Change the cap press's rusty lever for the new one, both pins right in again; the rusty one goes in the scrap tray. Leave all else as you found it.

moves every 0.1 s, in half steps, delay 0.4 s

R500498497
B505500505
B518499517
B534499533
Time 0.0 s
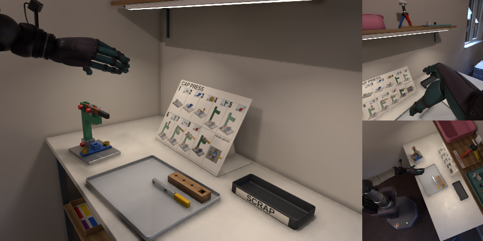C519 R451525433542562567591471470096t515488623i521606624m504606625r487607622l472604602e385444343

B546499544
B550499546
B545499541
B531500530
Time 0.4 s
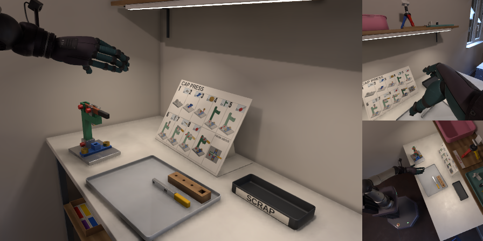C519 R450525437540562568592470473096t515488623i521606624m504606625r487607622l472604602e388444345

B513500514
hold
hold
hold
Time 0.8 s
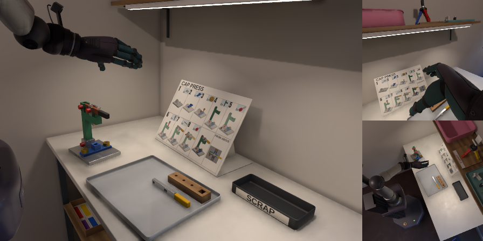C519 R456525456530562572595471485096t515488623i521606624m504606625r487607622l472604602e403444355

hold
hold
hold
hold
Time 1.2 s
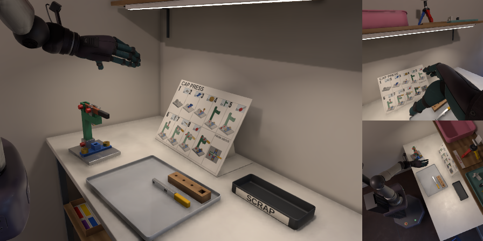C519 R454525456530562573595471487096t515488623i521606624m504606625r487607622l472604602e405444357

hold
Ri499500500m500495500r500499500
Ri497500500m500471496r500482501l500495503
Ri495500500m501447477r501452490l503467506
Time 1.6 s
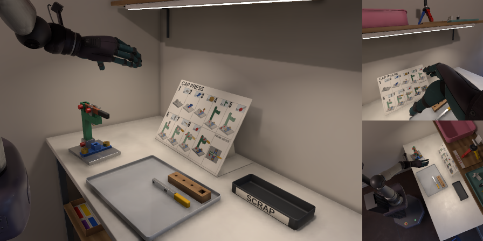C519 R454525457530562573595471487096t515488623i521606624m504606625r487607622l472604602e405444357

Ri495500500m502447460r502438461l507440489
Rm502469455r502456449l507443460
Rm501489471l502471455
Rr501498481l500495470
Rl501501489
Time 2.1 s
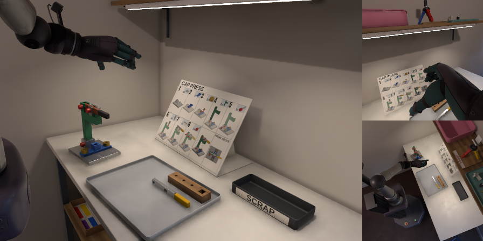C519 R454525457530562573595471487082t515488623i517605624m505563612r488571618l474583609e406444357

Rr500500495l501500496
Rl501500498
hold
hold
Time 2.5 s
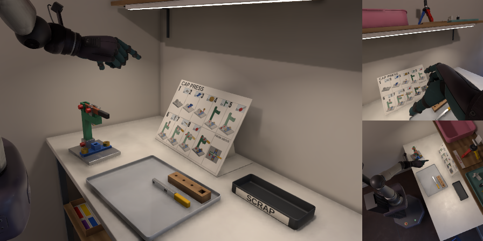C519 R454525457530562573595471487072t515488623i515605624m506543575r490540569l478539562e406444357

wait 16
R474522525495512509500t500504501i500492501
R446546554492524517500t500512502i500483502
R422566579489534523500t500512501i500484501
R412576585487538524500t500513500i500487500
R411576584486538526500t500510500i500488500
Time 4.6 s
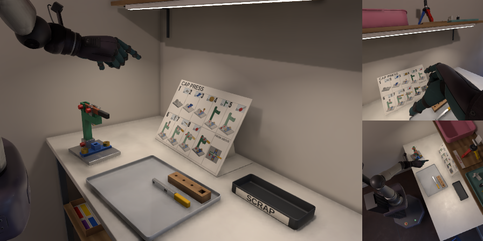C519 R454525457530562573595471487072t515488623i515605624m506543575r490540566l479539560e406444357

R413578583486538526500t500511500i500487500
R413576583486538526500t500512500i500488500
R414578585486538526500t500510500i500493500e463586623
R414576585484538527500t500510500i500495500e470596620
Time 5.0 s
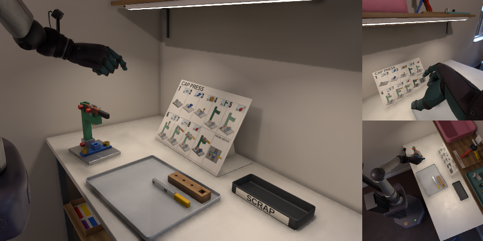C519 R444534467534569564594479472049t515501625i515587625m506543575r490540566l479539560e397448373

R414576585487538528500t500509500i500496500e476608617
R414576585487538528500t500502499i500494499l500500499e489622618
R418572580488536526500t501514497i502482496m500500498r500500498l500500498e509630613
R439554559491526519500t500504499i500496499m500501500r501500500l500500499e521606587
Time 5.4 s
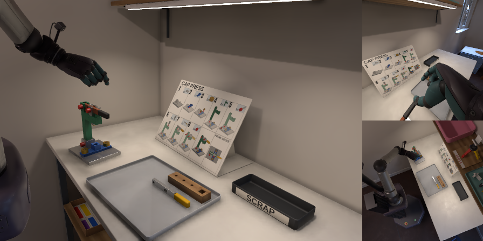C519 R430547481536578551588489453029t515515625i515573625m506543574r490540566l479539560e390460394

R463532535495516513500t501514497i501490497m500501498r500500498l500500499e523570553
Rt499496501i498510502m500500501r500500501l500500501e520534528
R494502505i499508502m500500501
R498498501
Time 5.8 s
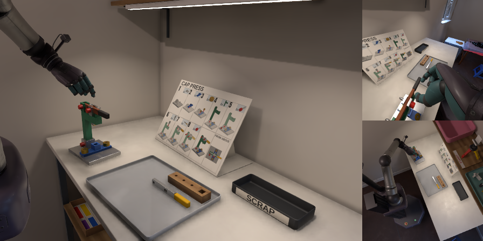C519 R416560495534587536576497435016t515523624i516565624m506543574r490540565l479539559e387479414

Rt500497501
R499498498500500500500
hold
hold
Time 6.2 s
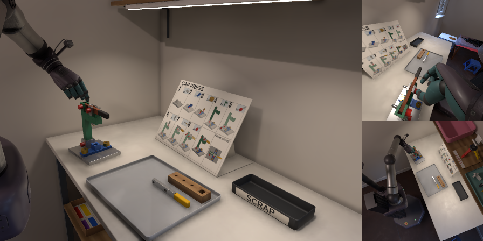C519 R411565499531590531571500430013t515527623i515566625m506543574r490540565l478539559e391487420

hold
hold
hold
R499496494
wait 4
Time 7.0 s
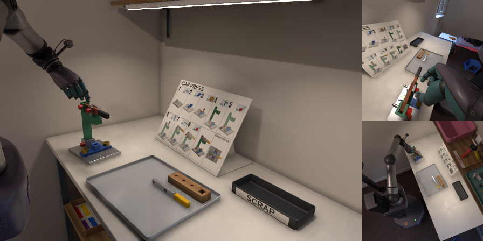C519 R411565500531590531571500430017t515524624i515569625m506544574r490540566l478539559e391488421

R504528500500502500500
R508556503
R511566504
R508554503
R504532500503500501500
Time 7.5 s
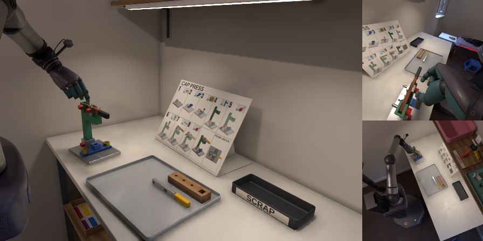C519 R411564499531590531572500430017t515524624i515569625m506544574r490540566l478539559e391487420

hold
hold
R501498497500500500500
hold
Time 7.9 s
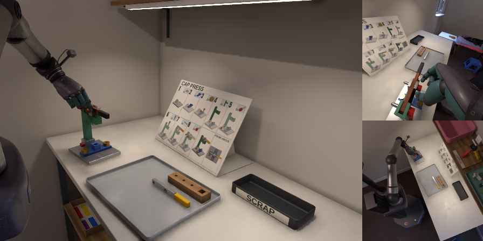C519 R412574500531590531571499429017t515524624i515569625m506544574r490540566l478539559e391492423

hold
Rt500506500i500496500
hold
Rt500506500i500495500
Rt500504500i500495500
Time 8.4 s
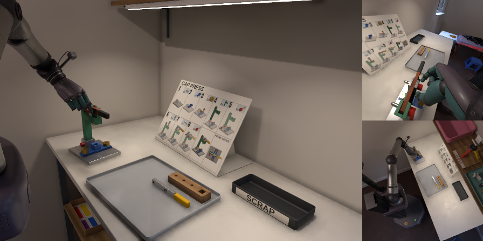C519 R412575501531590531571500429017t515524624i515569625m506544574r490540566l478539559e391493424

Rt500504500i500495500
Rt500499500i500495500
Rt500499500i500495500
Rt501508498i501493498
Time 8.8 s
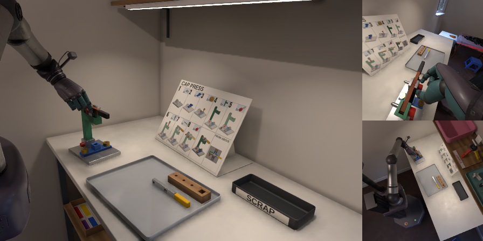C519 R413575501531590531571500429010t515530624i516565625m506544574r490540566l478539559e391493424

Rt502523492i504480491m500500497r500500498l501500498
Rt504535484i506470483r500500497
R497500495t504536482i506467481m500500497l501500497
R493500490m500500497r500500497
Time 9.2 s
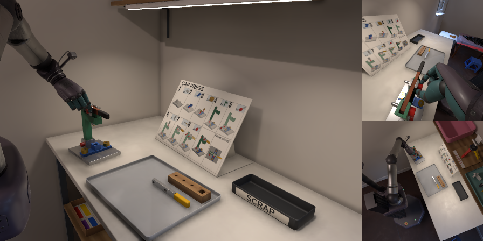C519 R413575501531590531571500429007t515530625i515560626m506544574r490540566l478539559e391493424

R485500483t504535483m500500497r500500497l501500498
R477500473m500500497r500500497l501500498
R469500466m500500497r500500497l500500498
R463500460
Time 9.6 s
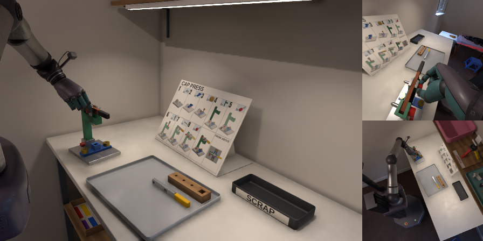C519 R413575501531590531571500429003t515534624i517558625m506544571r490540563l479539557e391493424

R466500465m500500497r500501497l500500498
R477500475
Ri506468482m500500497l500501498
R494498492
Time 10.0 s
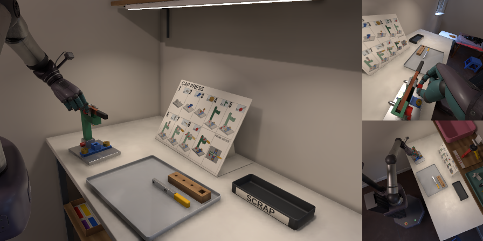C519 R410576498531590531571500429003t516534624i517558625m506544568r490540560l479539555e390491422

Rm500501498r499501499l500501499
hold
R496498491t504532485i506471485r500501499l500501499
R487498482t503527489i504476489r500502499
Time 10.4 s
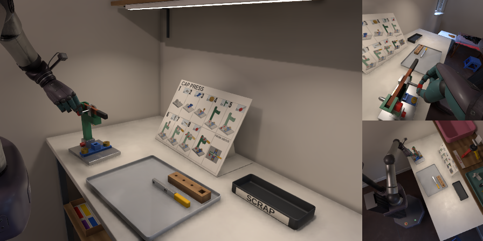C519 R406576494531590531571500429003t516534624i517558625m506544565r491541557l479540552e389489421

R475498470t503524491i504479491l500501499e483488488
R471502456t502521492i503482492e481480483
R478510444498496501500t502519493i503484493e485472478
R511526429496488502500t502517494i503485494e500458471
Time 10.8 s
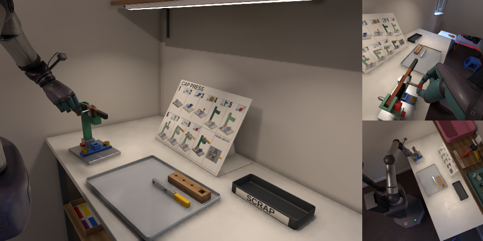C519 R406576493531590531571500429003t516534624i516558625m506545563r490542556l478541551e389488420

R548544418496480502500t501516495i502486495
R578558417495472503500t501515495
R597564424493466503500i502487495
R606568435491460504500t502514495i502486495
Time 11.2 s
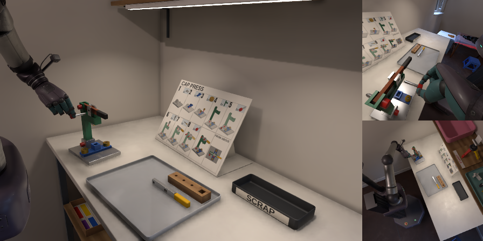C519 R402578486530590532573500431004t516534624i517559625m506545563r490543556l478542551e387483417

R613568445491458504500e535482495
R617568452491456504500
R618568456493454503500t502514496i502487496
R619568457491454504500
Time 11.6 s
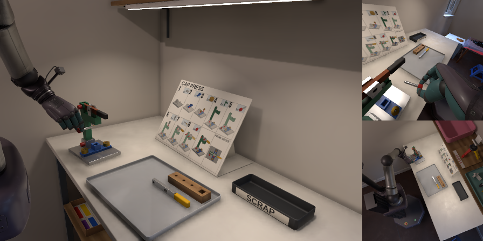C519 R414587475524591533582499443004t515534624i516559625m506545563r490543556l478542551e390477413

R620568459491454504500
R619568462491454504500t502513496i502487495
R615568464492454502500e498554538
R594568469492464502500e489566543
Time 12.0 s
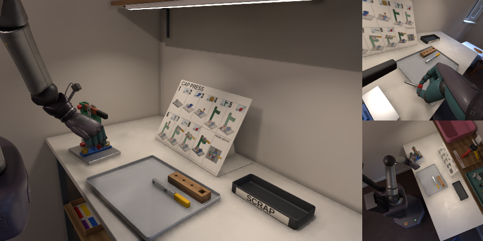C519 R433599467514593534594499466004t515534624i516559625m506545563r490543556l478542551e396475413

R565566474495474503500e495566542
R534552484496486502500
R517536490
R505518497
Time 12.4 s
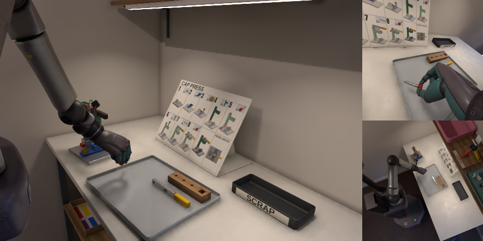C519 R453610462503595531600499492004t515534624i516559625m506545563r490543556l478542551e401480418

R501508497
hold
hold
hold
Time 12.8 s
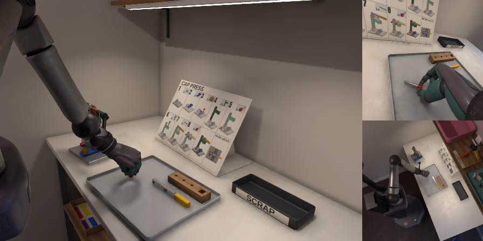C519 R459619459500596529600501500004t515534624i516559625m506545563r490543556l478542551e401489423

Rt501510497i501490497
Rt500503499i500497499
Rt500499500i500501500
Rt500497500i500503500
Rt500495500i499505500
Rt500492500i499509500m500498503r500498504l500498504
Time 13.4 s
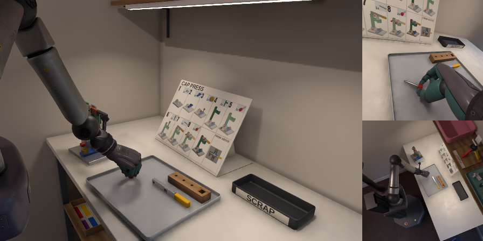C519 R459620459500596529600500500004t515533624i516559625m506545563r490543556l478542551e401490424

Ri500507500m500499504r500499504l500499503
Rt500496500i500504500m500499508r500498507l501498506
Rt500499500m500500505r500500504l501499503
Rm500500506r500500504l500500502
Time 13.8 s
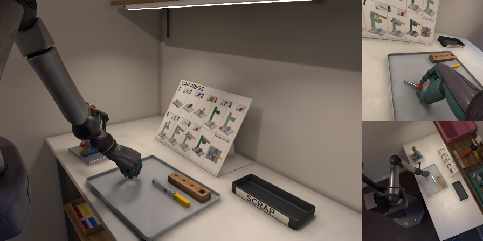C519 R459620459500596529600500500011t515529624i515564625m506545563r490543556l478542551e401490424

R501494497m500500504r500500502l500500502
R499470498m500500502r500500502
R496444500m500500502
R478422510502508499500r500499501l501500502e496434458
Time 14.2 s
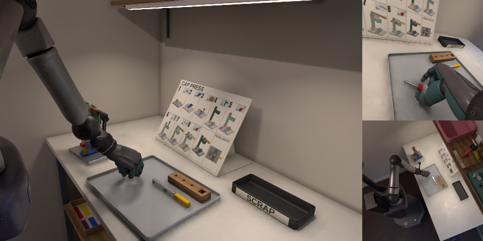C519 R459620459500596529600500500018t515524624i515570625m506543570r490541563l478539556e401490424

R457416522504514498500r500499501e510426451
R434416538505524497500r500499501
R416418546505530497500
R402418550506534499500
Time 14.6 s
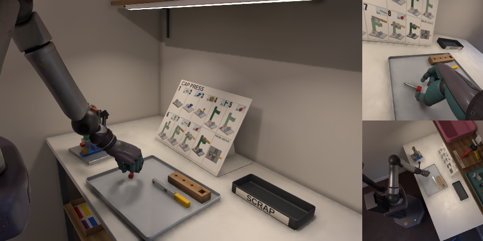C519 R458613460500596529600500499018t515524624i515570625m506543574r490541565l478539558e399484421

R397418553506536499500
R395418554506536499500
R396418555506536499500e471494489
R396420555505536497500
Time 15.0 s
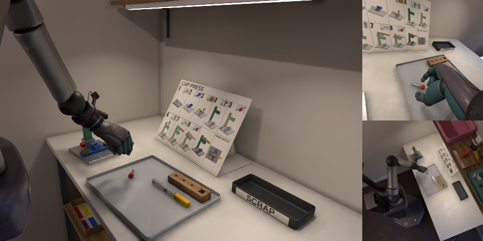C519 R448600466506595532599498487018t515524624i515570625m506543574r490540566l479539560e401476414

R397420559505536497500
R397424564505536497500
R402426568508536498500
R405430575508536498500
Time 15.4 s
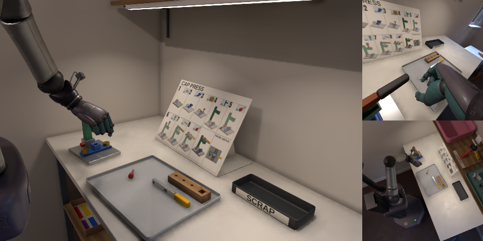C519 R432587476513593533594499466018t515524624i515570625m506543574r490540566l479539560e399471410

R410436582507534497500e456578547
R425454586505530497500e459598554
R441472587505524497500
R459486583505520497500
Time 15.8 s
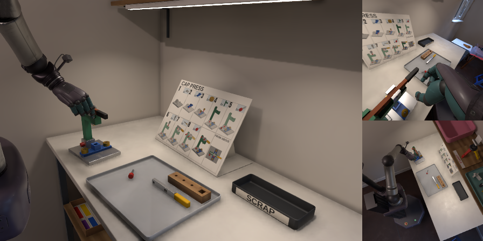C519 R413573489523592533584499445018t515524624i515570625m506543574r490540566l479539560e392477414

R473492566504514500500
R485496543504510500500
R492496521
R497496508
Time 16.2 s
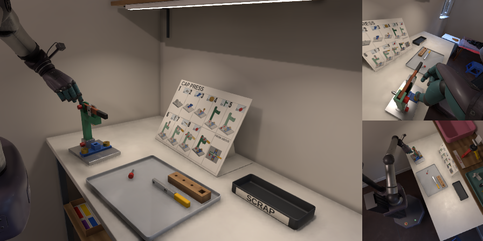C519 R402567503529590531574499433018t515524624i515570625m506543574r490540566l479539560e387494423

hold
hold
hold
R502524504500500500500
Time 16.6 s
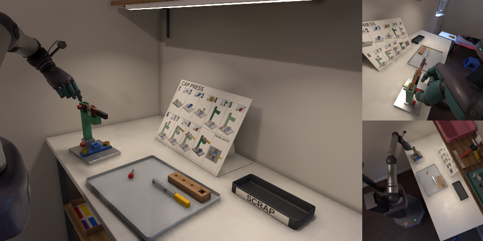C519 R400566509531590531571500429018t515524624i515570625m506543574r490540566l479539560e386505427

R503546507499502498500
R506554508
R504544505
R504526500
hold
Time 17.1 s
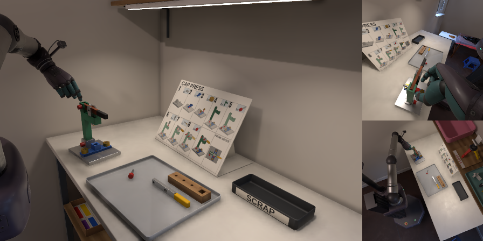C519 R400567510531590531571500430018t515524624i515570625m506543574r490540566l479539560e386506427

hold
hold
hold
Rt500505500i500495500
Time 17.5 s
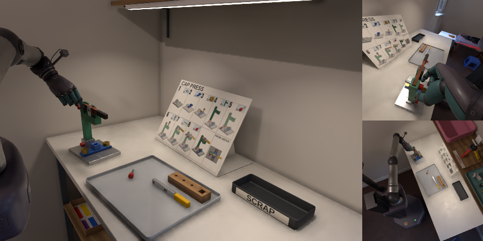C519 R401575511532590530570499429018t515524624i515570625m506543574r490540566l479539560e386514430

hold
Rt500505500i500495500
Rt500504500i500495500
Rt500504500i500495500
Rt500504500i501495500
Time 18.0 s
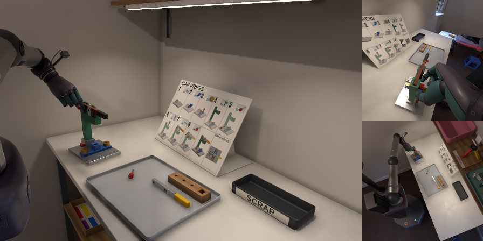C519 R401576512532590531570500429014t515526624i515567625m506543574r490540566l479539560e386515430

Rt500504500i500500499
Rt500501500i500498500
Rt501513496i502484495m500500498r500500499l500500499
Rt503526489i505471488m500500497r500500497l500500497
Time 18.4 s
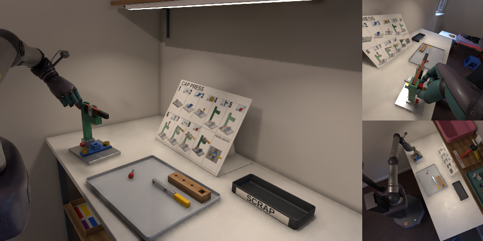C519 R401576512532590531570499429006t515532624i515562626m506543574r490540566l479539560e386515430

Rt504535482i507464480m500500497
Rm500500497r500500497l501500497
R497498493t504534483i507464480m500500497r500500497l501501498
R493498490m500500497l501501498
R485498483m500500497r500500497l500500498
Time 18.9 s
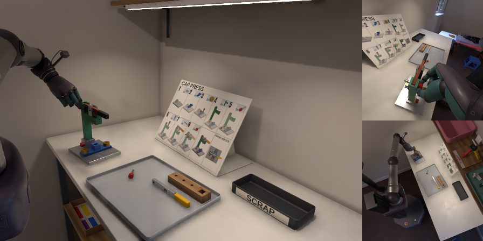C519 R401576512532590531570499429004t515534624i516560626m506543573r490540565l479539558e386515430

R476500472
R468500464m500500497r500501497l500500498
R463500458
R467500462m500500497l500501498e480470485
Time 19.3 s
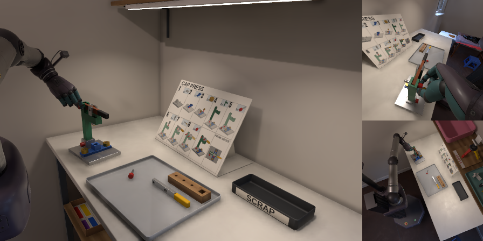C519 R401576511532590531570500429003t516535624i516560625m507543569r490540561l479540555e386513429

Rr499501498e484484490
hold
Rm500501499r500501499l500501499
R497498493
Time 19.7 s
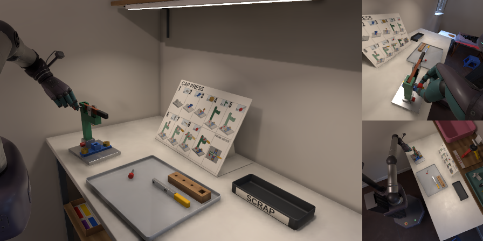C519 R396576507532590531570500429003t516534624i516560625m507544566r491541558l479540553e384507427

Rm500501499r500502499
R494498492t503532485i507467483
R485498483t502527489i505472487
R475498470t501523491i504475489
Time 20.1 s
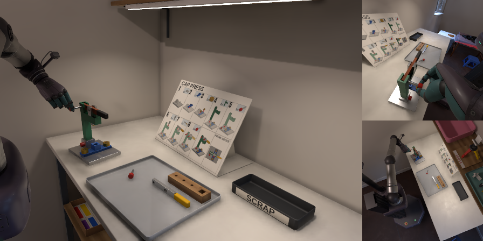C519 R395576505532590531570500429003t516534624i516560625m507544563r490542556l478542551e382505426

R473500453t501520492i504478491
R481500440498496501500t500518493i502479492
R513502423498490501500t500517494i500481492
R552504407496484502500t503515495i501482493e520390449
R581508396496478502500i502483494e532384441
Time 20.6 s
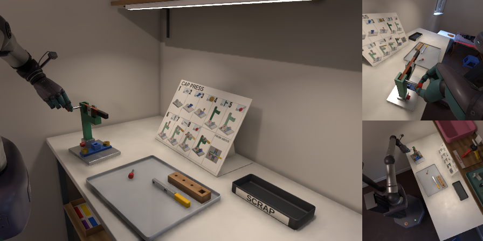C519 R393576503532590531570500429004t517534624i519560626m507545563r490543556l478542551e382504425

R596514393495476503500i502484494e538394440
R606526406495472503500t503515496e543416451
R616538422493470503500e544440466
R625550441493468503500
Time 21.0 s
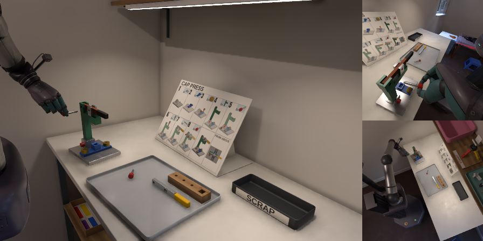C519 R395577491529590532575499434005t514533624i516560625m507545563r490543556l478542551e382490420

R627556456493466503500t502515495i503485495
R628562471495464503500
R628566480495464503500
R626570490494464501500
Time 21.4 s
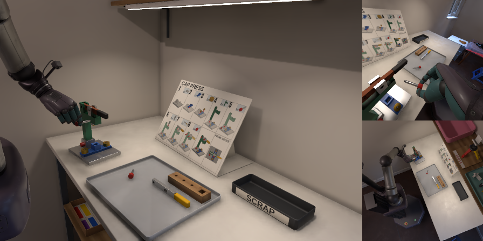C519 R415583475521592534586499449005t515533625i516560625m507545563r490543556l478542551e391473410

R625570494494466501500e538534535
R625572499495466503500e538542539
R625572499495464503500e537550542
R626572501495464503500e536560545
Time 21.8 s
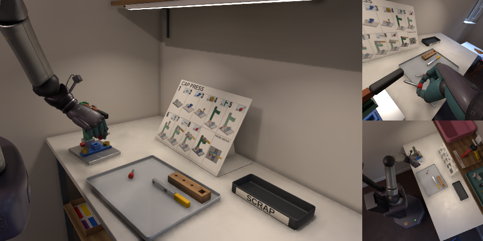C519 R434592472514593534594499465005t516533624i517560626m507545563r490543556l478542551e397473411

R624572501495466503500e531572547
R602570501496472502500e518578547
R575568500496478502500e501580544
R544554499e494566534
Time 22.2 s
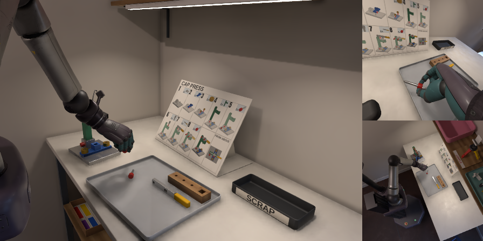C519 R454605472506594533599499485005t516533624i517560626m507545563r490543556l478542551e404479417

R522538499e489548523
R506520499e493528512
Re496514506
hold
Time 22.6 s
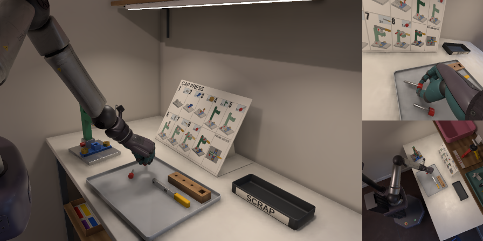C519 R471618472499595530600501501005t516533624i517560626m507545563r490543556l478542551e408493426

hold
hold
Rt501508498i500492498
Rt500501500i500499500
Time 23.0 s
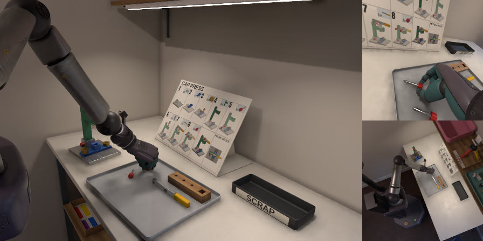C519 R472620473499595530600501502005t516533624i517560626m507545563r490543556l478542551e407496428

Rt500498500i500502500
Rt500496500i500503500
Rt500492499i500508499m500500502r500499502l500499501
Rt500492500m500499505r500498504l500498504
Rt500495500i499505500m500500506r500497505l500499503
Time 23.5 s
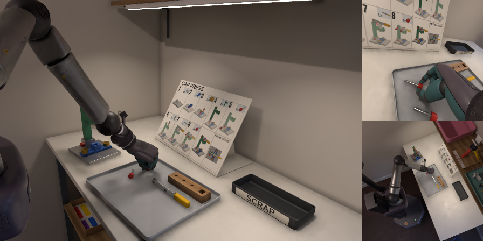C519 R472620473499595530600501502006t515532625i516561626m507545563r490543556l478542551e407497428

Rm500500506r500499506l501499505
R500490496i499500500m499500506
R500472496m500499504r500500504l500500503
R500454496m500499503l500500502
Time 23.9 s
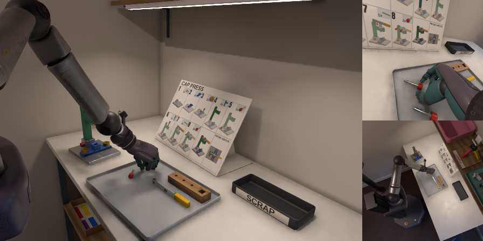C519 R472620473499595530600501501016t515526624i516568625m507544565r490542557l478541552e407497428

R501442497t500501500m500500502r500500502l500500502
R501448497
R501466497r500500501
Rl501499501
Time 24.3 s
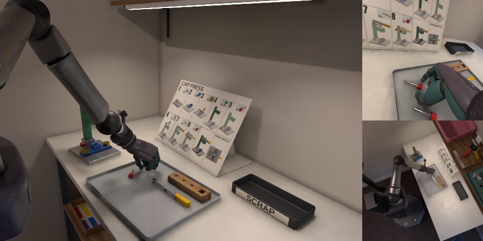C519 R472619473499595530600501502018t515524624i515570625m506544572r490541564l479540557e407495427

R498494496
hold
hold
Rt500499500i500501500
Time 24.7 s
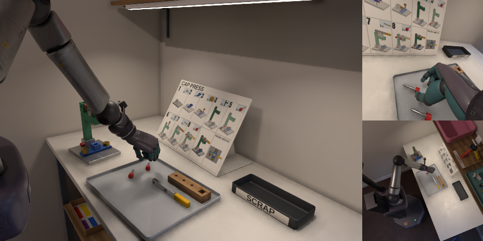C519 R472611473499595530600501501017t515524624i515569625m506544574r490541566l478540559e410487423

Rt499492502i501510502m499501508
Rt499480502i503522502m498512532
Rt500471500i503529500m499540548
Rt501472497i505523497m499552540
Ri506515497m502549519
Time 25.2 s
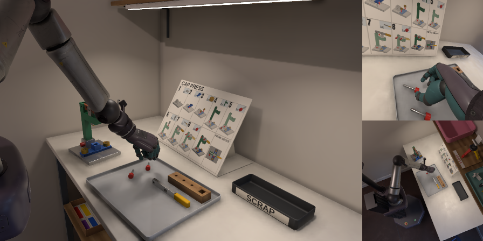C519 R472611473499595530600501501018t515524624i515570625m506544574r490540566l479539560e410487423

Rm502528502
Rt500497499m501513499
hold
R489482501502494499500t500510501i500490501m500489500
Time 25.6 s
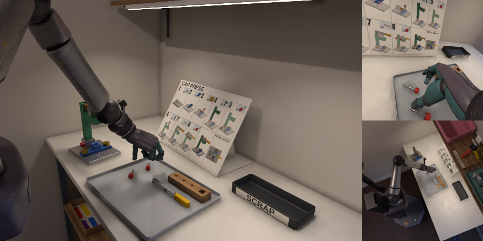C519 R472611473499595530600501501086t515493625i520601625m505586625r490540566l479539560e410487423

R469450504502484499500t500516501i500488501
R446416508502474499500t500515501i500487500m500488500e459436455
R432398510503468501500t500512500i500489500m500488500e460420439
R427392510503464501500t500513500i500488500m500488500e469416429
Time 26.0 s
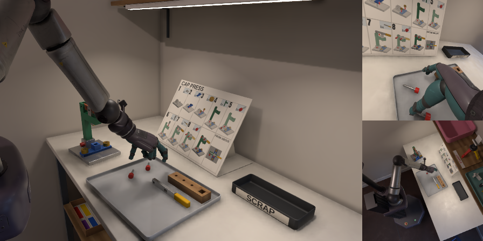C519 R472610473499595530600501502096t515488623i523605624m506606625r490540566l479539560e410486423

R425392511504464500500t500513500i500488500m500488500
R426392512504464500500t500512500i500488500m500488500
R423396519504464500500t500509500i500488500m500488500
R419400525503462501500t500509500i500488500m500488500
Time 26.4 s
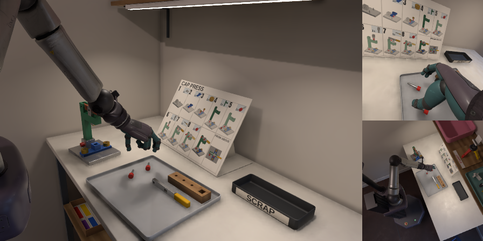C519 R465600474496595531599500513071t515505625i523590625m506591625r490540566l479539560e405478417

R414408534503460501500t500508500i500495500m500495500
R411420546503460501500t500503500i500496500m500495500
R409438560504458500500m500498500
R407458575504460500500t500504499i500495499m500495499r500500499l500501499
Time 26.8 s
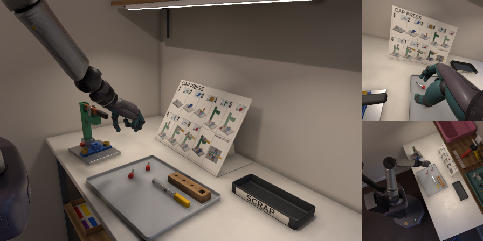C519 R452582477489594531594500533040t515520625i523575625m506575626r490540566l479539560e403465404

R407474585504460500500t500503499i500499499m500499499r499500500
R419486578503466501500t500501500i501500500e527520529
R444492555503476501500i500501501m500502501r500500501l500500501
R470496530503486501500m500501501
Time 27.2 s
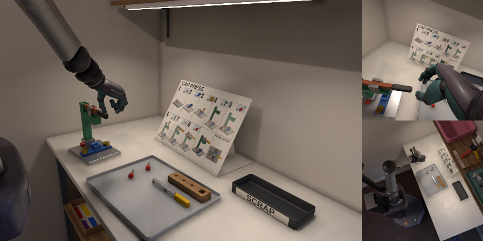C519 R437569484482594530584499554027t515526625i523567625m506567626r490540566l479539560e410457393

R485496511
hold
R497498499
hold
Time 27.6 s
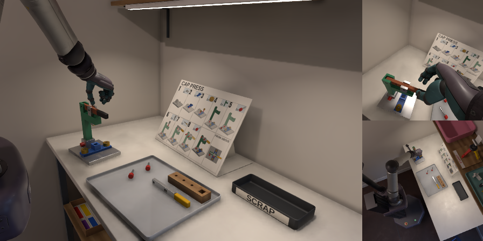C519 R424566497476593527572499569024t515528624i524566625m506566625r490540566l479540559e414459397

hold
hold
R498522496497500499500
R496544495496500500500
R496556495
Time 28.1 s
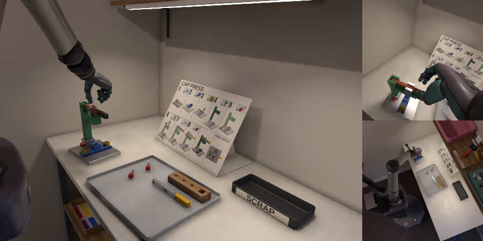C519 R422566499475593527570498571024t515527624i523566626m506566626r490540567l479539560e414460398

R498548496
R500528496498500501500
hold
R501502497
hold
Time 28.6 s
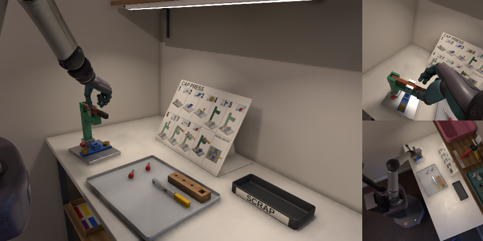C519 R421572499475594525570500571024t515527624i523566626m506566626r490540567l479539560e411463402

hold
hold
hold
Rt500505500i500494500m500494500
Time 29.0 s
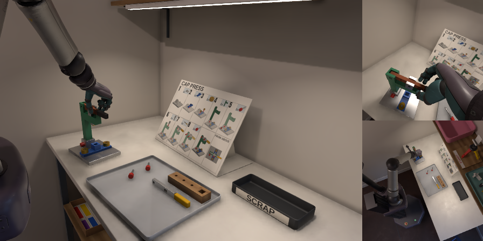C519 R422575499475594524570500571024t515527624i523566626m506566626r490540567l479539560e411464403

hold
Rt500505500i500494500m500494500
Rt500505500i500493500m500494500
Rt500504500i500494500m500494500
Rt500504500m500494499
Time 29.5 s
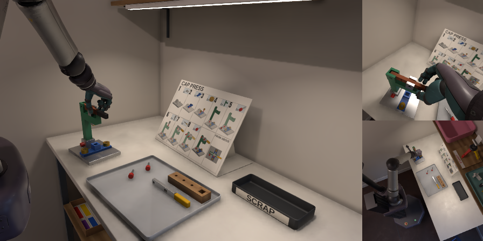C519 R421575499475594524570500571019t515529624i523563626m506564626r490540567l479539560e411464403

Rt500501500m500498499
Rt500509497i499494497m500496497r500500498l500500499
Rt501517494i498490496m500492496r500500497l500500497
Rt502522491i498488495m499490495l501500497
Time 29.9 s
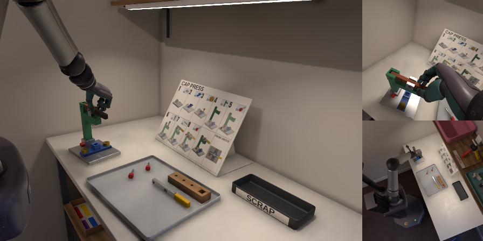C519 R422575499475594524570500571009t515534625i524557626m506558626r490540567l479539560e411464403

R500496496r500500497
R500488496i497487495m499490495r500500497l501501498
R500476496l500500498
R498458496r500500497l500500498
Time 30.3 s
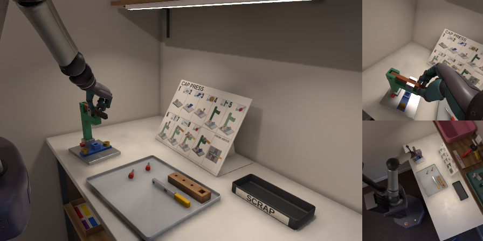C519 R421575499475594524570500571006t515535624i524556626m506556625r490540565l479539559e411464403

R502446495l500500498
R518442487r500500497l500501498
R540446477500502500500
R572464460502504499500r500501498l500501498e532476461
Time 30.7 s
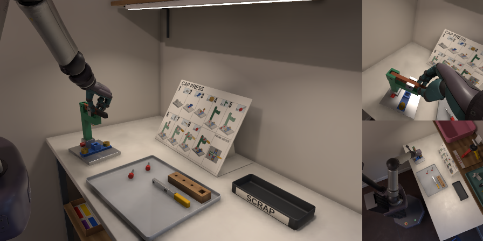C519 R421574499475594524570500571005t515536624i524556626m506556625r490540562l479540556e412463402

R599482447502506499500e529480462
R616500437502506499500e529484469
R623510433500506500500t503521492r499501499l500501499e536492474
R625518433500506500500e538496482
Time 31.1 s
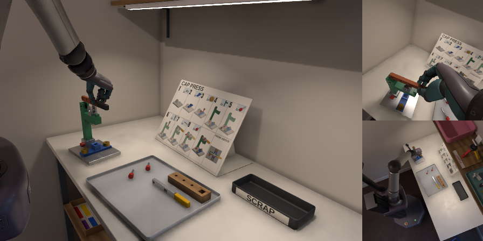C519 R425565497475594524571500571005t515536624i524555626m506556625r490540558l479541553e421458395

R623524433e541502488
R623528433500504500500r500501499
R623532433
R624534435502504499500e554516497
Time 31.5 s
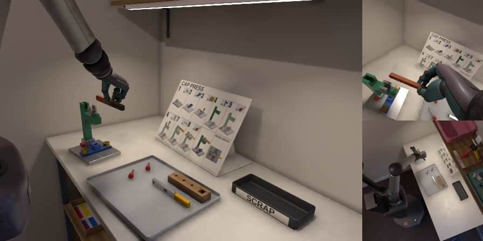C519 R441564489476594526573500569005t515536624i524555626m506556625r490541557l478541552e424456391

R622534436e551518500
R620536435501504497500e554522501
R622536434e566526495
R623538433e572530493
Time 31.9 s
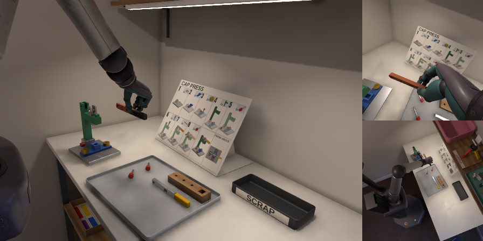C519 R465570477477594526574500567005t515536624i524555626m506556625r490542556l478542551e435458388

R622538434500502500500e572534493
R620540435500502500500
R621540437500504500500
R621540437
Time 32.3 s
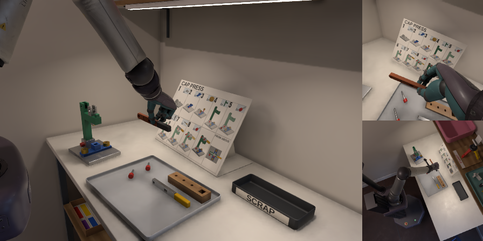C519 R482575468478594527576499566005t515536624i524555626m506556625r490542556l478542551e442460388

R622540434
R620540435502502499500
R622540434
R621540437502504499500
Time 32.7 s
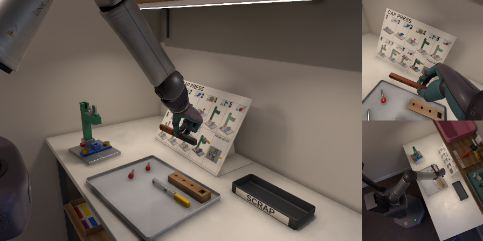C519 R505583457478594527576499564005t515536624i524555626m506556625r490542556l478542551e457468387

R621540437
R620540435
R620540435499502498500e561580494
R620542435e559588494
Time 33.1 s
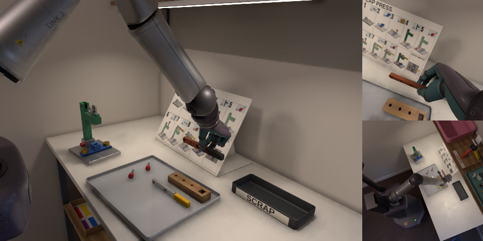C519 R525590447479594528577498564005t515536624i524555626m506556625r490542556l478542551e468477385

R619542438500502500500
R619542438t504521492m499490496
R613538440502504499500
R588530452
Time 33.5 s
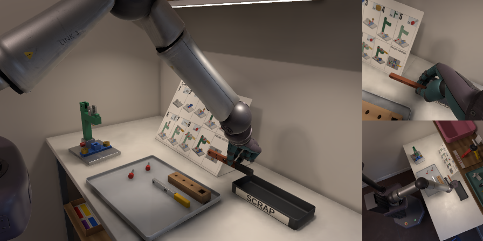C519 R543596438479594528578498563005t515536624i524555626m506556625r490542556l478542551e476486384

R557518467
R527508483
R512500492
R505498497499500498500
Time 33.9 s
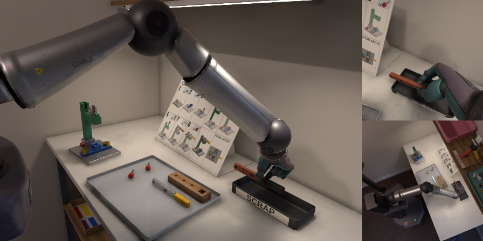C519 R565605427479594529579499562005t515536624i524555626m506556626r490542556l478542551e487506380

hold
R499498498
hold
hold
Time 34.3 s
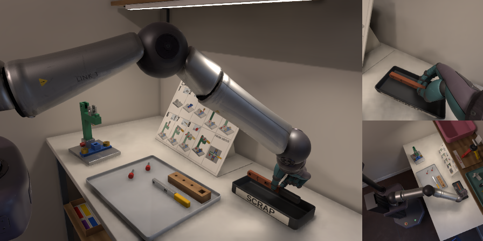C519 R570606424480594529579498561005t515536624i524555626m505556626r490542556l478542551e489510378

hold
hold
R496498500
hold
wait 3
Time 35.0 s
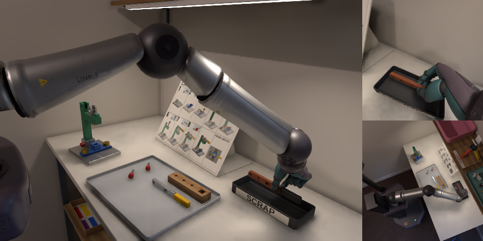C519 R571607423480594529579498561005t515536624i524555626m505556626r490542556l478542551e489510378

R500520504
R502544508500498500500
R502562508
R500562504
R498546501
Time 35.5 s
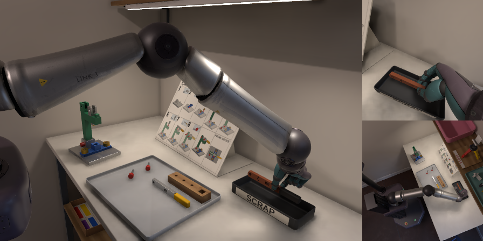C519 R571607424480594529579498561005t515536624i524555626m505556626r490542556l478542551e489510379

R497530499
hold
hold
hold
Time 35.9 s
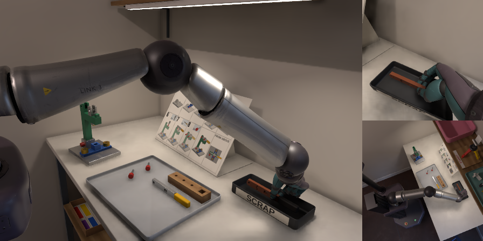C519 R571616425480594528578498562005t515536624i524555626m505556626r490542556l478542551e491517378

hold
R497500499t502511497i499494498m500495498
Rt500501500i500499500m500499500
Rt500498500i500502500m500502500
Rt500496500i500504500m500504500
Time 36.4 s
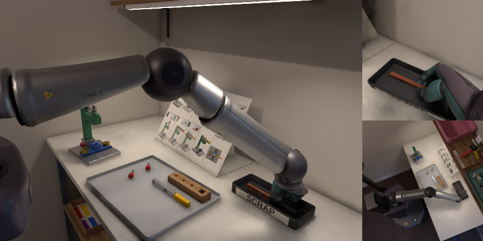C519 R571619425480594528578498562005t515536624i524555626m505556626r490542556l478542551e491520378

Rt500495499i500509499m500507499r500499502l500499501
Ri500506500r500497503l501498505
Rt500499500i500503500r500499506l500499503
Rm501501500r500499504l501499505
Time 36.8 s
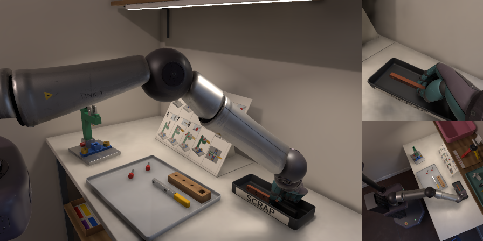C519 R571620425480594528578498562008t515534625i524556626m506557626r490542556l478542551e491520378

R499480498r500500503l501499504
R499450498t500501500r500500502e488466512
R485424501496500497500r500500502l500499502e481432520
R460418505494504496500r500500502
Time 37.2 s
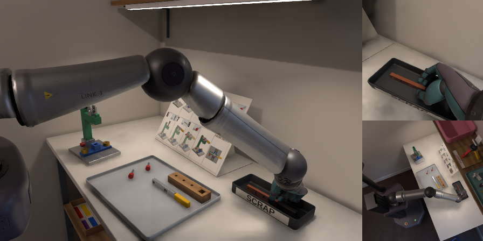C519 R571619425480594528578498562019t515529624i524564626m506563625r490540560l478540555e491520378

R427430510489506494500r500500502l500500501
R395450512483508492500r500500502
R372466514480510490500
R361478514480510490500
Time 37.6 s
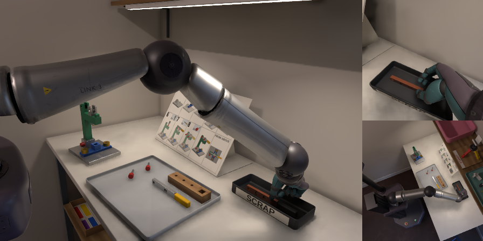C519 R570612425481594528579498562018t515531624i524563626m507563625r490540564l479539559e489511380

R358484513481508493500e434404509
R357492512e444424502
R357498512494500501500e447440509
R359506511499494503500
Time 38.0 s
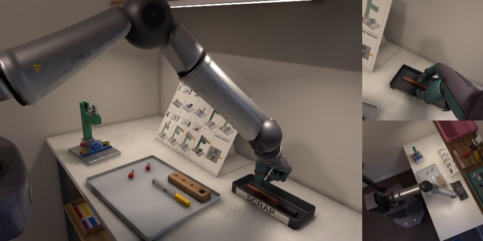C519 R557604427486597522581499558018t515531624i524563626m507563625r490540566l479539559e481494383

R361512510505490506500
R365518508511488510500
R366520507517486512500
R368522506519486513500
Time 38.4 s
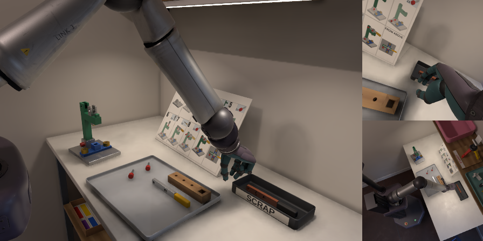C519 R534602429490598515583500555018t515531624i524563626m507563625r490540566l479539559e471480384

R388520506518486511500
R423514505513490509500
R459508502
R480502500
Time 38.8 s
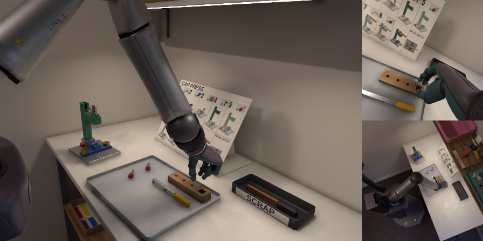C519 R511605431484597519580501561018t515531624i524563626m507563625r490540566l479539559e463476390

R490500498
hold
hold
hold
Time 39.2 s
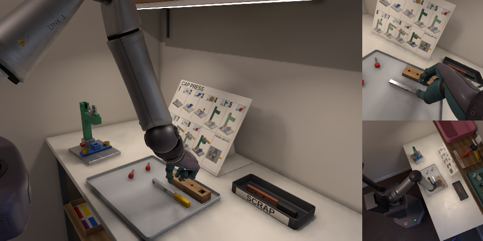C519 R496607433478594525576500566018t515531624i524563626m507563625r490540566l479539559e461477394

hold
hold
R501498497
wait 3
R497520499
R496542500501500497500e516538521
R496556500e522548527
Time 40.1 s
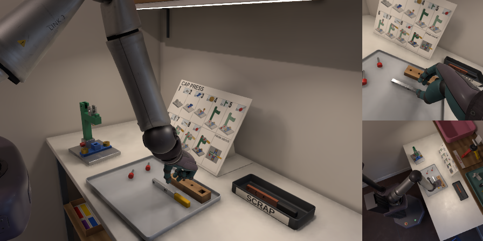C519 R495607433477594525575501566018t515531624i524563626m507563625r490540566l479539559e461477393

R497554499
R497542499
R499532498
R499518498
hold
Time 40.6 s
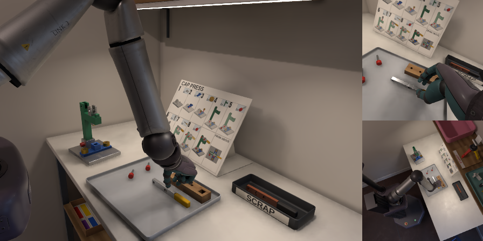C519 R495614433478594526575500566018t515531624i524563626m507563625r490540566l479539559e464483397

hold
hold
Rt500504500i500494500m500495500
hold
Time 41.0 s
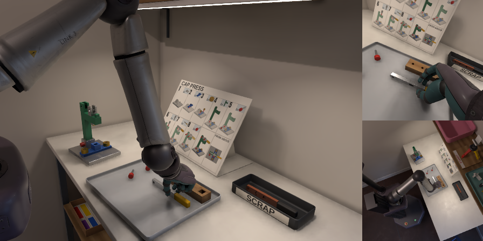C519 R495619433478594526575500566018t515531624i524563626m507563625r490540566l479539559e465487399

Rt500504500i500493499m500495500
Rt500504500i499498499m500495500
Rt500504500m500495500
Rt500501500i499499500m500499500
Rt501508497i499495499m499496498r500500499l500500499
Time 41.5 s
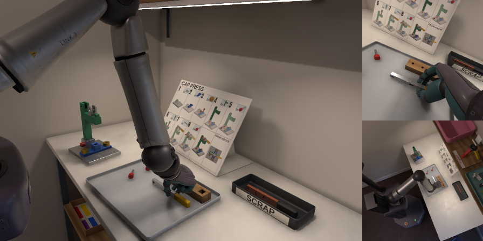C519 R495619433478594526575499566010t515534624i524558626m507559625r490540566l479539559e465487399

Rt502516493i499491497m499493495r500500497l501500497
R499498498t502522491i498489496m499490494
R499486498t502520492r500500497
R499468498m499491496r500500497l501500498
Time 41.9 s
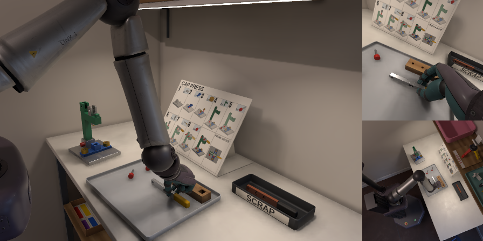C519 R495619433478594526575499566008t515534625i523557625m507557626r490540566l479539559e465487399

R495444503500498500500l501500498
R488424512499496503500r500500497l500500498
R469412537499490507500r500500497l500500498
R450408559501486513500
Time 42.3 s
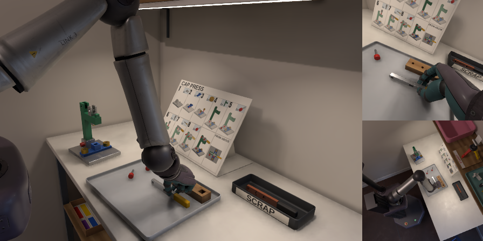C519 R495618433478594526575500566005t515536624i523556625m506556625r490540562l479539557e464485399

R436410576501482515500r500501498l500501498
R431412583501480517500
R428414587499478516500
R428414587501478515500r500501499l500501499
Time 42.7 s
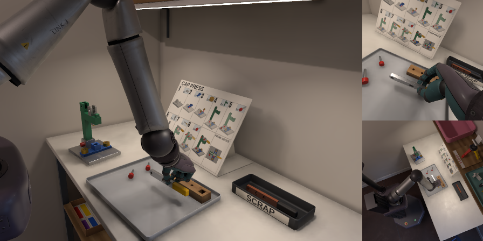C519 R492607437475594525573502568005t515536624i523556625m506556625r490540559l479539554e459474393

R427414589501478515500
R424416588501480515500
R422418587501482515500r499501499l500501499
R418422585501484513500
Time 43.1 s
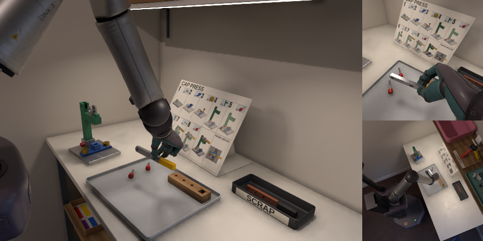C519 R481594449465591522566507575005t515536624i523556625m506556625r490540558l479540552e455467388

R416426584504488509500
R409430584506490504500t502519493i498489496r500502499
R404436583509496496500
R400444578511502490500
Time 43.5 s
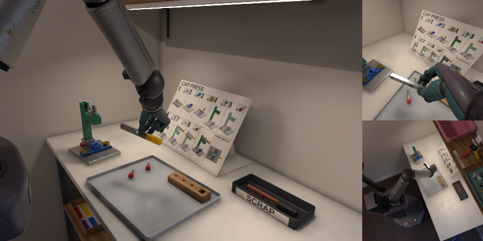C519 R467579466455587517555512583005t515536624i523556625m506556625r490542557l478542551e444462389

R413460560512506488500e454486502
R434476542512508488500e473490499
R453486527511508486500e496496495
R459494517507510488500e524500489
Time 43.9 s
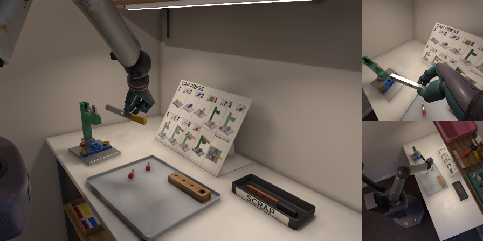C519 R452568480453587517550510586005t515536624i523556625m506556625r490543556l478542551e435459390

R459500512505510487500e562512482
R450502517508514483500e593528485
R436496528515518475500e580538505
R422490536521524470500e538538533
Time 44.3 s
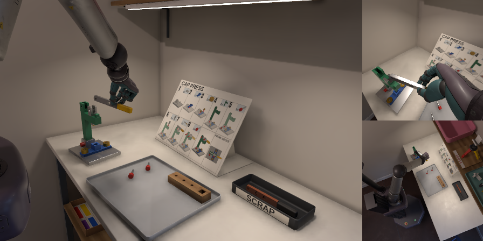C519 R442564488459588524554502584005t515536624i523556625m506556625r490543556l478542551e432458390

R410492540523526465500e491536562
R422494532519522469500
R445496519514516478500
R473496508
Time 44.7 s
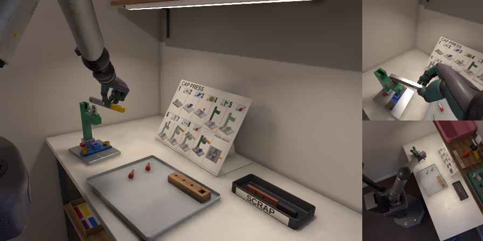C519 R434565492473591531561491579005t515536624i523556625m506556625r490543556l478542551e445462389

R489498501
hold
hold
hold
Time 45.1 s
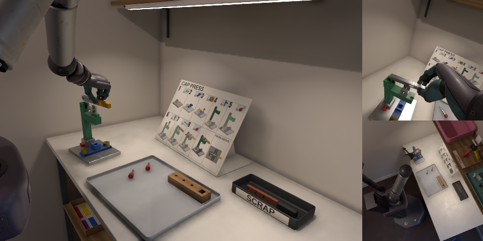C519 R422565498491590542567474570005t515536624i523556625m506556625r490543556l478542551e440466398

hold
hold
R499506498503504501500
R500516500505508502500
R498518501
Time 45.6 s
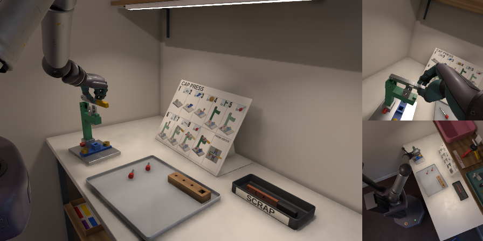C519 R422565498493590543567472569005t515536624i523556625m506556625r490543556l478542551e440466399

R498516501
R499510498
R500508496
R497506493
R496506491499500503500
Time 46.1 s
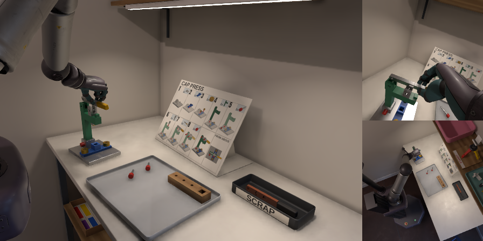C519 R422567499493589545569472566005t515536624i523556625m506556625r490543556l478542551e440469401

R499506494490500511500
R504508498480500523500
R508510503472500531500
R507514506472498531500
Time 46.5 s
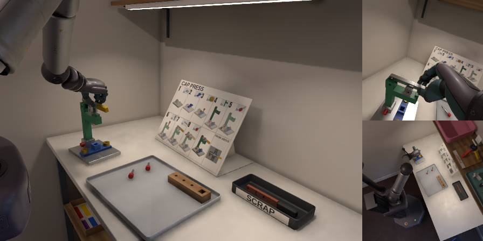C519 R421569499493589545570471566005t515536624i523556625m506556625r490543556l478542551e440470402

R504516505482498522500
R502520504491498513500t501519493i498488495
R500516500
hold
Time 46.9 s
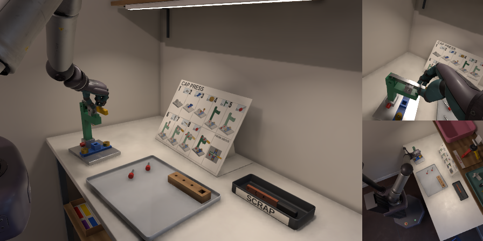C519 R422571498485592537572485568005t515536624i523556625m506556625r490543556l478542551e442469401

hold
hold
R502498495
R503498492
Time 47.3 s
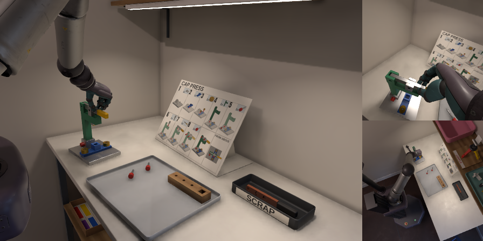C519 R422575499475592529572498569005t514536624i523555625m506556625r490543556l478542551e444471401

hold
hold
hold
hold
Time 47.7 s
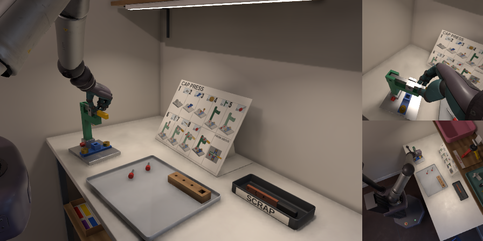C519 R422575499475592529572498569005t514536624i523555625m506556625r490543556l478542551e444471401

R499500498t501510497i499494498m500496498
Rt501500500i500499500m500499500
Rt500498500i500502500m500502500
Rt500496500i500504500m500504500
Rt500492500i500511500m500510500r500499502l500499501
Ri500510500m500509500r500496504l501497503
Rt500496500i501506500r500499505l500499504
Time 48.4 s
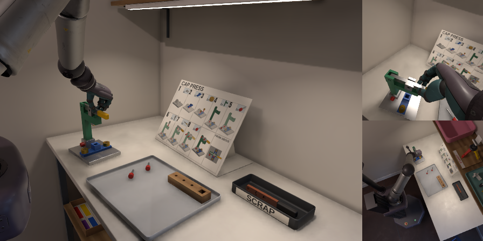C519 R422575499475592529572498569007t515534624i523556626m506556625r490543556l478542551e444471401

Rr500499503l500499503
R500486496r500500506l501499505
R500468496
R500450496r500499504l501500504
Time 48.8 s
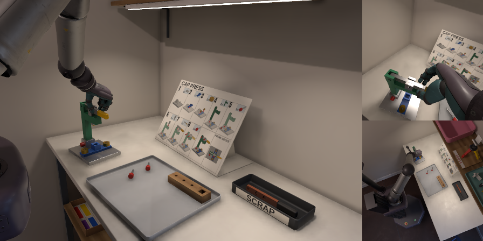C519 R422575499475592529572498569024t515527624i523566625m506566625r490541558l478540553e444471401

R500442496r500500502
R499448498
hold
R499484498
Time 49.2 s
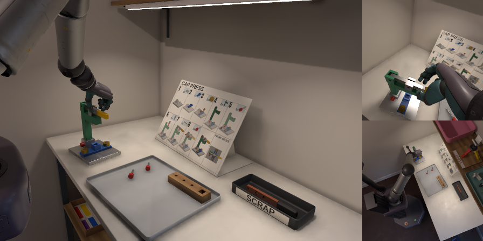C519 R422572499475592529572498569025t514527624i524566625m506567625r490540565l479539558e443469399

hold
hold
hold
hold
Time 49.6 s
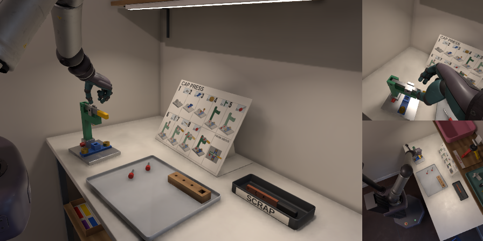C519 R422565499475592529572498569025t514527624i524566625m506567625r490540566l479539560e443466396

Rt500496501i499506501m500496498
Rt500485502i497519502m499484486
Rt500471501i495529501m499479470
Rt501467498i493531497m501483459
Rt501475497i494521496m501493466
Rm501498483
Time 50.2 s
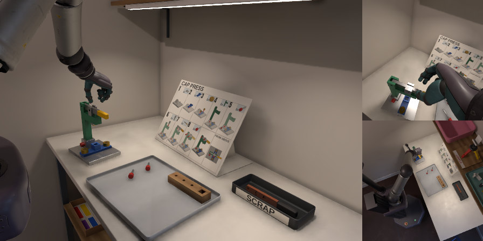C519 R422565499475592529572498569026t514526624i524568626m506566625r490540566l479539560e443466396

Rm500499494
Rm500500497
R503498492500502500500t500510502i500494502
R529500467500508500500t500517502i500488502
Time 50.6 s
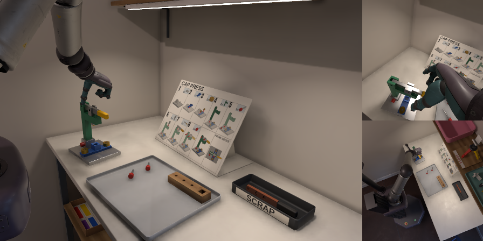C519 R422565499475592529572498569066t515492624i517602625m506544582r490540566l479539560e443466396

R555504439500516500500t500515501
R576512416497524499500t500510500i500489500
R581524409497528499500t500509499i500490499
R577542411497532499500t500512500i500490500
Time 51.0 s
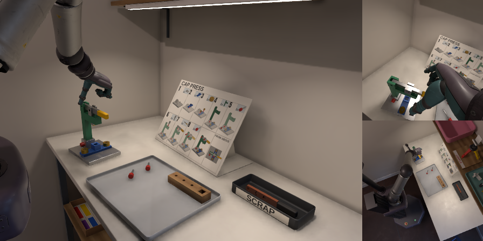C519 R422565498475592529572498569070t515490623i515605624m506544575r490540566l479539560e443466396

R571562416497536499500t500512500i500488500
R563578422496538500500t500511500i500488500e525524515
R555590430496538500500t500509500i500488500
R549598435496540500500t500500499i500498500m500500499
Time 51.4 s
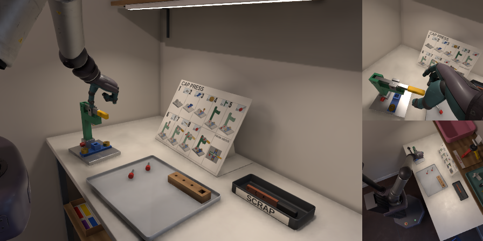C519 R434568486479593532581498559042t515509624i515587625m506544575r490540566l479539560e443461388

R546602439497540499500t500507498i500491498m500500498r500500498l500500499
R543604440497540499500t500500499i500497500m500500499r500499500l500499500
R542606443497540499500t500509499i500490498m500500499r500500499l500500499
R540606444496540500500t500500501i500500501m500500501r500500501l500500501
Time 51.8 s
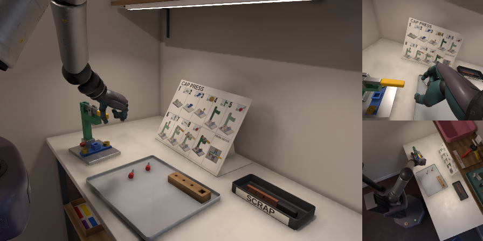C519 R444579475485593533590499543024t515521625i515574625m506544575r490540566l479539560e446464390

R536602445496538500500t500504500i500495499l501500500
R529578458497528499500t500497501i500503501l500500501
R518548472497518499500t500498501
R508522485i499503501
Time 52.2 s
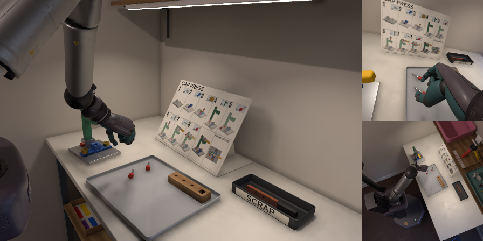C519 R453598464494594534598500518014t515526623i516566624m506544573r490540565l479539559e453477401

hold
hold
hold
hold
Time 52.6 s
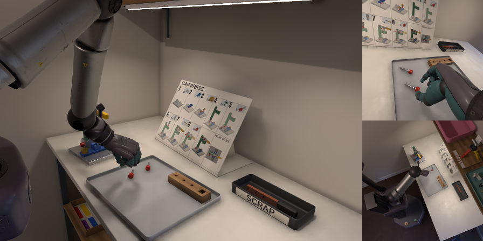C519 R458611458499594533600500503017t515524624i516568625m506543574r490540566l478539560e456485406

R503522501500504500500
R504546505500506500500
R504554505
R503546501
R499526498
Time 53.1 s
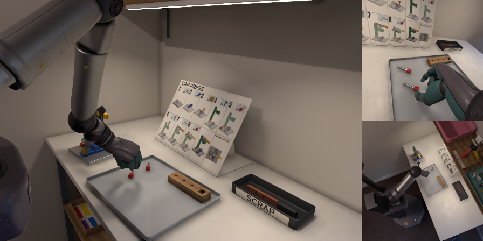C519 R458612458500595532600500502018t515524625i515569626m506543574r490540566l478539560e456486407

hold
hold
R501500497
hold
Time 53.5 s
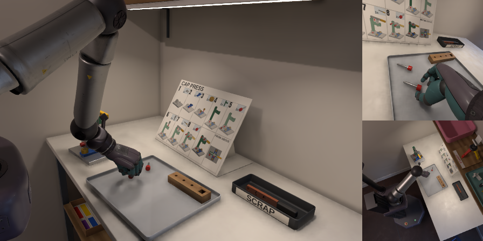C519 R459619459500595532600500499018t515524625i515569626m506543574r490540566l478539560e457492410

hold
Rt500507500i500494500
hold
Rt500507500i501493500
Rt500505500i501493500
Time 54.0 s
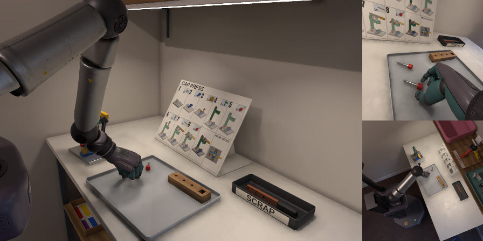C519 R459621459500595532600500499018t515524625i515569626m506543574r490540566l478539560e457494411

Rt500505500i501493500
Rt500501499i500497499
Rt500506498i501494498m500500499r500500499l501500499
Rt500511496i501490496m500500497r500500497l501500497
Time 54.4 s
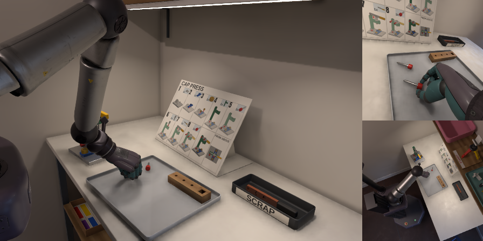C519 R459621459500595532600500499008t515531625i516563626m506543574r490540566l478539560e457494411

Rt501513496i502489496
Rm500500497r500500497l501500497
R499492498m500500497r500500497l501500497e505498496
R499480498m500500497e505490491
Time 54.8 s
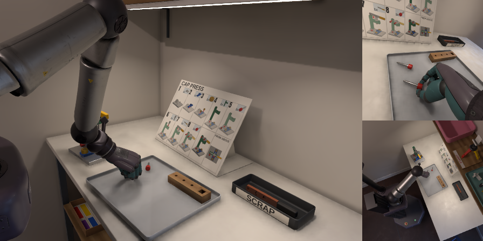C519 R459621459500595532600500499005t515532624i516560626m506544573r490540565l479539559e457494411

R491460500502504499500m500500497r500500497l500500498
R474438506504510498500m500500497r500500497l500500498
R449426517505520497500
R420424527505530497500m500500497r500501498l500501498
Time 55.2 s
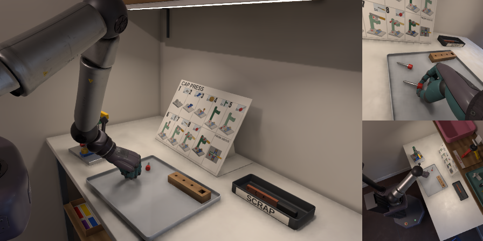C519 R459620459500595532600500499005t515533624i516560625m506544569r490540561l480539555e457493411

R399426534507538497500
R387428537508542498500t502511497m500500497
R385428538510544498500m500501498r499501499l500501499
R385428538508544498500
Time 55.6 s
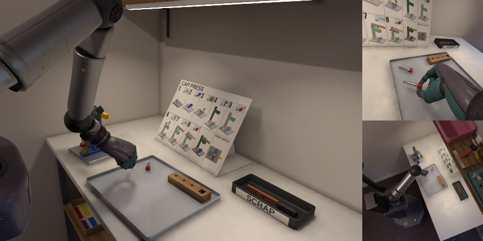C519 R454611460504594534600499492005t515533624i516560625m506544566r491540558l479539553e455488410

R386428540507542497500
R385430543507542497500r500501499l500501499
R387430546507540497500
R390430552509540496500
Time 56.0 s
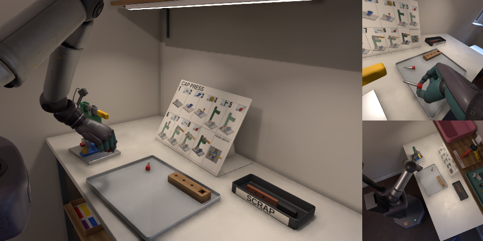C519 R437599467514592536595498469005t515533624i516560625m506545563r490541557l479541552e443485414

R396432562507536497500
R404436574507532497500
R425448571506524499500
R449464551504516500500
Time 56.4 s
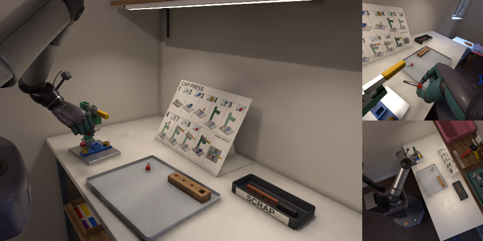C519 R419587475524590536585498447005t515533624i516560625m506545563r490542556l478542551e431487420

R475480527
R490488511502504499500
hold
hold
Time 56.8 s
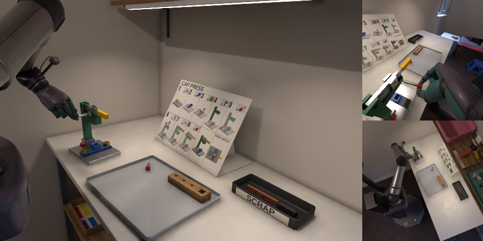C519 R403577488532589534573499432005t515532624i516560625m506545563r490542556l478542551e415494426

hold
R499498498
hold
hold
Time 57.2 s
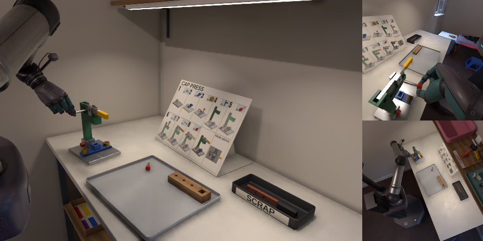C519 R402576489533588533572499431005t515533624i516560625m506545563r490542556l478542551e413495427

hold
R505500506501506502500
R509502514501512502500
R513502518501512502500t503512497r500501500
R514500516
R515498513
R514498511
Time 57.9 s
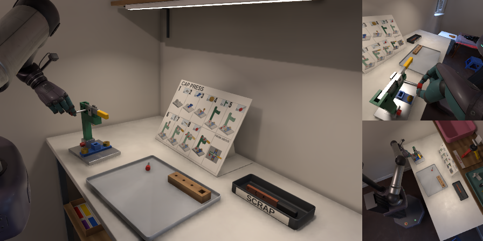C519 R402576491533588533570500429005t515533624i516560625m506545563r490542556l478542551e413496428

hold
R506498504
hold
hold
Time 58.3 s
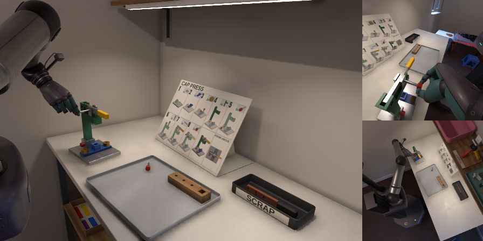C519 R404576493534589532568500427005t517533625i516560625m506545563r490543556l478542551e412498428

R501498497
hold
Rt503521492i503480492m500500501r500500501l500500501
Rt504532485i505470485
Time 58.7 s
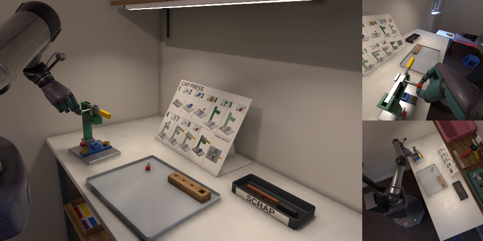C519 R405576494534589532568500427005t516533624i516560625m506545563r490543556l478542551e412499429

R502498499t505536482i507466482
R506498504i507465481r500500499
R511498508m500500499
R516496515l501500499
R516496515
hold
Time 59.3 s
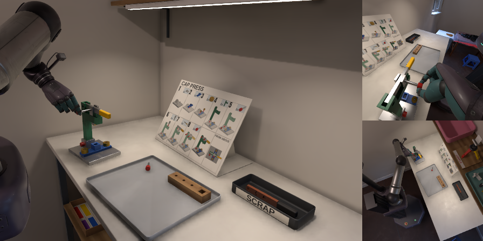C519 R405576494534589532568500427003t516534624i516560625m506545564r490543557l478542552e412499429

hold
hold
R517500512
R526502519
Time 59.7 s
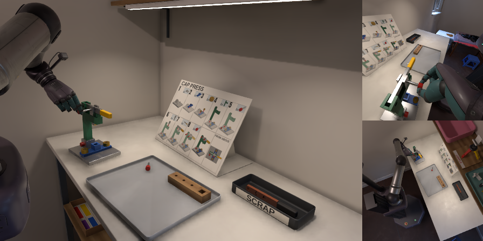C519 R406576496534589531568500427003t515535624i515560625m506545563r490543556l478542551e412500429

R535502528
R539502532
R537502531
R532502527
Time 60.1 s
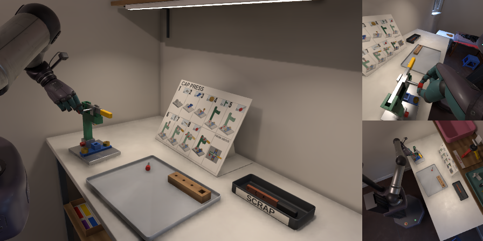C519 R407576497534589531568500427003t515535624i515560625m506545563r490543556l479542551e412501429

R524500518
hold
R512504507
hold
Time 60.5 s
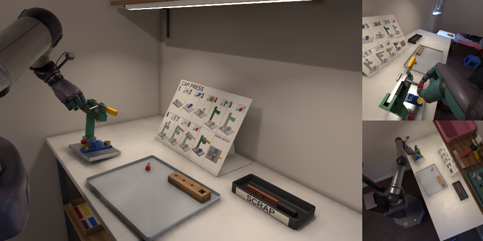C519 R412576501534589531568500427003t515535624i516560625m506545563r490543556l479542551e413503430

hold
hold
hold
R504502498
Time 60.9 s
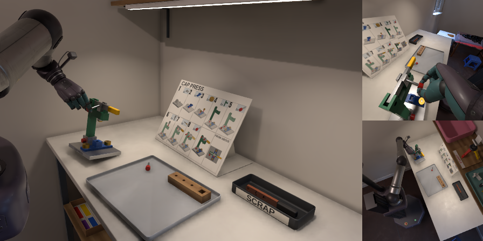C519 R413576502534589532568500427003t515535624i516560625m506545563r490543556l479542551e413504430

R496502491
R491502485
R490500483
R490498483
R490496483
R491498485
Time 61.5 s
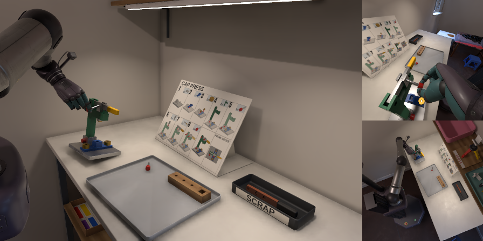C519 R411576501534589532568500427003t515535624i516560625m506545563r490543556l479542551e413503430

R492498488
R490500487
R489498485
R489498485
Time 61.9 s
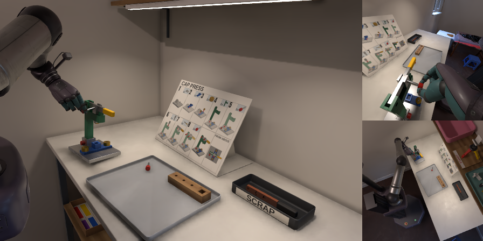C519 R409576498534589532568500427003t515535624i516560625m506545563r490543556l479542551e413501429

R490498487
R490498487
R490498487
hold
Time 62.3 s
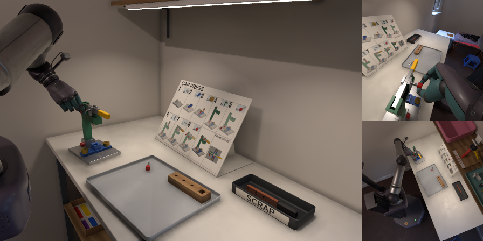C519 R408576496534589532568500427003t516535624i516560625m506545563r490543556l479542551e413500429

hold
hold
hold
hold
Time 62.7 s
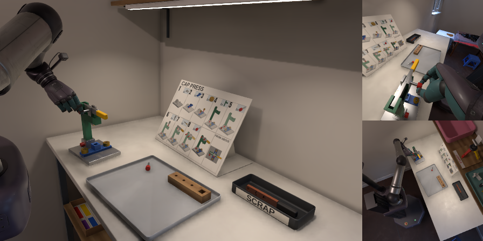C519 R407576495534588532568500427003t517534624i516560625m506545563r490543556l479542551e413499429

R502498499
R509498505
R515498508
R518498511
R513498509
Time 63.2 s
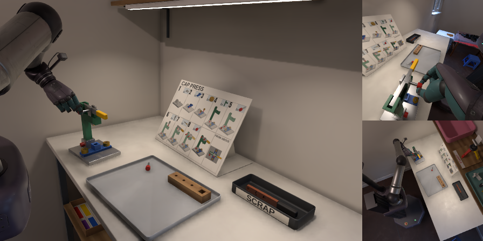C519 R406576495534588532568500427003t517534624i516560625m506545563r490543556l479542551e413499429

R509498505
hold
hold
R510498507
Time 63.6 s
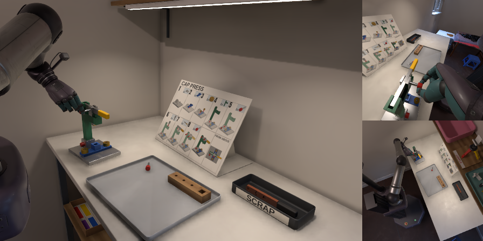C519 R408576496534589532568500427003t516534624i516560625m506545563r490543556l479542551e413500429

R517500512
R523500520
R526500523
R526500523i508464480
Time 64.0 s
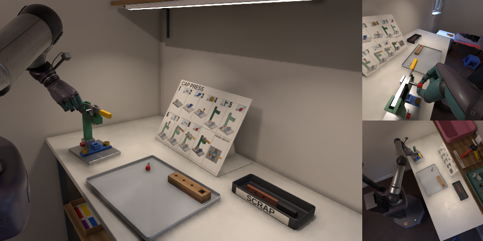C519 R408576497534589532568500427003t516535624i516560625m506545563r490543556l479542551e413501429

R524500518
R517500512
hold
hold
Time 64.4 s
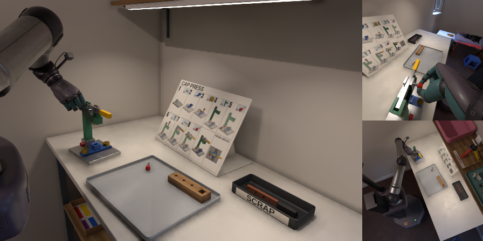C519 R411576500534589531568500427003t515535624i516560625m506545563r490543556l479542551e413503430

hold
hold
R508500503
R509500505
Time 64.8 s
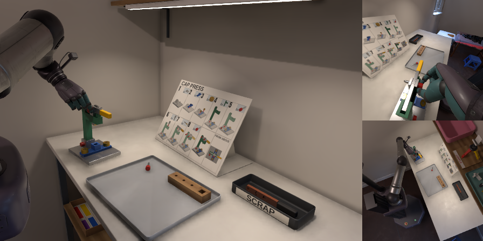C519 R413576502534589531568500427003t515535624i516560625m506545563r490543556l479542551e413504430

hold
hold
R509502505
hold
hold
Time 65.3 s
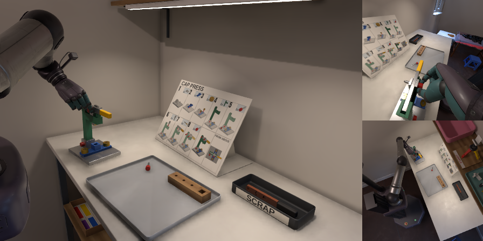C519 R413576502534589531568500427003t514535624i516560625m506545563r490543556l479542551e413504430

Rt505526489i505472487
Rt502509497i502490497
Rt500499500i500501500
Rt500497500i499503500
Rt501495500i499504500
Rt502490500i500509499m500499505r500500503l500498504
Rt503490500i500508499m500499504r500499504l500499503
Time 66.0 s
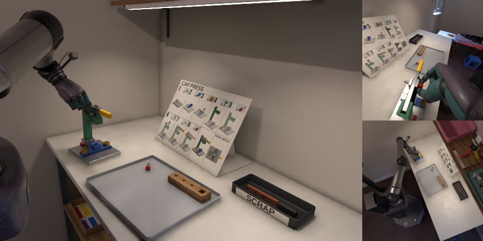C519 R413576502534589532568500427005t513534624i516562626m506545563r490543556l479542551e413504430

Rt503492501i500505500m500499507r500498507l501498506
R498494496t502497501i500500501m500500506r500499504l500499504
R494482492m500500506r499501503l500500503
R494468487i500498500m500500502r500500502l500500502
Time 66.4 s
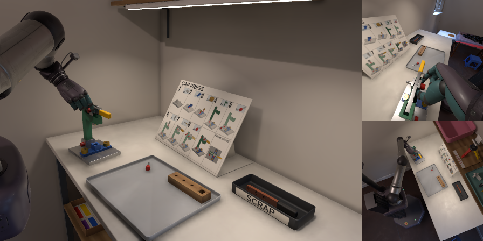C519 R415577503534589532568500427017t514525624i515570625m506544566r490542558l478540553e413504431

R503448479500498500500t502501500m500500502r500500502
R524438471500494500500t500502500
R564444461498488501500t499502500r500499501l500500501
R599462452496482502500t499502500r500499501
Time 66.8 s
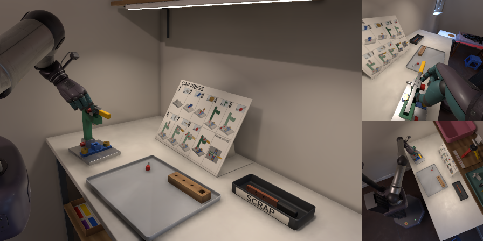C519 R414575502534589532568500427021t516522625i515570626m506543573r490542563l478540558e414503430

R623482447496476502500r500499501
R628498444495472503500
R626520443495466503500
R619544442492462502500
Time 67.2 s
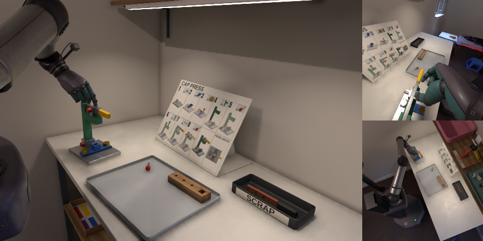C519 R420567498532589533571500430019t515524625i515570626m507543574r490541565l478539559e419495427

R608568443492458502500
R598588445492456502500
R586602449493454503500
R576610451493452503500
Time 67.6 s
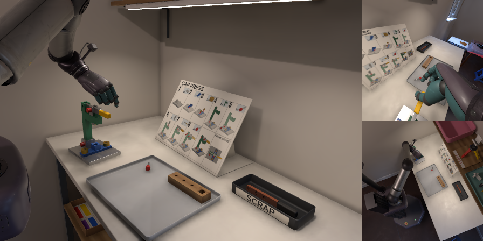C519 R443569489524590536584499445018t515524625i515570626m507543574r490540566l478539559e439481414

R571616454491452504500
R567618455491452504500
R566620456493452503500
R562614458493454503500
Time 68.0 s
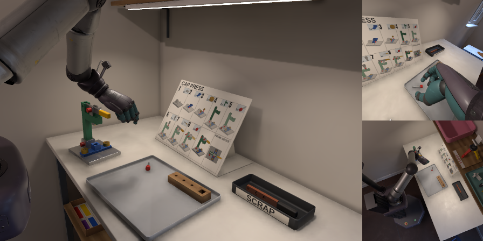C519 R458585481514592536595498469018t515524625i515570626m507543574r490540566l478539559e450481407

R544586466495466503500
R527552477496478502500
R512522488
R504508494
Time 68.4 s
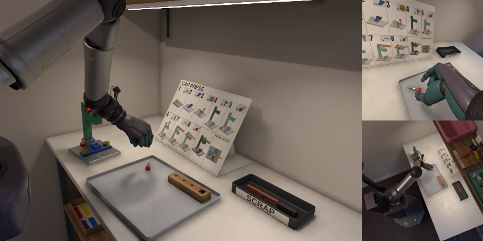C519 R467602475503594534600499492018t515524625i515570626m507543574r490540566l478539559e457485405

hold
hold
hold
R499522503500502500500
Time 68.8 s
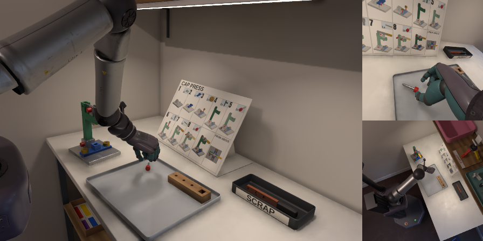C519 R472611471498595532600500505018t515524625i515570626m507543574r490540566l478539559e463490404

R499542507502504499500
R498552505
R499542503
R499526498500502500500
hold
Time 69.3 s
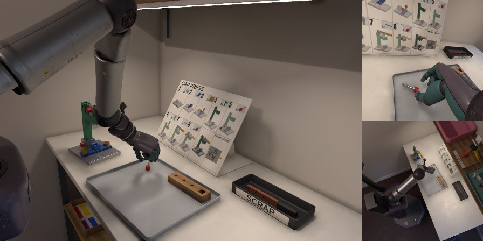C519 R472612472498595532600500505018t515524625i515570626m507543574r490540566l478539559e463491405

hold
hold
hold
Rt500505500i500494500
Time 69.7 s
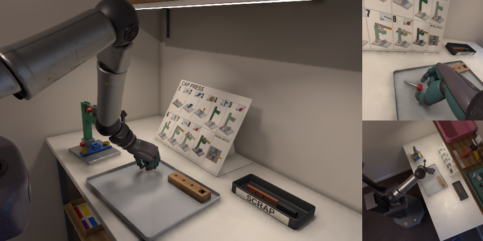C519 R472620473499594533600500504018t515524625i515570626m507543574r490540566l478539559e463498408

hold
Rt500505500i500494500
Rt500505500i501494500
Rt500504500i501494500
Rt500505500i501494500
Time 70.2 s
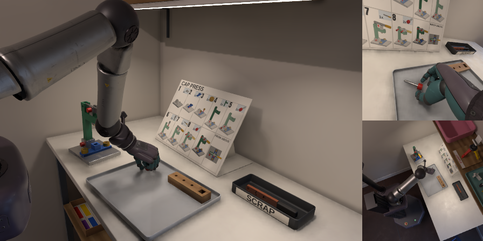C519 R472620473499595533600500503014t515527625i515567626m507543574r490540566l478539559e463498409

Rt500502499i500497499
Rt500507498i500493498m500500499r500500499l501500499
Rt501511496i502489496m500500497r500500497l501500497
Rt501512496i502489496
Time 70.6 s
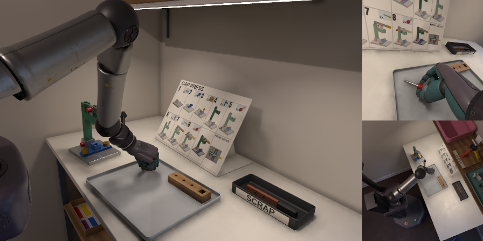C519 R472620473499595533600500503006t515531625i516561626m507543574r490540566l478539559e463498409

R499492498t501513496i502488496m500500497r500500497
R499480498m500500497r500500497l500500498
R488462499502502499500m500500497l500500498
R469446499502508499500i502488496m500500497r500500497l501501498
R439440502504514498500m500500497r500500497l501501498
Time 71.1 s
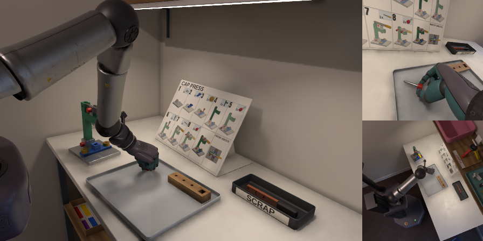C519 R472620473499595533600500503005t515532624i516560626m507544571r490540563l479539557e463498409

R407444504504522498500
R384450508505528497500m500500497r500501498l500500498
R371456507505532497500
R367458509505534497500
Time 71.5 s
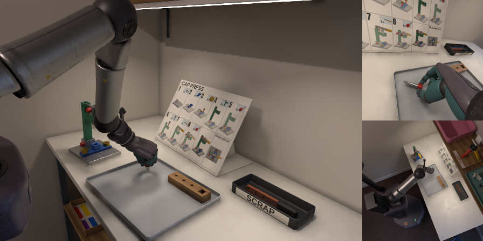C519 R470616473500594533600500502005t515532624i516560626m507544568r490540560l479540554e462495408

R366460507505534497500m500501498r499501499l500501499
R367458509505532497500
R368458511506532499500
R371454516506532499500t502512497r500501499l500501499
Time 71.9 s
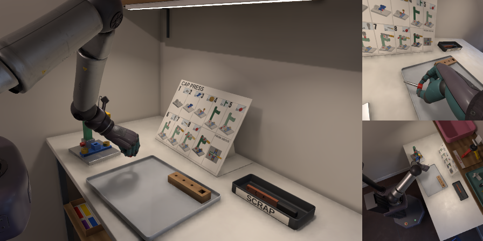C519 R454607474506593535599499487005t515532624i516560626m507544565r491541558l479540552e453491412

R372452520506534499500
R376448527505534497500
R380446536507534497500
R389440550507532497500
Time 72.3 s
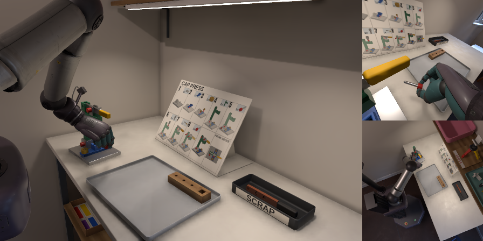C519 R429599477515592537594498467005t515532624i516560626m507545563r490541557l479541551e437492421

R402434564505530497500
R415430577506528499500
R428428587506528499500
R443436577506524499500
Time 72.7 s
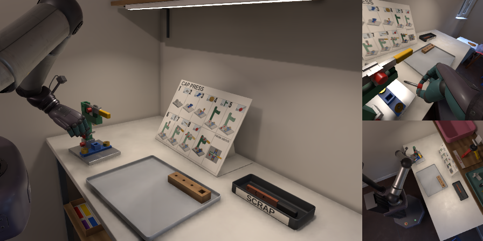C519 R412592481522590536587498451005t515532624i516560626m507545563r490542556l478542551e426495425

R464454555504516498500
R482472528
R492486511502504499500
R497492504
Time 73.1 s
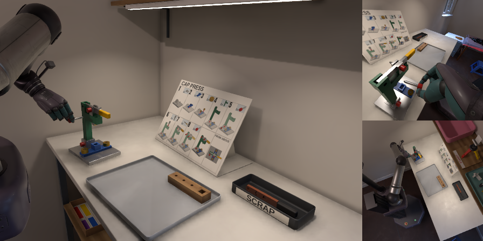C519 R396580495530589534576499435005t515532624i516560626m507545563r490542556l478542551e406504430

hold
hold
hold
hold
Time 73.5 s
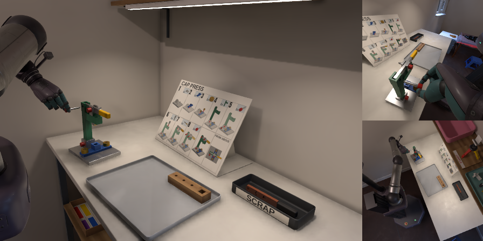C519 R392575501532589533572500431005t515532624i516560626m507545563r490542556l478542551e401507431

hold
R504498503502502499500
R508498507502506499500
R511500510
R511498510
R511498508
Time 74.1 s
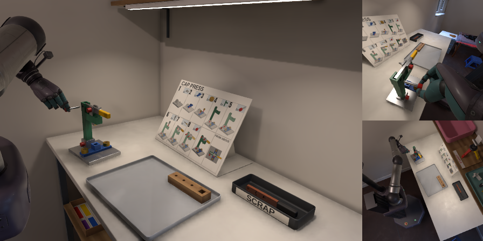C519 R392575501533588534572500431005t515532624i516560626m507545563r490542556l478542551e401507431

R510498507
hold
R504498500
hold
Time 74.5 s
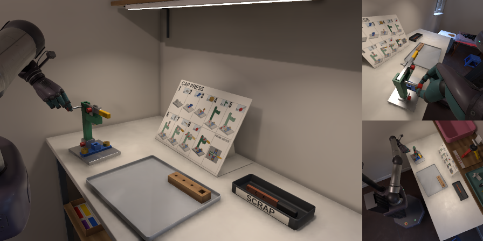C519 R394575503534588533570500429005t515532624i516560626m507545563r490542556l478542551e400510431

hold
Rt503521493i503479492m500500501r500501501l500499501
Rt505533485i506468484
R505498502t506536482i508465480
R510498507t506536482i508464480r500500499
R515498513m500500499
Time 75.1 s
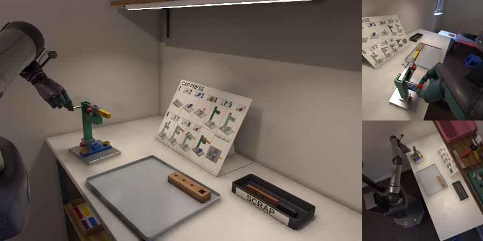C519 R394575504534588533570500429004t515533624i516559626m507545563r490543557l478541551e399510432

R517496517
R515496513l500501499
hold
hold
hold
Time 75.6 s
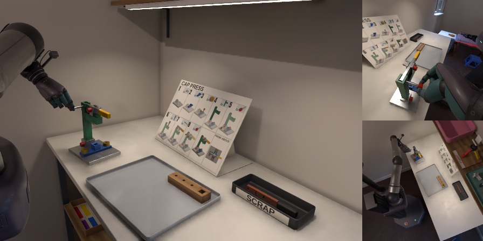C519 R396575506534588533570500429003t515534624i516560626m507545563r490543556l478541551e399512432

hold
R512500507
R521500517
R529500524
R531500529
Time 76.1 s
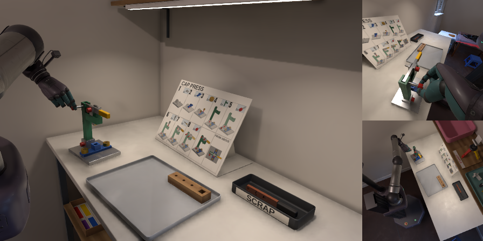C519 R397575507534588533570500429003t515534624i516559626m507545563r490543556l478542551e399512432

R531500528
R526500523
hold
R512500507
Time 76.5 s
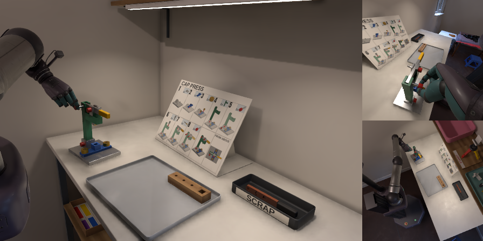C519 R399575509534588533570500429003t515534624i516560626m507545563r490543556l478542551e398514432

hold
hold
hold
Rt505527489i506471487
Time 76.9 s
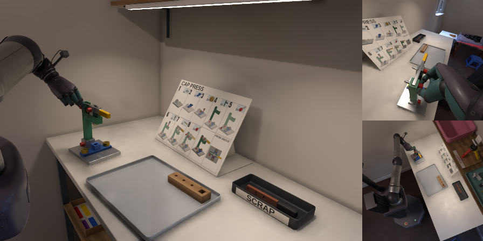C519 R402575512534588533570500429003t515534624i516560626m507545563r490543556l478542551e396519433

Rt502510497i502490497
Rt500499500i500501500
Rt500497500i500503500
Rt501495500i500504500
Rt502483500i500516499m500499505r500500503l501498503
Rt502480500i500519499m500499504r500499504l501497504
Rt502483500i500516499m499499509r500498507l500499504
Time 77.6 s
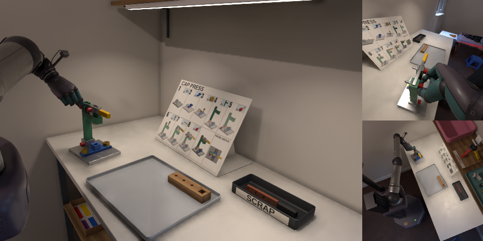C519 R402575513534588533570500429005t514534624i515561626m507545563r490543556l478542551e396519433

Rt500496500i500503500r500499504l500499503
Rt500502500i500497500m500500506r499500504
R497496495m500500503r500500502l501500502
R493490490t500503500r500500502l501500502
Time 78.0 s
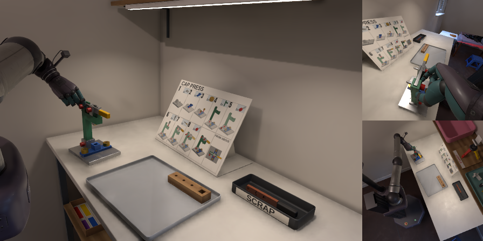C519 R403576514534588533570500429030t515516624i515578625m507544567r490542559l478540554e396520433

R487480482r500500502
R478466473l500500502
R472456460r500499501
R463448440r500499501
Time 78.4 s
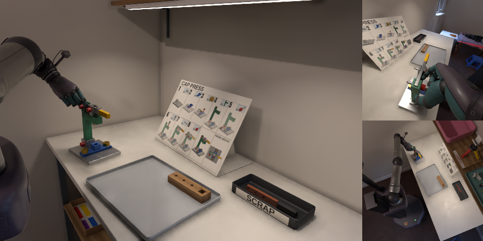C519 R403576513534588533570500429031t515515624i515578625m506543573r490541563l478539556e396520433

R454446420l500500501e527412478
R450444407e513398467
R451448404e494396459
R464460422e484416461
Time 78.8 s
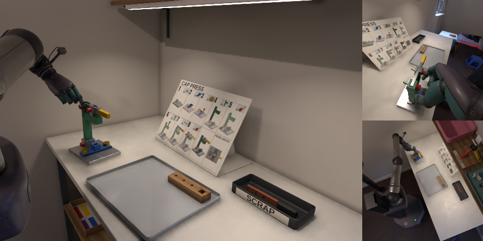C519 R400571510534588534570500429029t515517624i515578625m506543574r490541565l478539559e398513432

R476474445e482444471
R488486470
R495492485
hold
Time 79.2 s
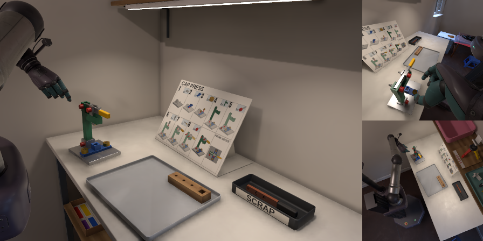C519 R391562495534588534571500429029t515517624i515578625m506543574r490540566l478539559e401493425

hold
hold
hold
hold
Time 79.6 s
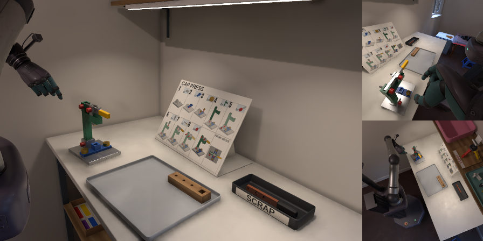C519 R389559491534588534570500429029t515517624i515578625m506543574r490540566l478539559e400489423

hold
hold
hold
hold
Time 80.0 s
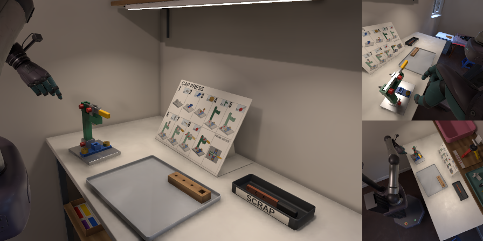C519 R389559490534588533570500429029t515517624i515578625m506543574r490540566l478539559e400489423

hold
hold
hold
hold
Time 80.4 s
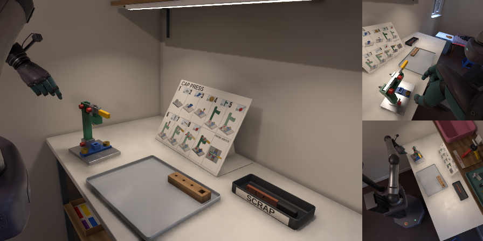C519 R389559490534588533570500429029t515517624i515578625m506543574r490540566l478539559e400489423

done
